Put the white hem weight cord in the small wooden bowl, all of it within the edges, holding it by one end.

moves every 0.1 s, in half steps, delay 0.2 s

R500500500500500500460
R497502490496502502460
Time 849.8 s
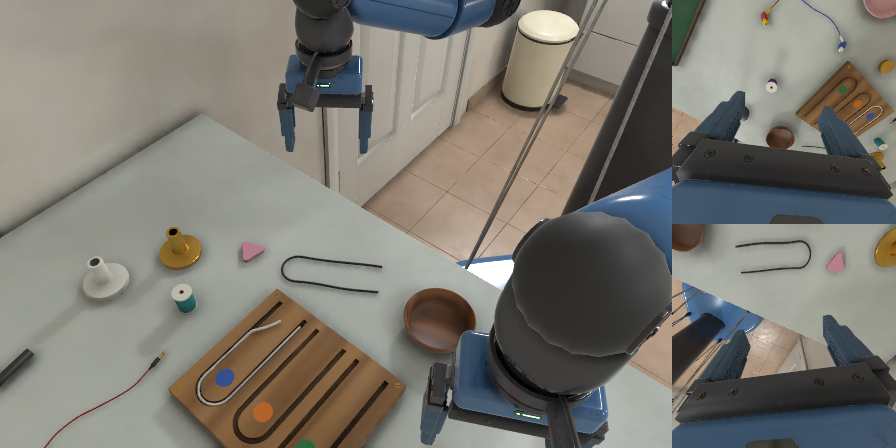C549 R495623395499600499400499505094e554590442 L531616289498600498402498520094e595574337

R495506473490508503460
R489514454483514506500
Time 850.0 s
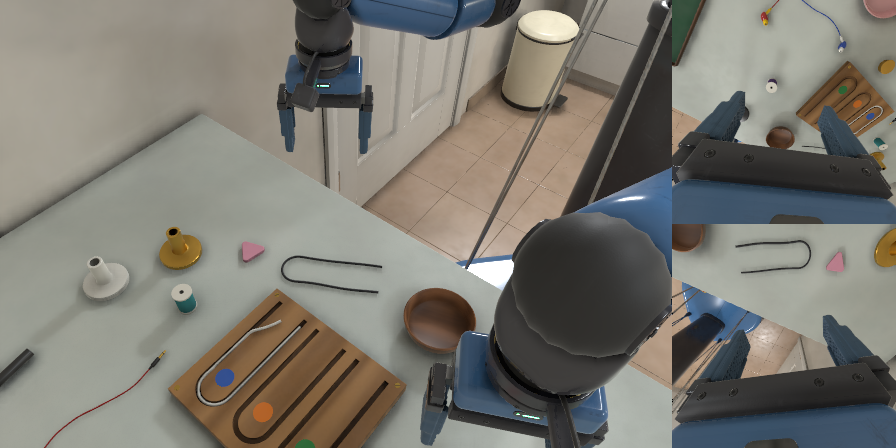C549 R494623394499600498400499506094e554590442 L531616289498600498402498520094e595574337

R483520440479518508500
R480524431475518509460
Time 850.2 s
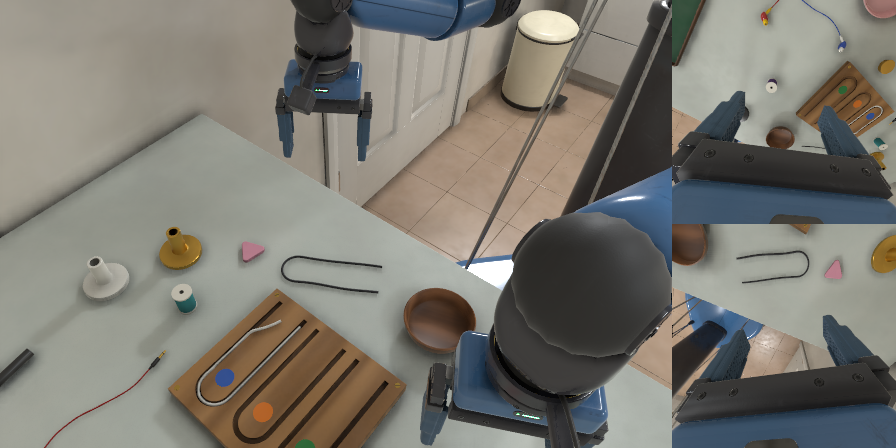C549 R493625389497600492401498511081e554589442 L531616289498600498402498520094e595574337

R476528429473520511463
R476530431473522511500
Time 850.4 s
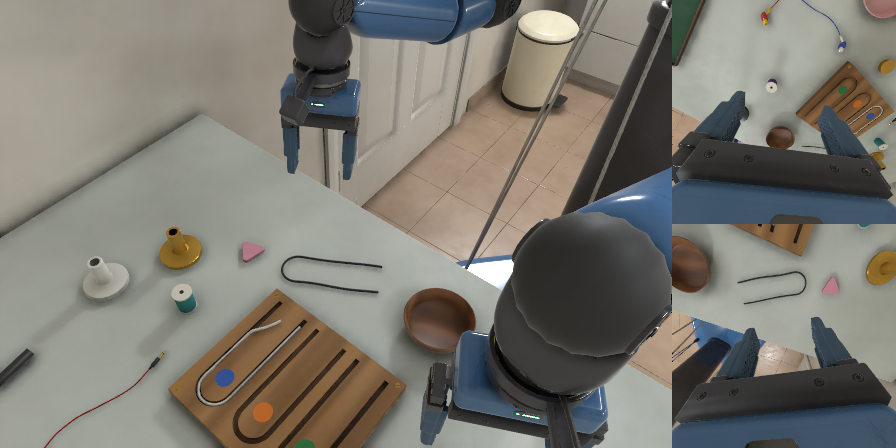C549 R491627381493598484402496518053e554589441 L531616289498600498402498520094e595574337

R474532432473520509500
R471536436471520509500
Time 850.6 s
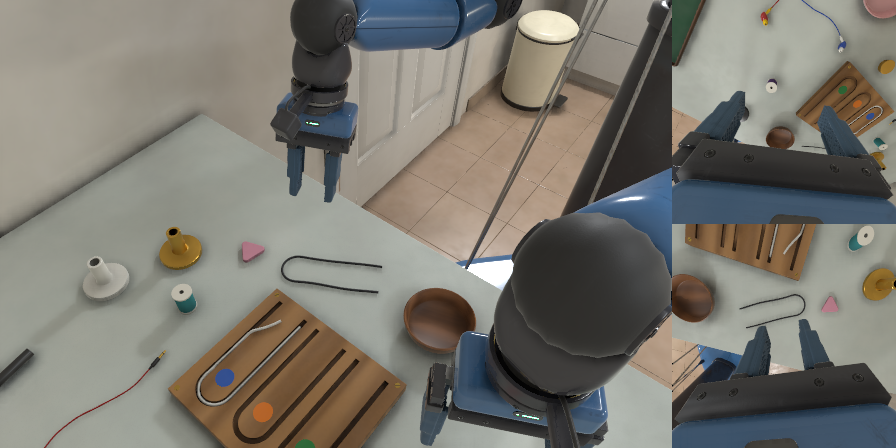C549 R489630375489597477403495525031e554589441 L531616289498600498402498520094e595574337

R471538438471522511500
R471542440473522511500
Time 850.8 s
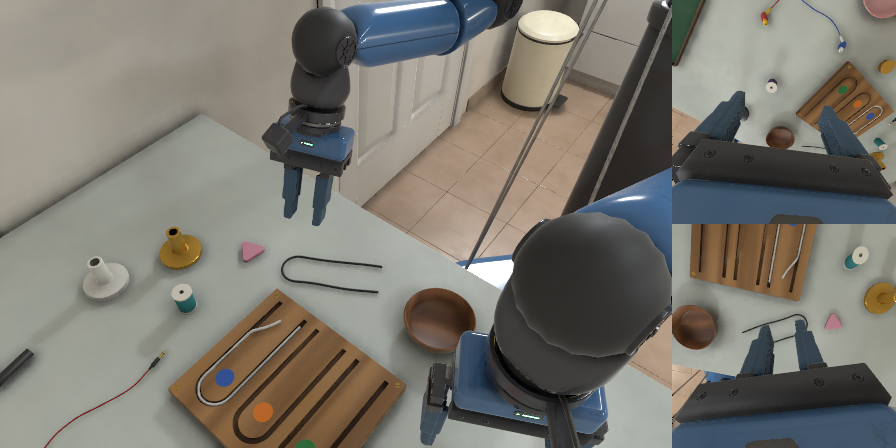C549 R486634368484594468406495533030e554589440 L531616289498600498402498520094e595574337

R469544442473522511500
R468550448473520511500
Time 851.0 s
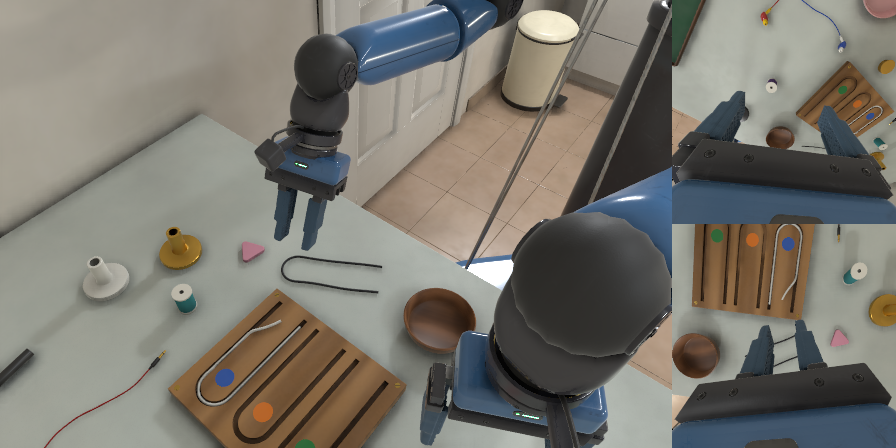C549 R483639361478589460409496541030e554589439 L531616289498600498402498520094e595574337

R467556452475518509500
R474552463479516508500
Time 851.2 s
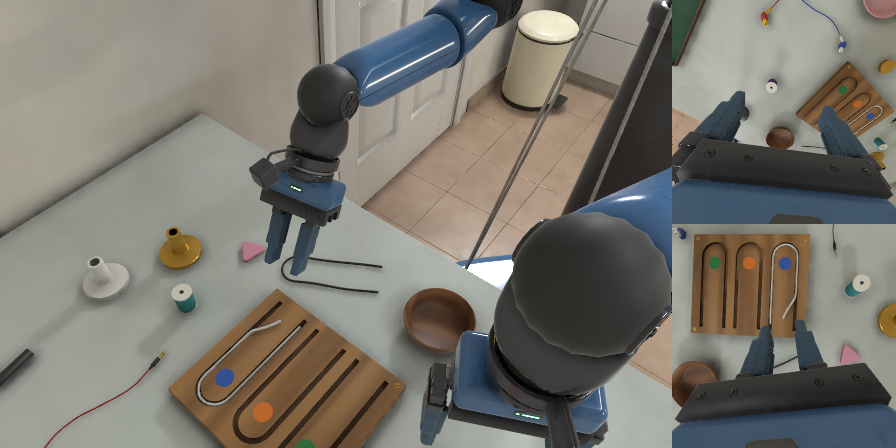C549 R478646353469582452414497551030e553588437 L531616289498600498402498520094e595574337

R484542478487510507500
R493528493494506503500
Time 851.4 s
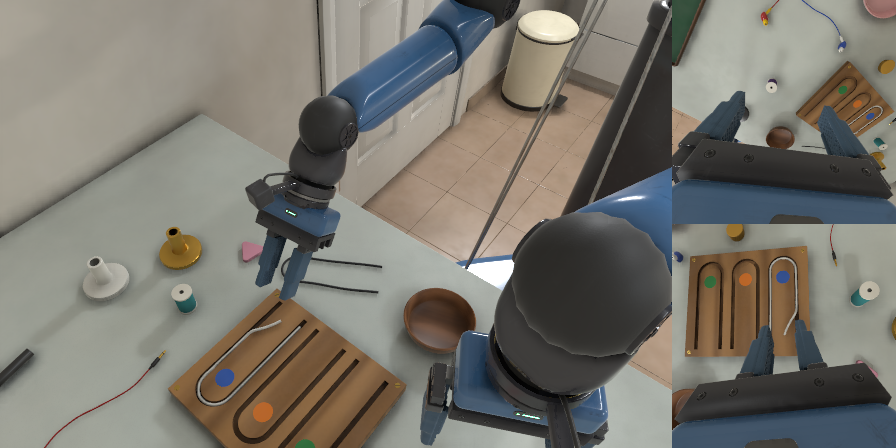C549 R475652349464577448417500556030e551587434 L531616289498600498402498520094e595574337

R498510498
hold
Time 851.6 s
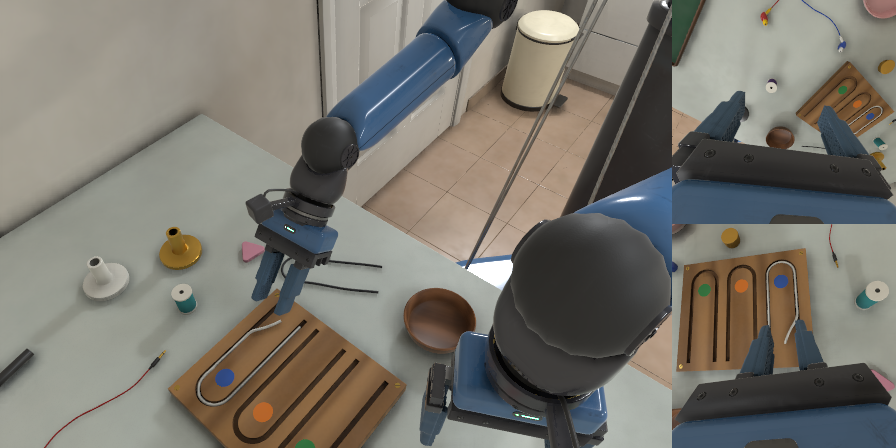C549 R474655347462576447419500558030e550586433 L531616289498600499402498520094e595574337

hold
R500502500
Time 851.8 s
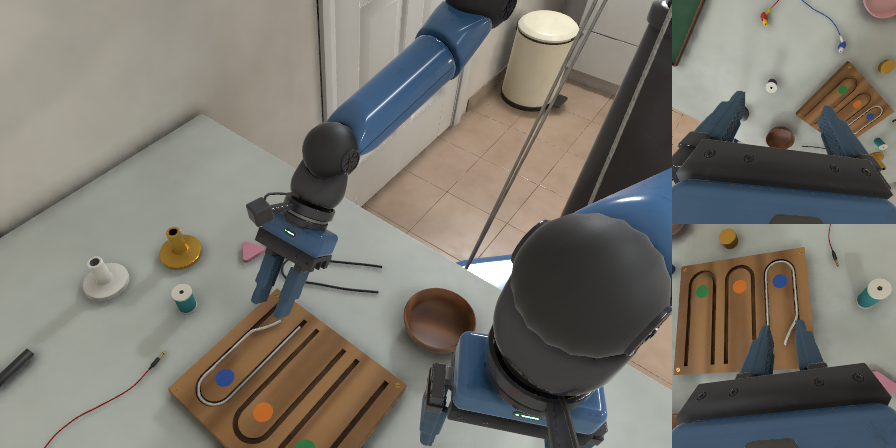C549 R474655347462575447419500558030e550586433 L531616289498600498402498520094e595574337

R496514496
R491528489
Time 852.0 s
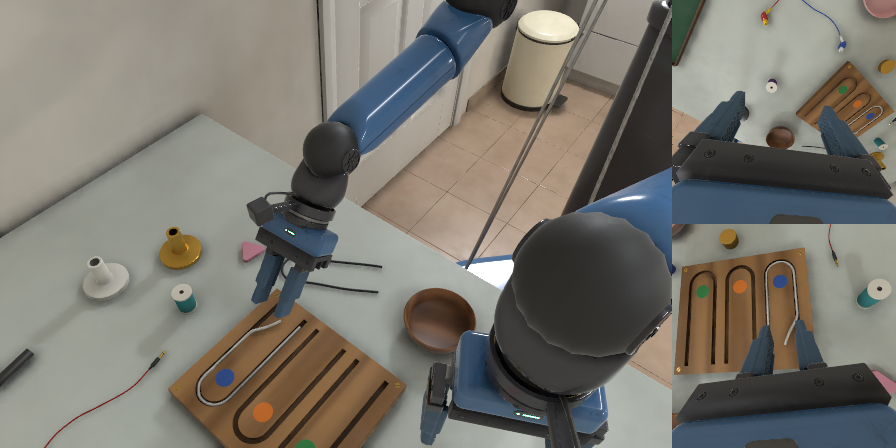C549 R474656347462575447419500558030e550586433 L531616289498600498402498520094e595574337

R493534489
R495530491
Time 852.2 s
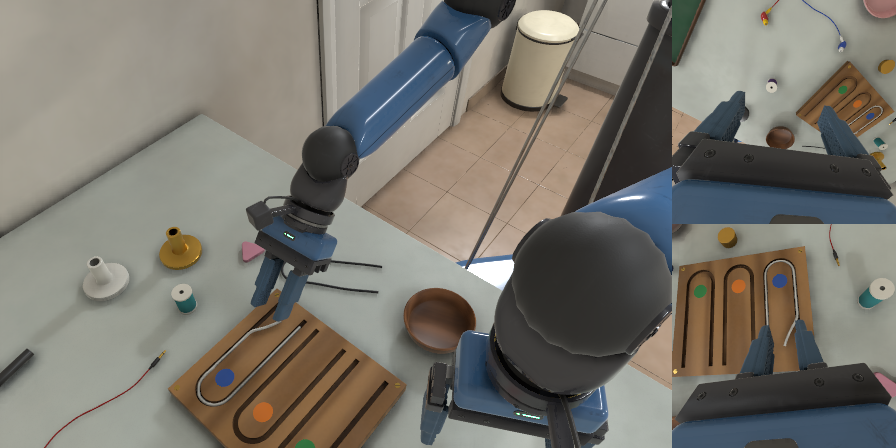C549 R473659346462575447419500558030e548585431 L531616289498600498402498520094e595574337

R496524496
R498516498
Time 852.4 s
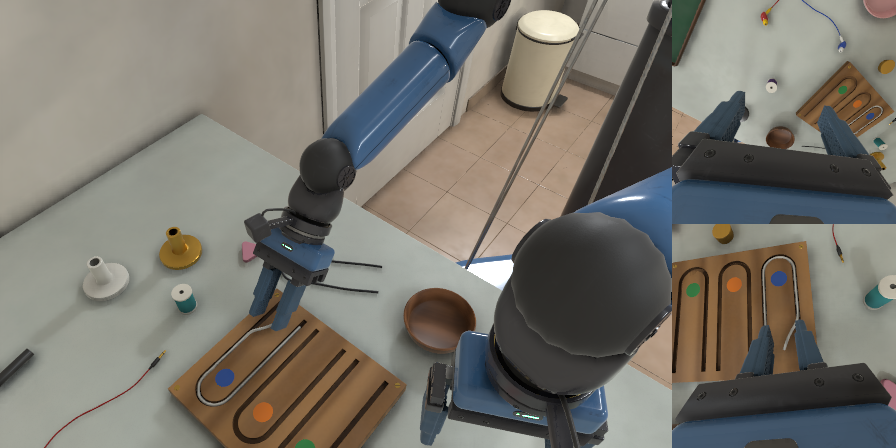C549 R473662345462575447419500558030e545584428 L531616289498600499402498520094e595574337

hold
R502502502
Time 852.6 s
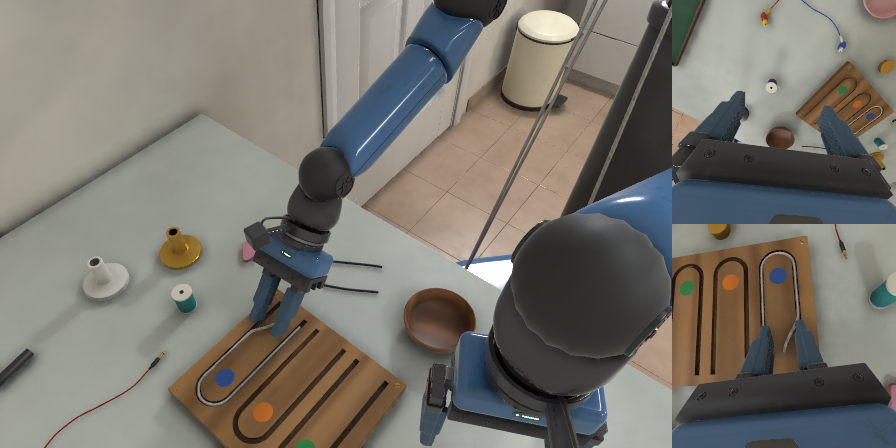C549 R472664345462575447419500558030e544583427 L531616289498600499402498520094e595574337

R502500502500500500470
hold
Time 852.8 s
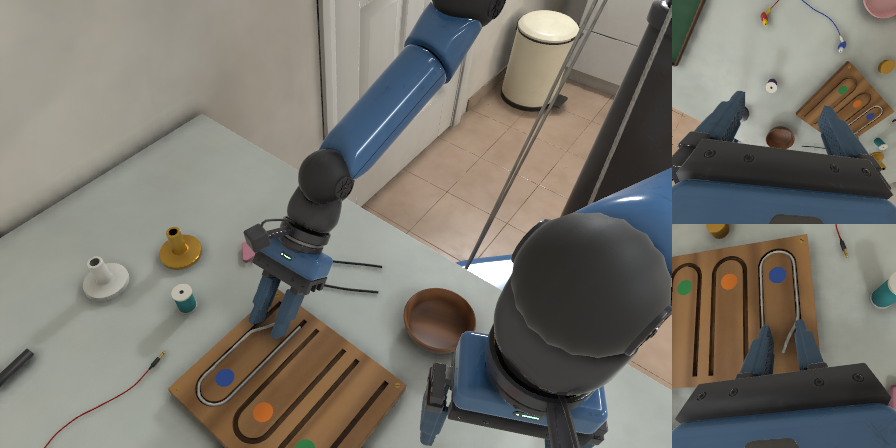C549 R472665345462575447419500558030e544582427 L531616289498600498402498520094e595574337

hold
hold
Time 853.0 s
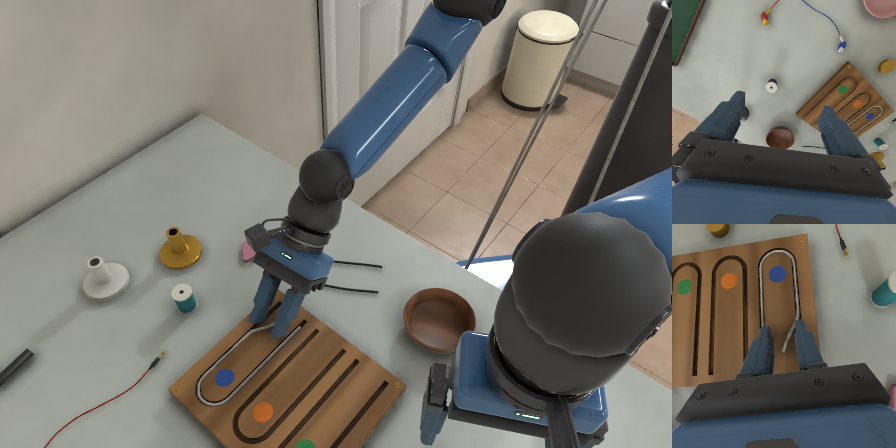C549 R472665345462575446419500558030e544583427 L531616289498600499402498520094e595574337

hold
R500500500
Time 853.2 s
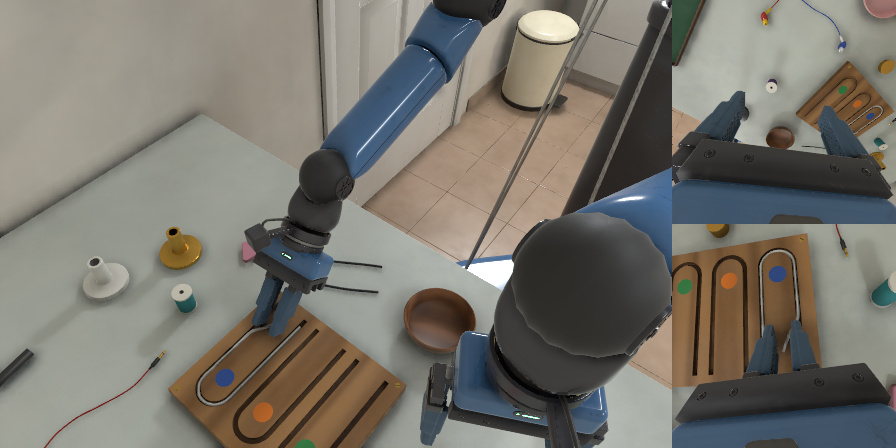C549 R473665345462575447419500558006e544583427 L531616289498600499402498520094e595574337

hold
hold
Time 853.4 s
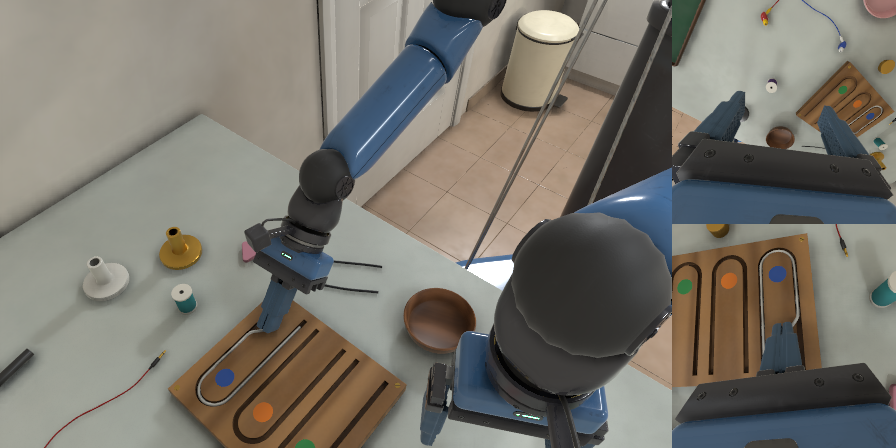C549 R472665345462575447419500558000e544583427 L531616289498600499402498520094e595574337

R500488500500498500500
R500474500
R500450500500496500500
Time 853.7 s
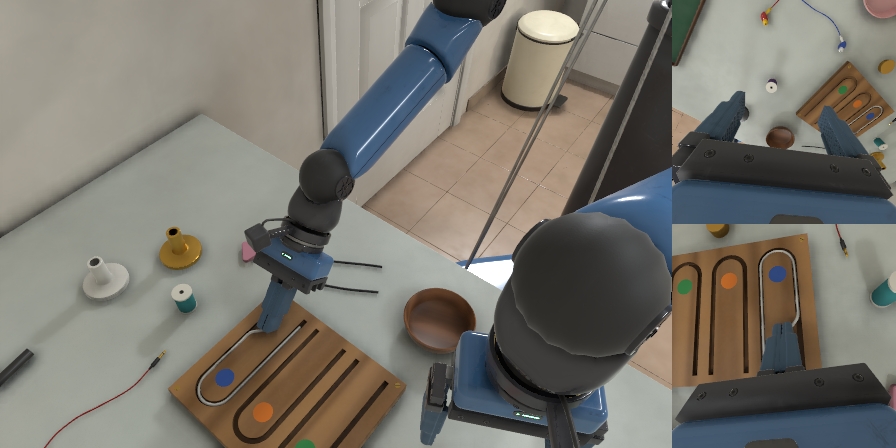C549 R473665345462575447419500558000e544583427 L531616289498600499402498520094e595574337

R500428500500494500500
R502410500500494500500
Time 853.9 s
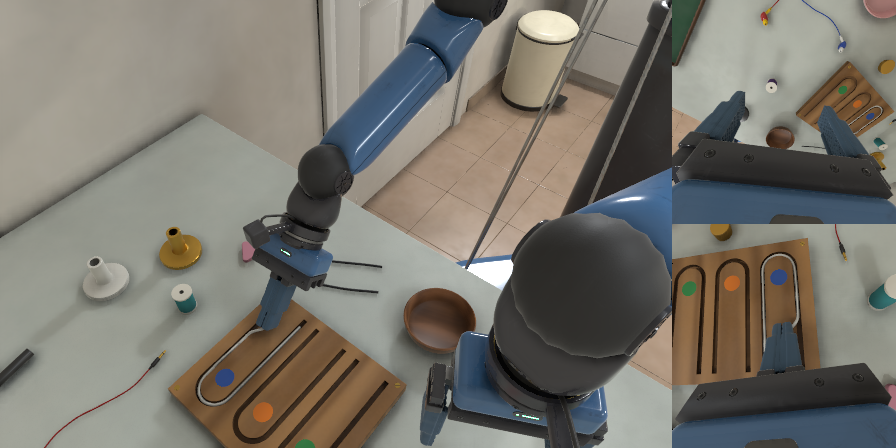C549 R473661345463576446418500557000e546584430 L531616289498600499402498520094e595574337

R502398500500494500500
R500394500500492500500
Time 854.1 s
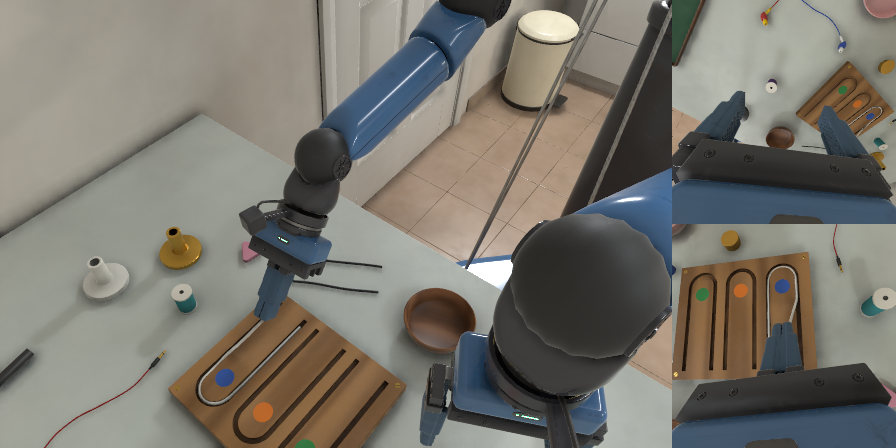C549 R473652345464576445417500555000e549586432 L531616289498600499402498520094e595574337

R500396498500490500500
R498396498500490500500
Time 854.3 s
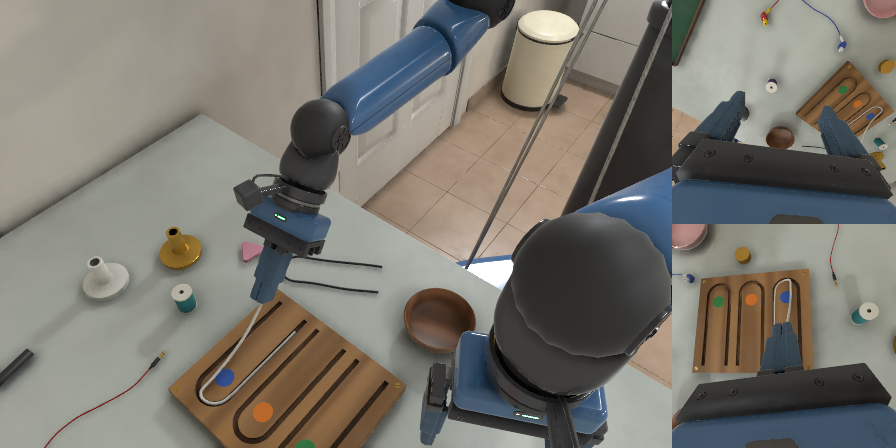C549 R473643345465575445416500554000e549586433 L531616289498600499402498520094e595574337

R498394498500490500500
R500394498498490500500
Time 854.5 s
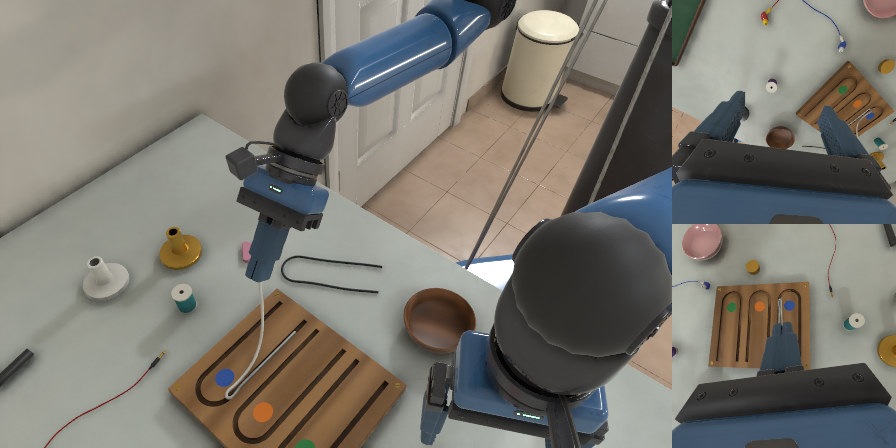C549 R473631345467576443414500550000e550587434 L531616289498600499402498520094e595574337

R502394498498490500500
R510394499500490500500
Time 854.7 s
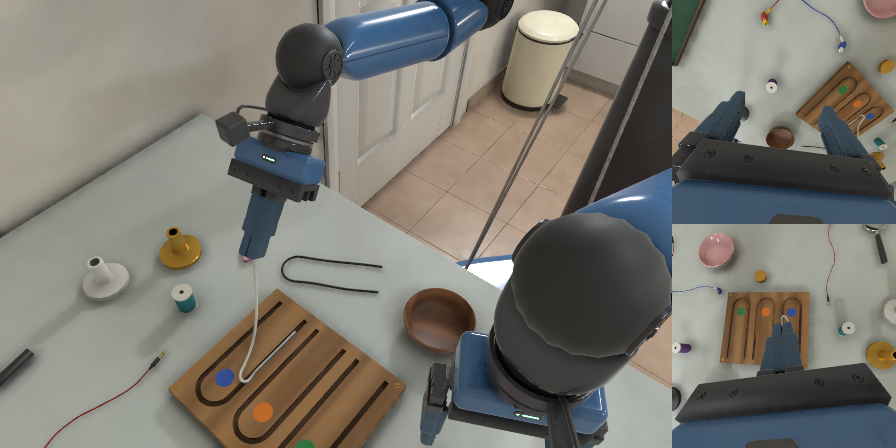C549 R473616345469575442411500546000e548586433 L531616289498600499402498520094e595574337

R520394500500488500500
R530400500500488500500
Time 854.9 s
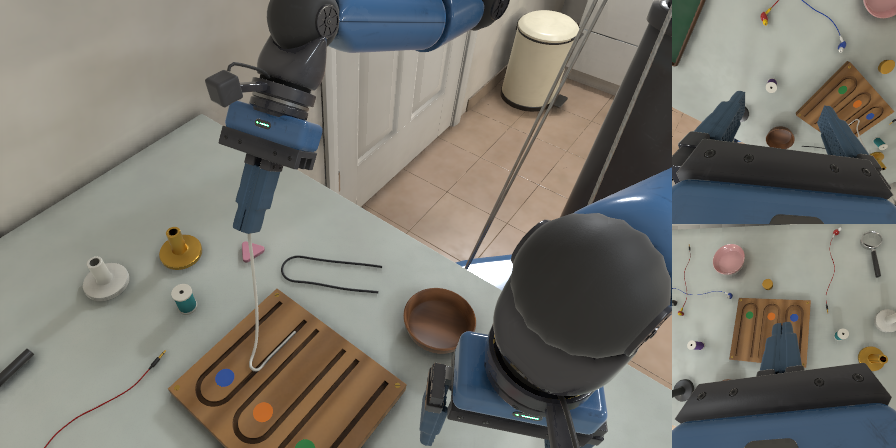C549 R473604345471575440410500543000e545584431 L531616289498600499402498520094e595574337

R540406501500488500500
R552416500500488498500
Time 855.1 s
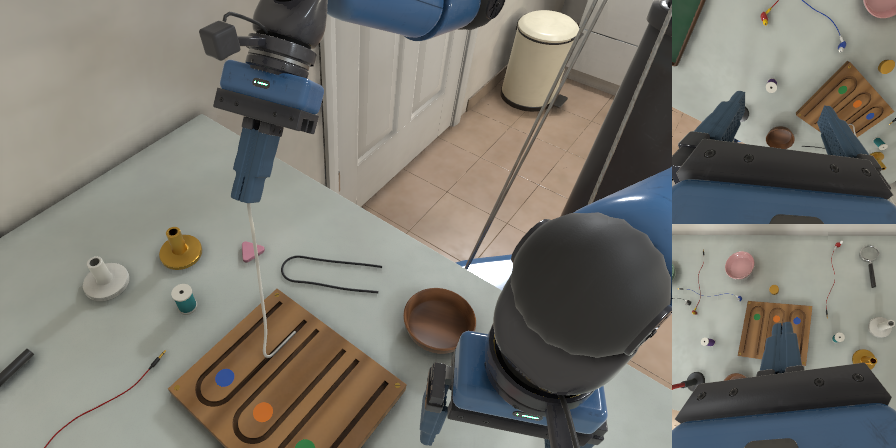C549 R476593345474575439408500539000e544583429 L531616289498600499402498520094e595574337

R562426501500488498500
R574440501500488500500
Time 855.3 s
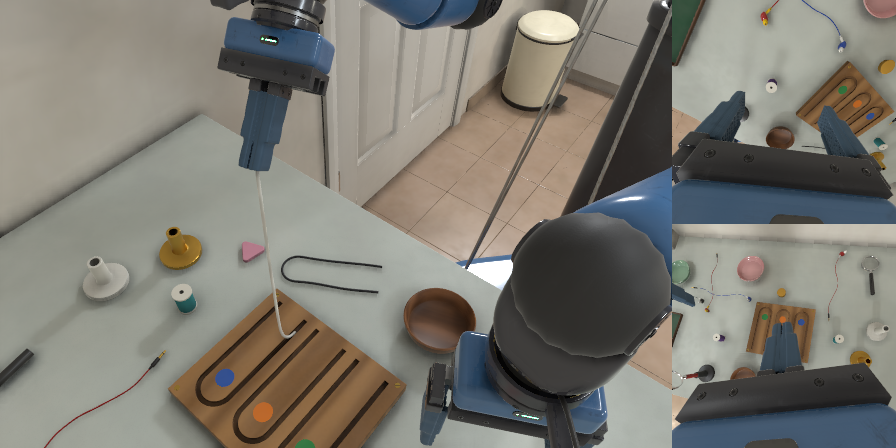C549 R481583345477575438406500535000e543582427 L531616289498600499402498520094e595574337

R582452502500488500500
R595464501500486498500
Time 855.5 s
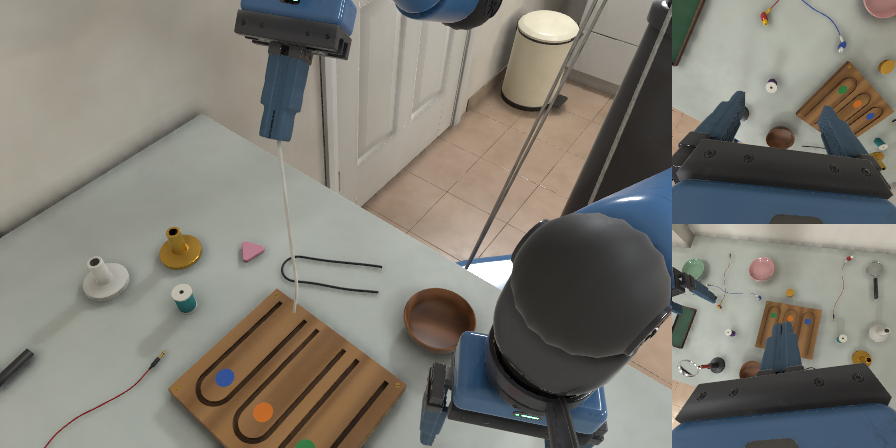C549 R488575346480575437405500530000e544582426 L531616289498600499402498520094e595574337

R602474502500486498500
R598488501500486500500
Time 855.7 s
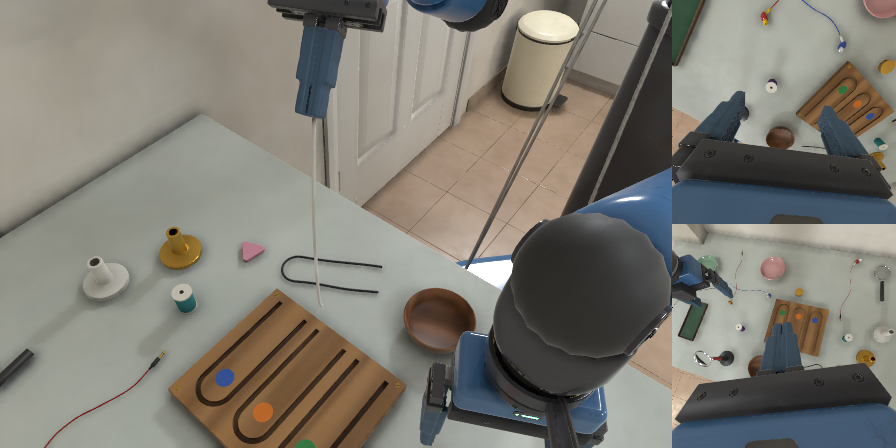C549 R498570346482575436403500526000e546583425 L531616289498600499402498520094e595574337

R591498501500486500500
R580504501500488498500
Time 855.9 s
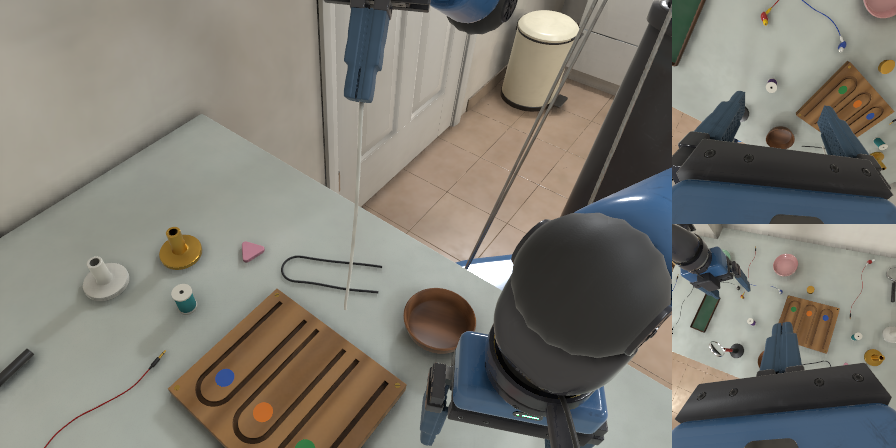C549 R509567346486575435402500521000e550584426 L531616289498600499402498520094e595574337

R570508502500490498500
R558512501500490500500
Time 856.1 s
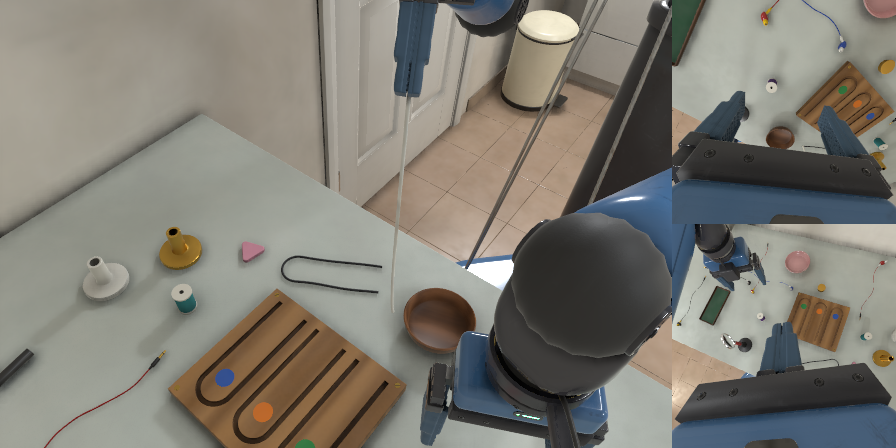C549 R519567346489575435401499516000e554586427 L531616289498600499402498520094e595574337

R548516502500492500500
R536516502500494498500
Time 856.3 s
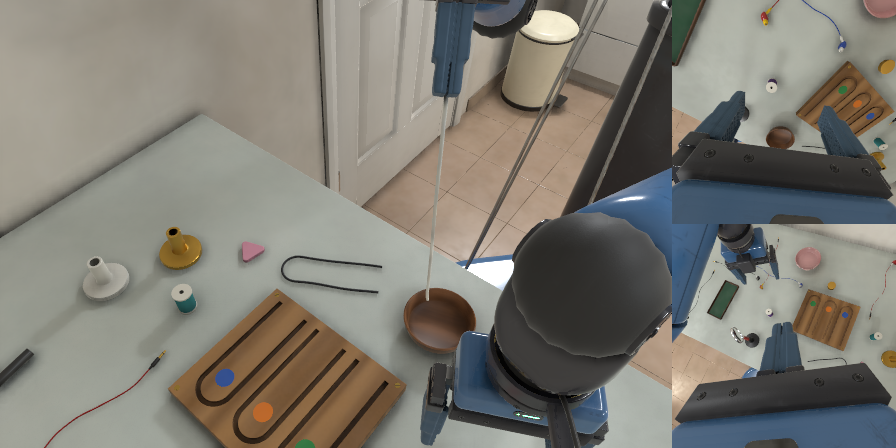C549 R525568347491575435401500513000e556586428 L531616289498600499402498520094e595574337

R526516501
R514512500500498500500
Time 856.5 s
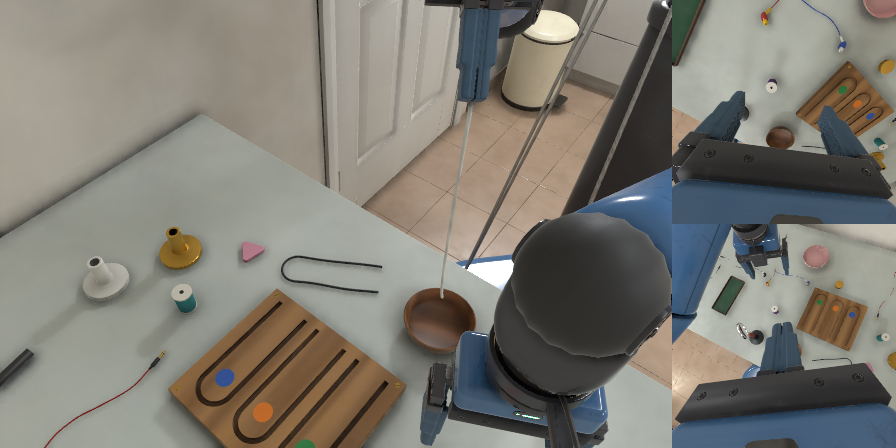C549 R530570347493575434401499510000e559588430 L531616289498600499402498520094e595574337

R506508501
R502504500
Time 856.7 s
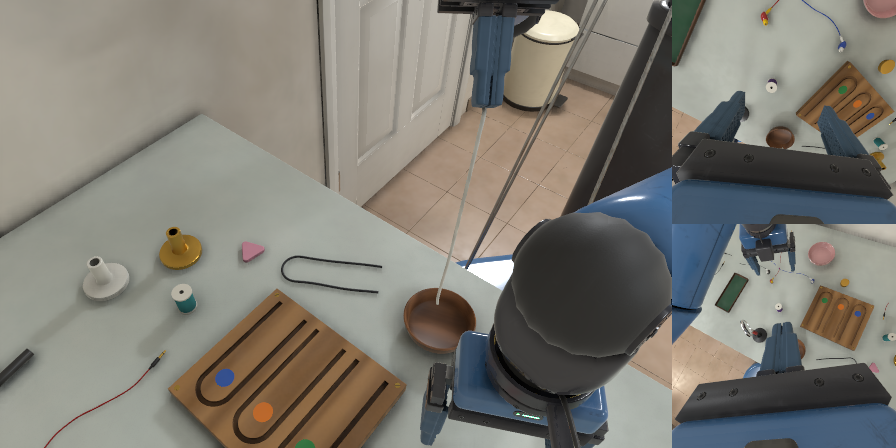C549 R534572347494575434400500509000e561589432 L531616289498600499402498520094e595574337

hold
hold
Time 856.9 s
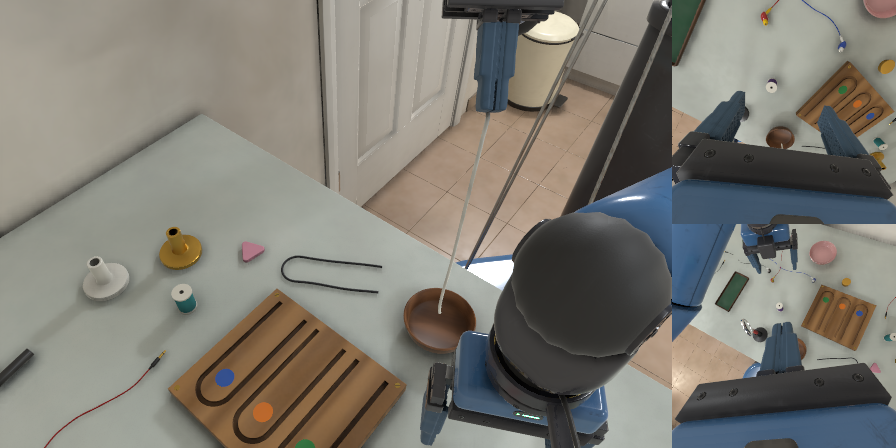C549 R534573347494575434400500509000e561589433 L531616289498600499402498520094e595574337

hold
hold
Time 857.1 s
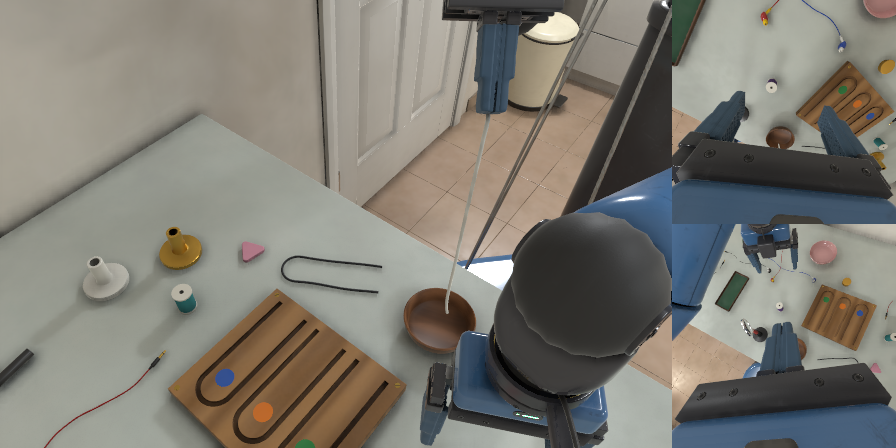C549 R534573347494575434400500509000e561589433 L531616289498600499402498520094e595574337

hold
hold
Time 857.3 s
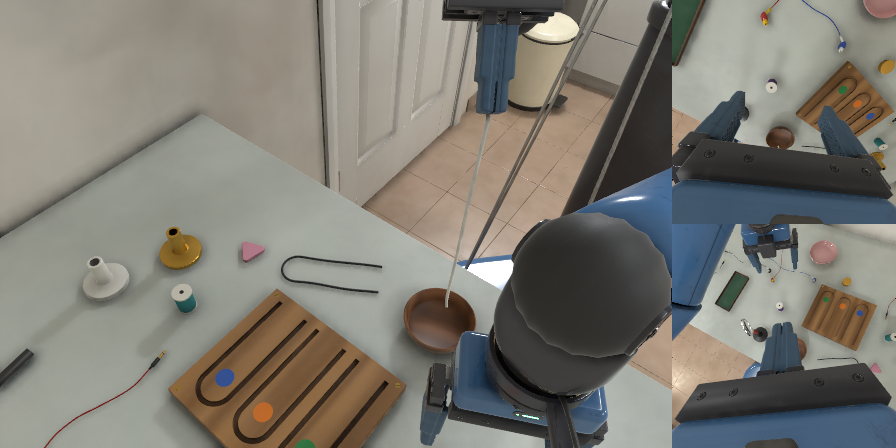C549 R534573347494575434400500509000e561589433 L531616289498600499402498520094e595574337

hold
hold
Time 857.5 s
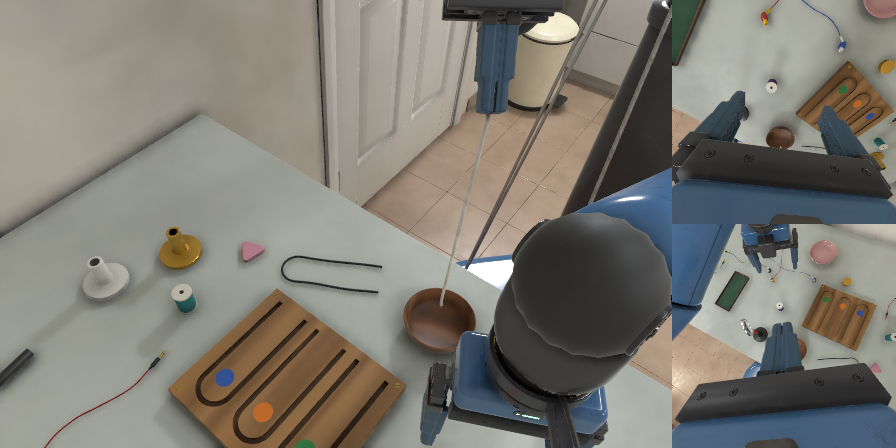C549 R534573347494575434400500509000e561589433 L531616289498600499402498520094e595574337

hold
hold
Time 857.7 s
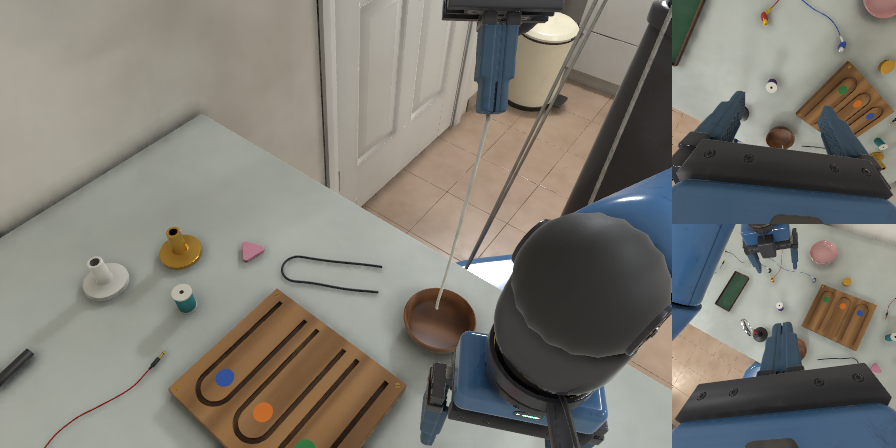C549 R534573347494575434400500509000e561589433 L531616289498600499402498520094e595574337

hold
hold
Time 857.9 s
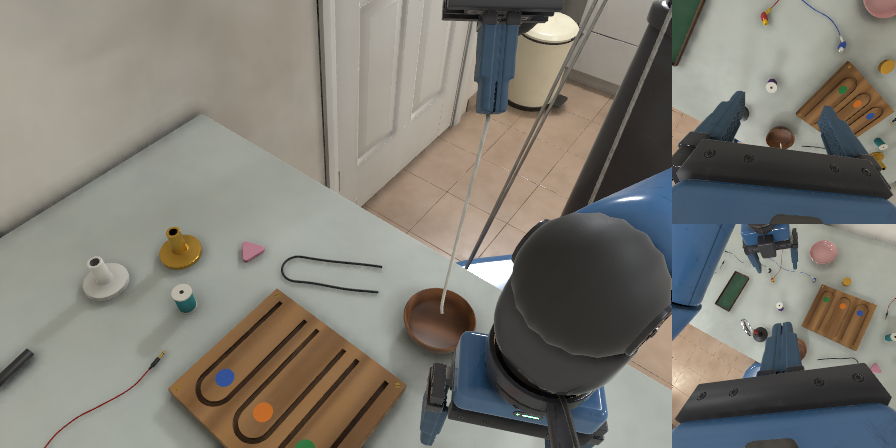C549 R534573347494575434400500509000e561589433 L531616289498600499402498520094e595574337

hold
R500502500
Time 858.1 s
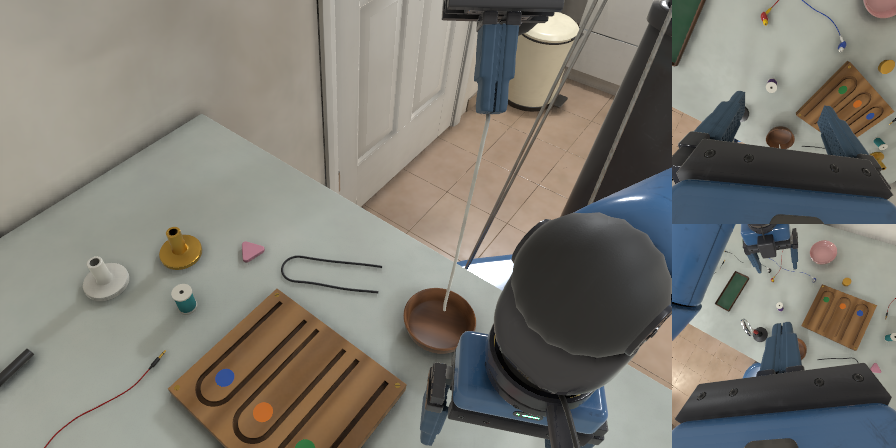C549 R534573347494575434400500509000e561589433 L531616289498600499402498520094e595574337

R500518500
R500538500
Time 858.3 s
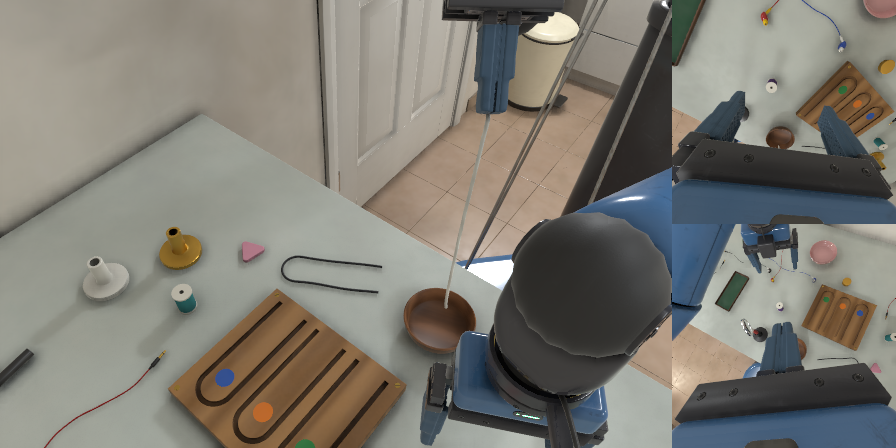C549 R534573347494575434400500509000e561589433 L531616289498600499402498520094e595574337

R502560500
R502576500
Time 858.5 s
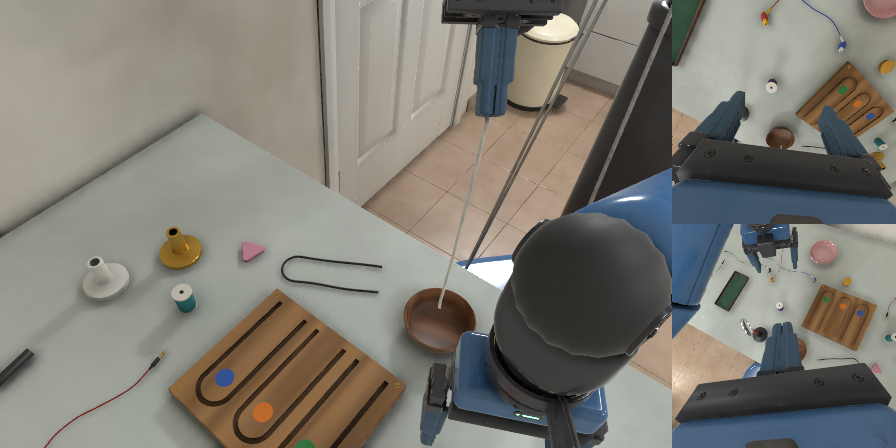C549 R534575347494575434400500508000e562589434 L531616289498600499402498520094e595574337

R502582500502500500500
R502584500
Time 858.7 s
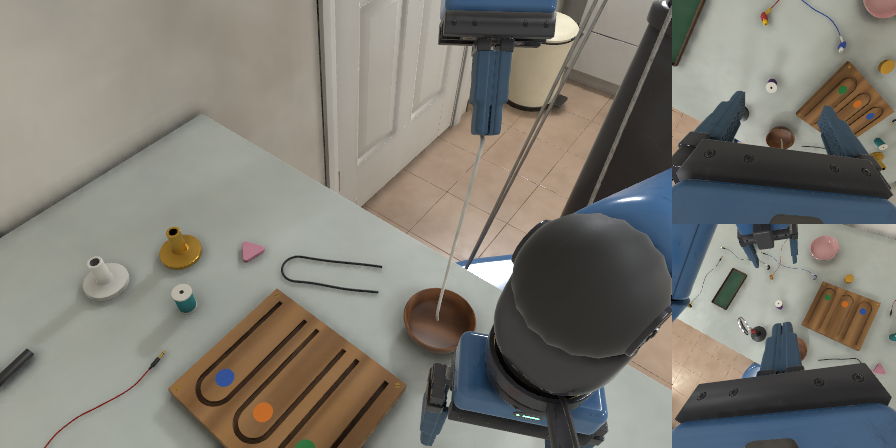C549 R534584347494575435400500508000e565591441 L531616289498600499402498520094e595574337

R500586500
R500586500
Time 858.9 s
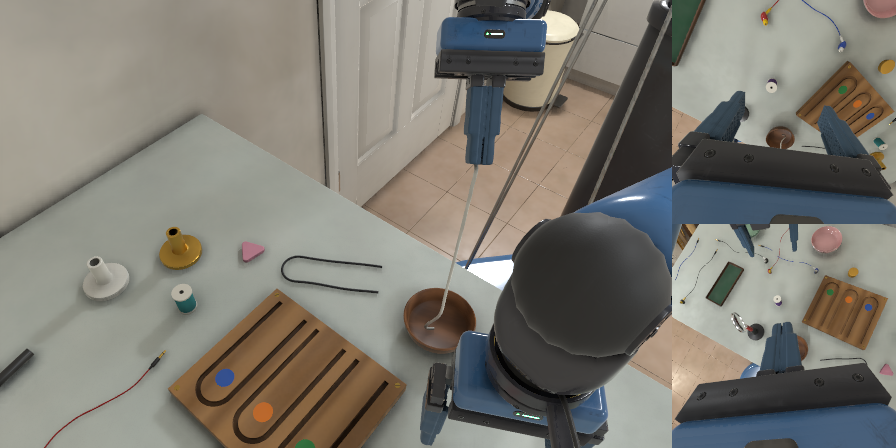C549 R534593347494576435400500508000e568592446 L531616289498600498402498520094e595574337

R500586500
R500586502502500500500
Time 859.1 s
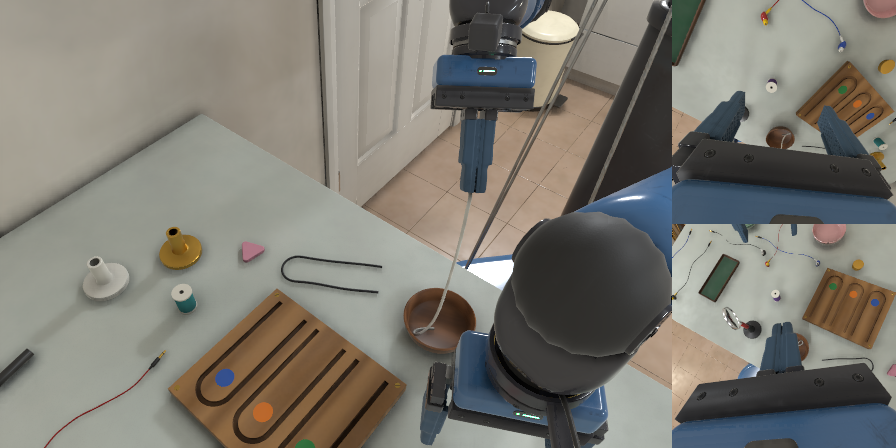C549 R534603347494576435400500508000e570592450 L531616289498600499402498520094e595574337

R500584502
R500584500
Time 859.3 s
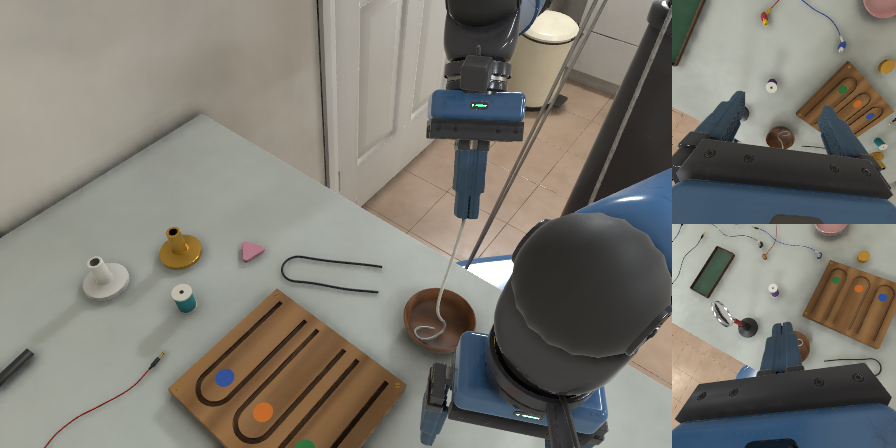C549 R534613347494576436400500508000e571593453 L531616289498600499402498520094e595574337

R502586500
R502586500
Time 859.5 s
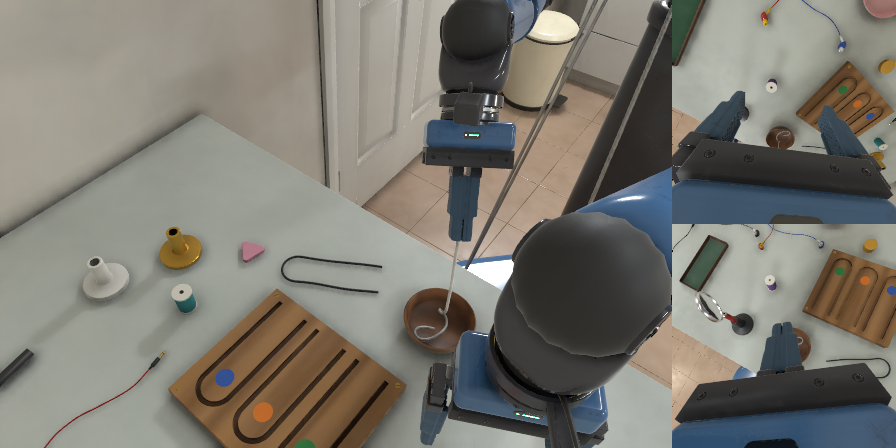C549 R534622347494577436400500508000e572593455 L531616289498600498402498520094e595574337

R500584500
R500584502502500500500
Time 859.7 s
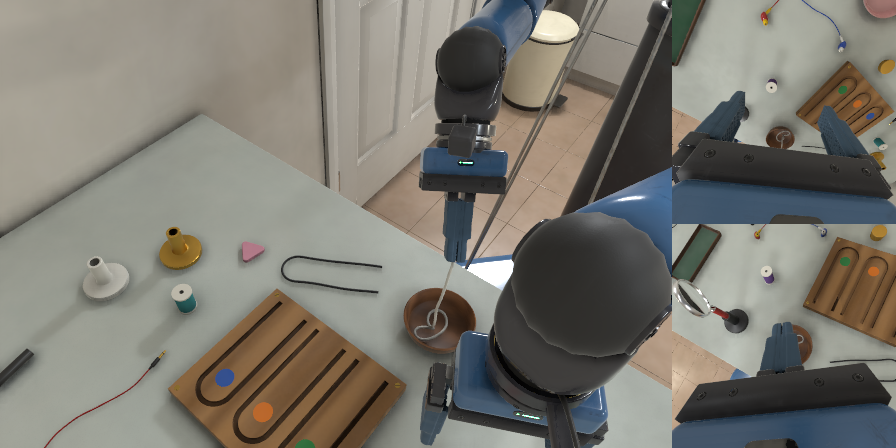C549 R534630347494577436400500508000e572593455 L531616289498600498402498520094e595574337

R500584502
R500580500
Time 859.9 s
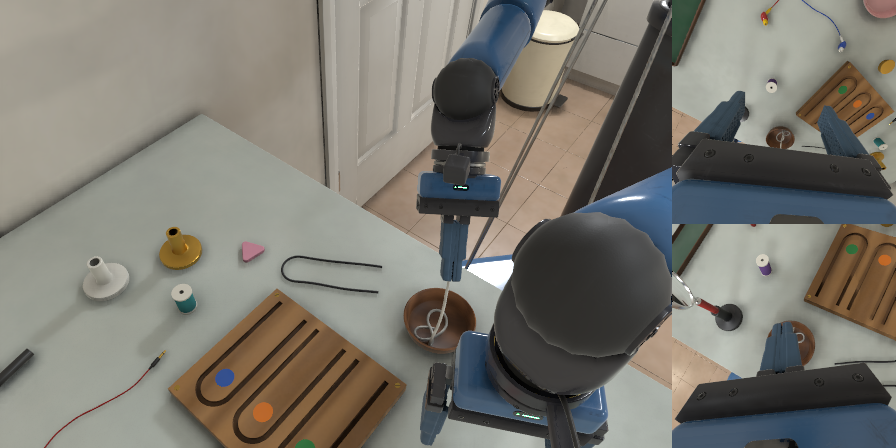C549 R534642347494577436400500508000e572593455 L531616289498600498402498520094e595574337

R500568500
R500554500
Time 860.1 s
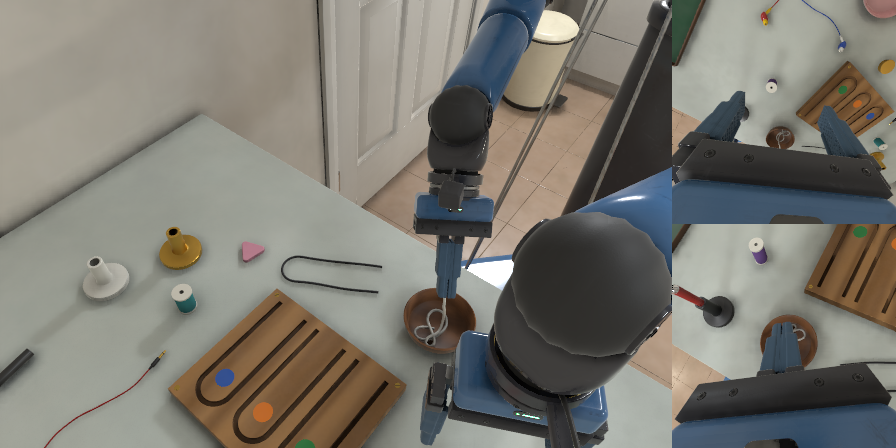C549 R534652347495577437400500508000e572593454 L531616289498600498402498520094e595574337

R502540502
R502528502502500500500
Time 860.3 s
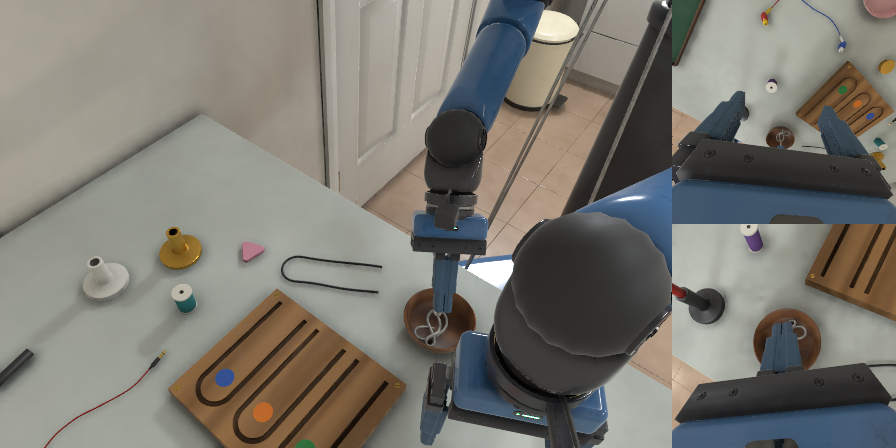C549 R534658347494577437400500508000e571593453 L531616289498600498402498520094e595574337

R500514500
hold
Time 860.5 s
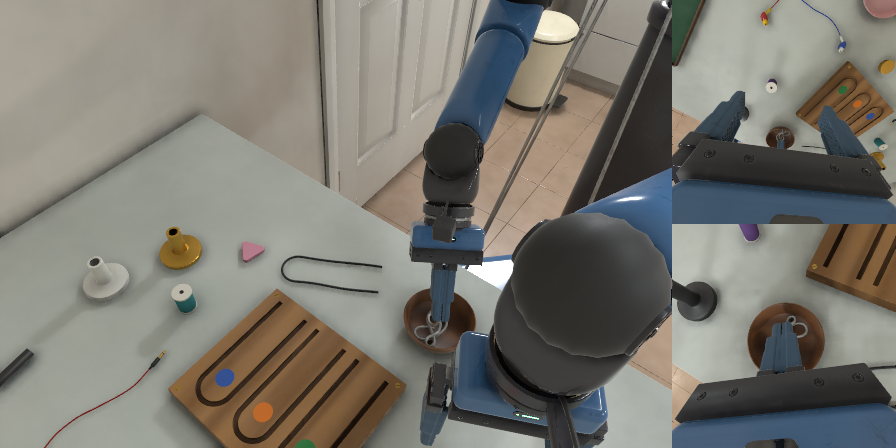C549 R534662347494577437400500508000e571593452 L531616289498600499402498520094e595574337

hold
hold
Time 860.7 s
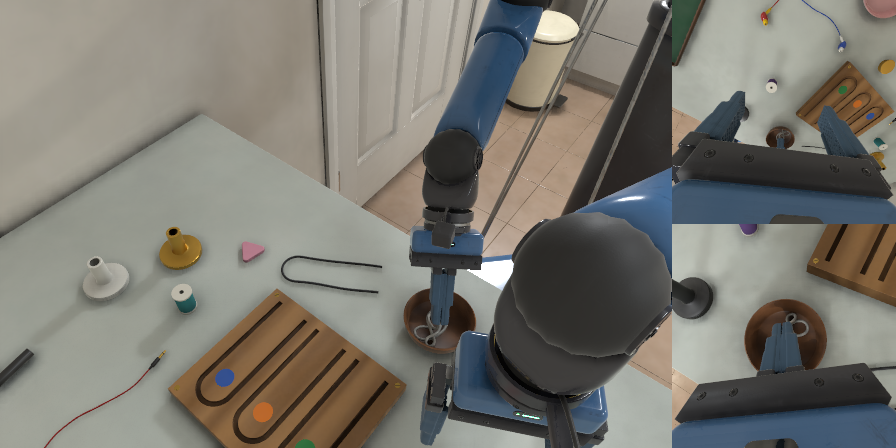C549 R534664347494578437400500508000e570593451 L531616289498600498402498520094e595574337

R500500500500500500523
hold
hold
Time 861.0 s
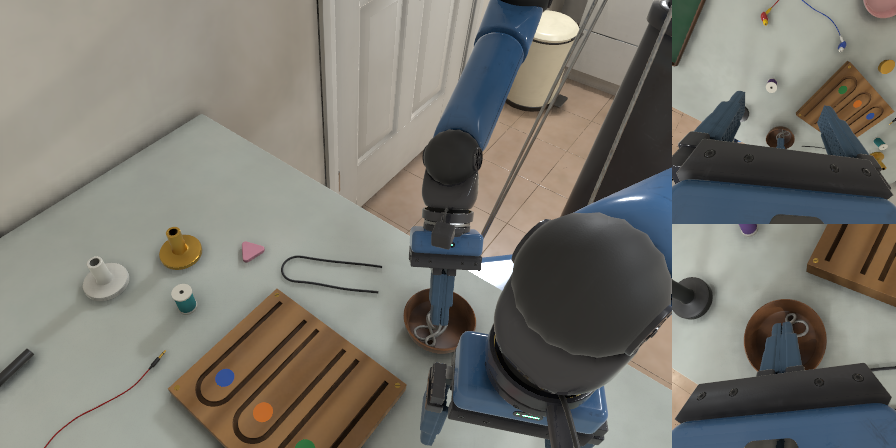C549 R534664347494578437400500508000e570593451 L531616289498600499402498520094e595574337

hold
hold
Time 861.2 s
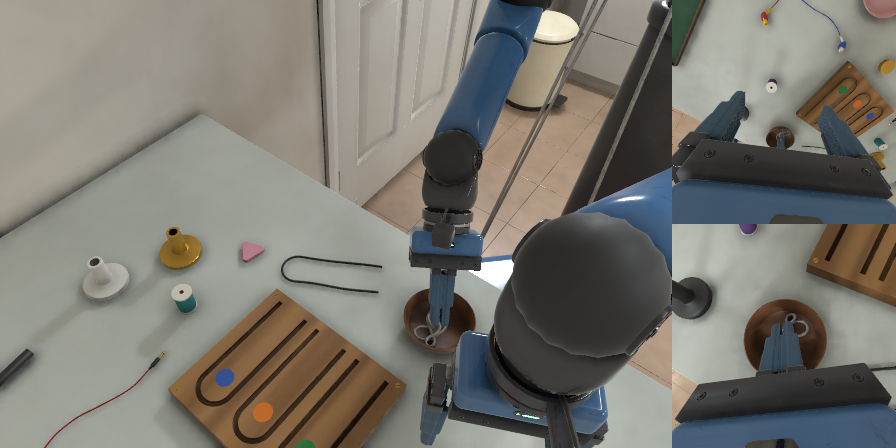C549 R534664347494578437400500508009e570593451 L531616289498600499402498520094e595574337

hold
R502490502
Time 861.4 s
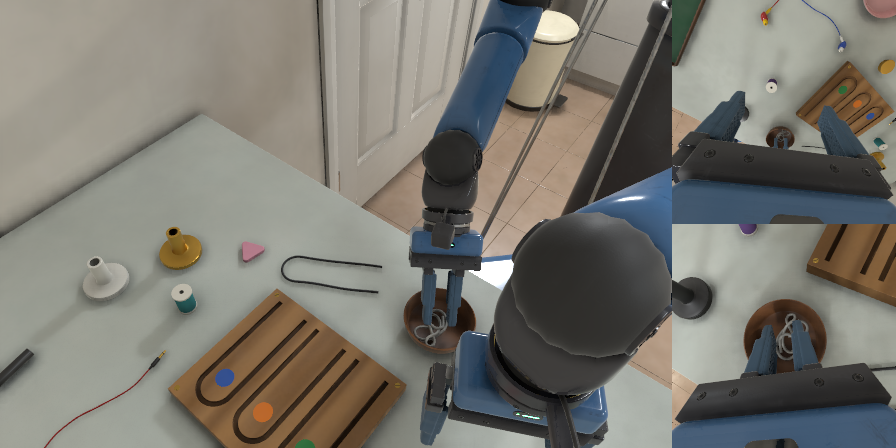C549 R534664347494578437400500508023e570593451 L531616289498600499402498520094e595574337

R502476502
R501458508500500500540
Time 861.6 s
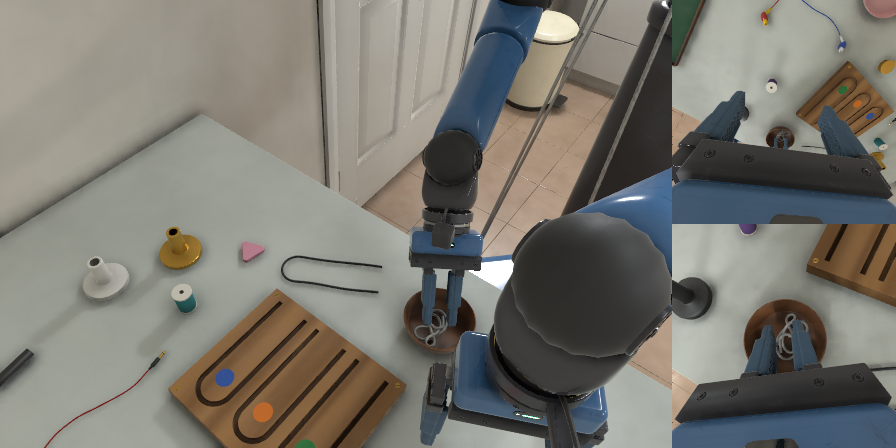C549 R534664347494578437400500508023e571593452 L531616289498600499402498520094e595574337

R500440516500500500540
R503432529500500500540
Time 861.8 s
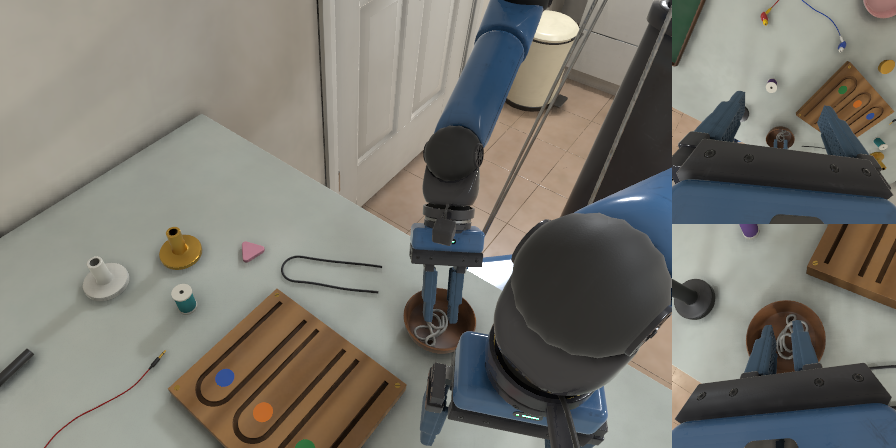C549 R534661347494578437400500508023e572593454 L531616289498600499402498520094e595574337

R506428539500500500540
R505432547500500500540
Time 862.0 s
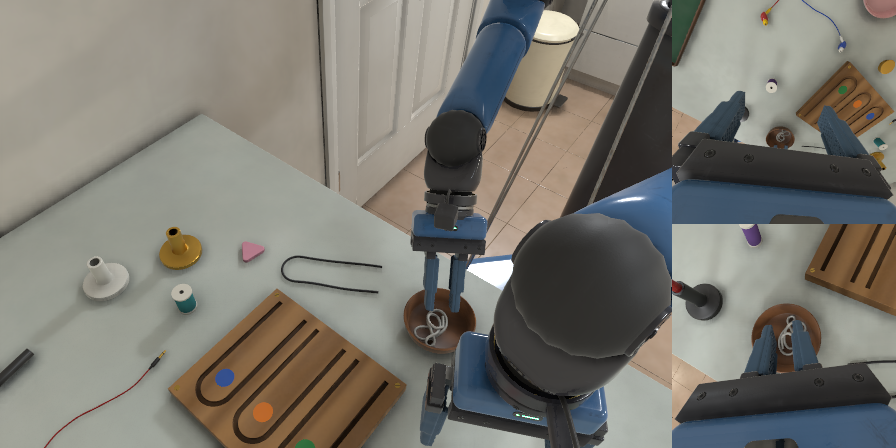C549 R534653349494578437400500508023e574593458 L531616289498600499402498520094e595574337

R504440553500500500540
R505454547500500500540
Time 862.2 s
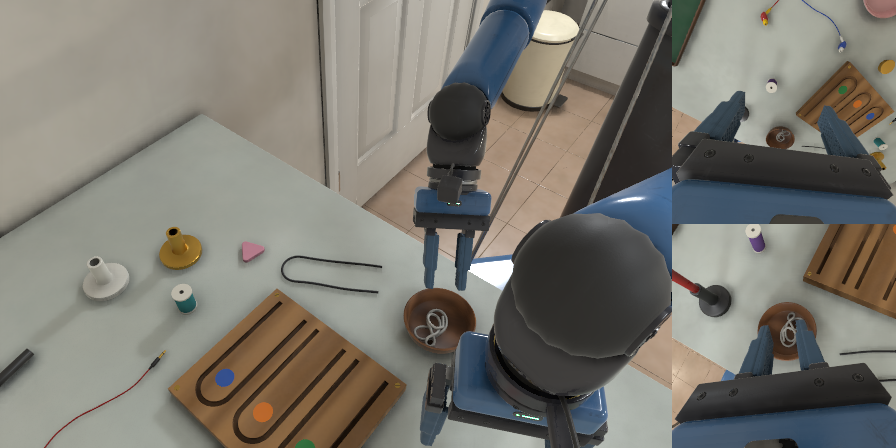C549 R535645354494578437400500508046e576592463 L531616289498600499402498520094e595574337

R504468537500500500531
R501482522
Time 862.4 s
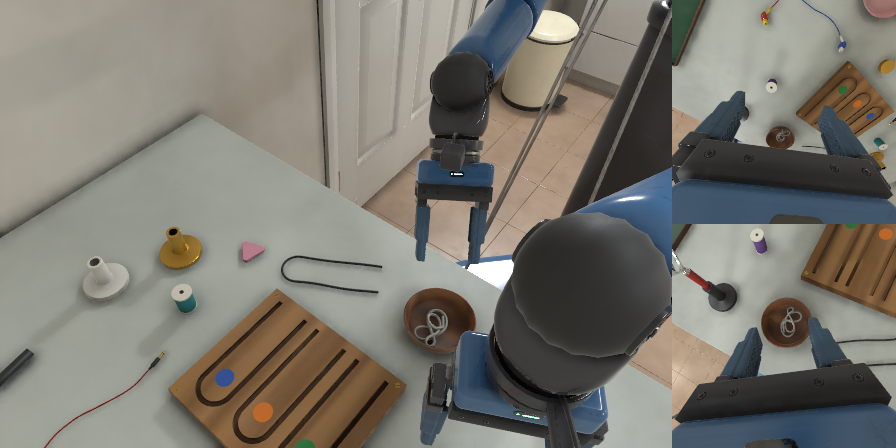C549 R535639360494578437400499509063e579592467 L531616289498600499402498520094e595574337

hold
hold
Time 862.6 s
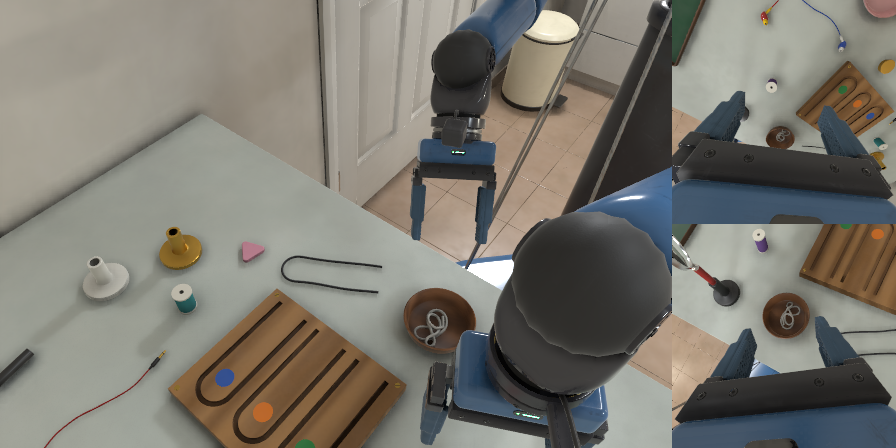C549 R536636364494577437400499509090e581592469 L531616289498600499402498520094e595574337

R500500500
hold
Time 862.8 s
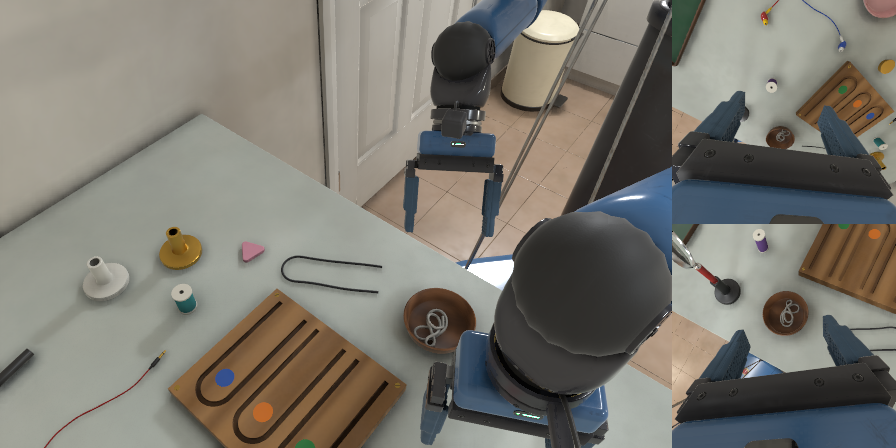C549 R536636364494578437400500509094e581592469 L531616289498600498402498520094e595574337

hold
hold
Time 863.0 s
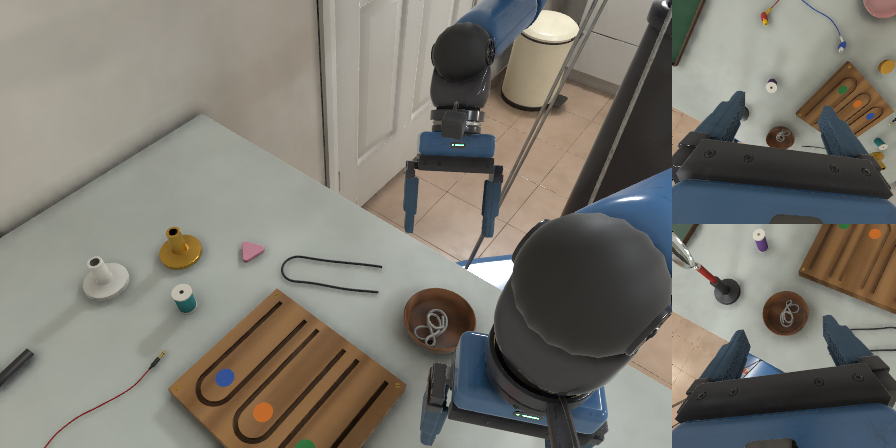C549 R536636364494578437400500508094e581592469 L531616289498600499402498520094e595574337

hold
hold
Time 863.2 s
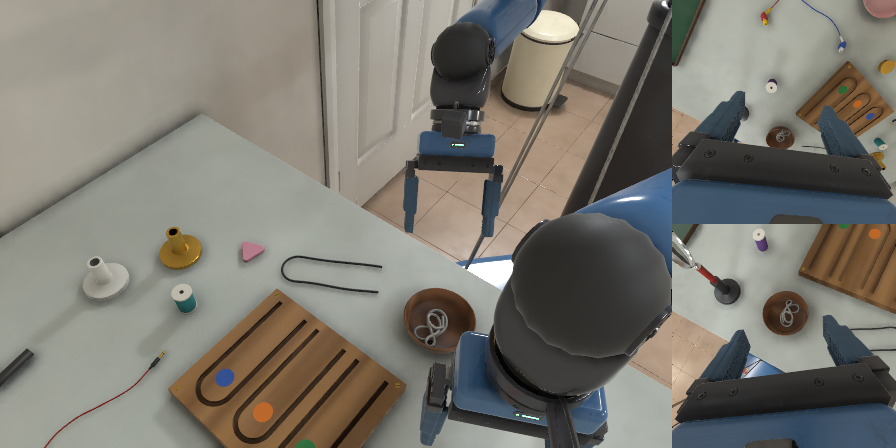C549 R536636364494578437400500508094e581592469 L531616289498600499402498520094e595574337

hold
hold
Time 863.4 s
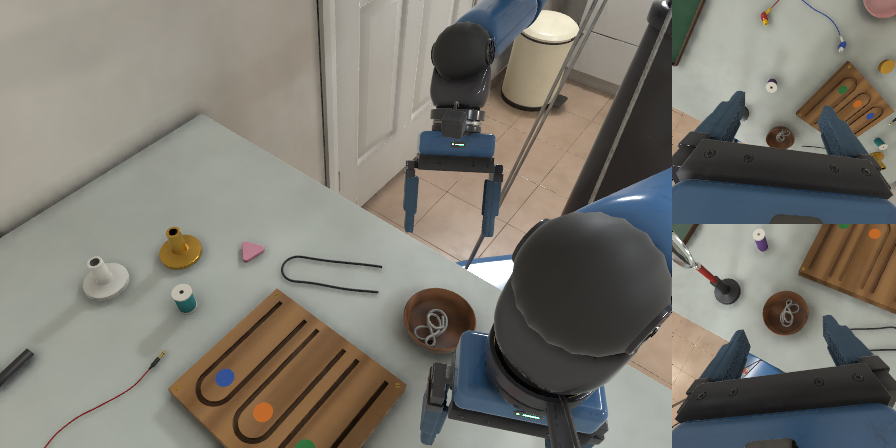C549 R536636364494578437400500508094e581592469 L531616289498600498402498520094e595574337

hold
hold
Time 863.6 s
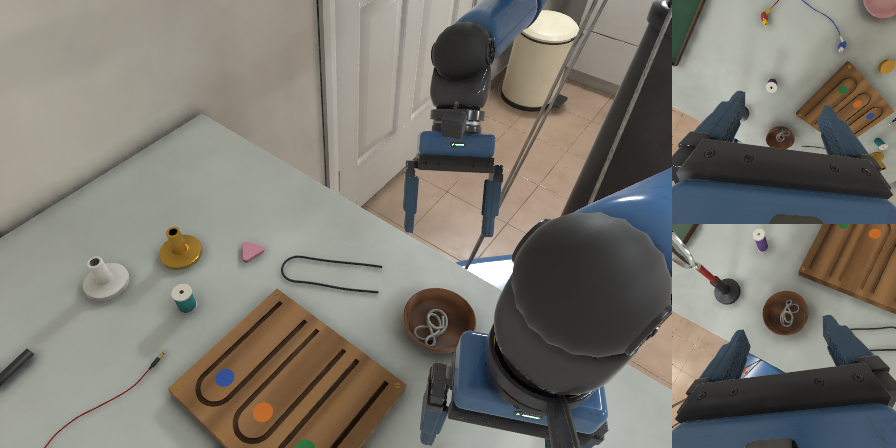C549 R536636364494578437400500508094e581592469 L531616289498600499402498520094e595574337

done
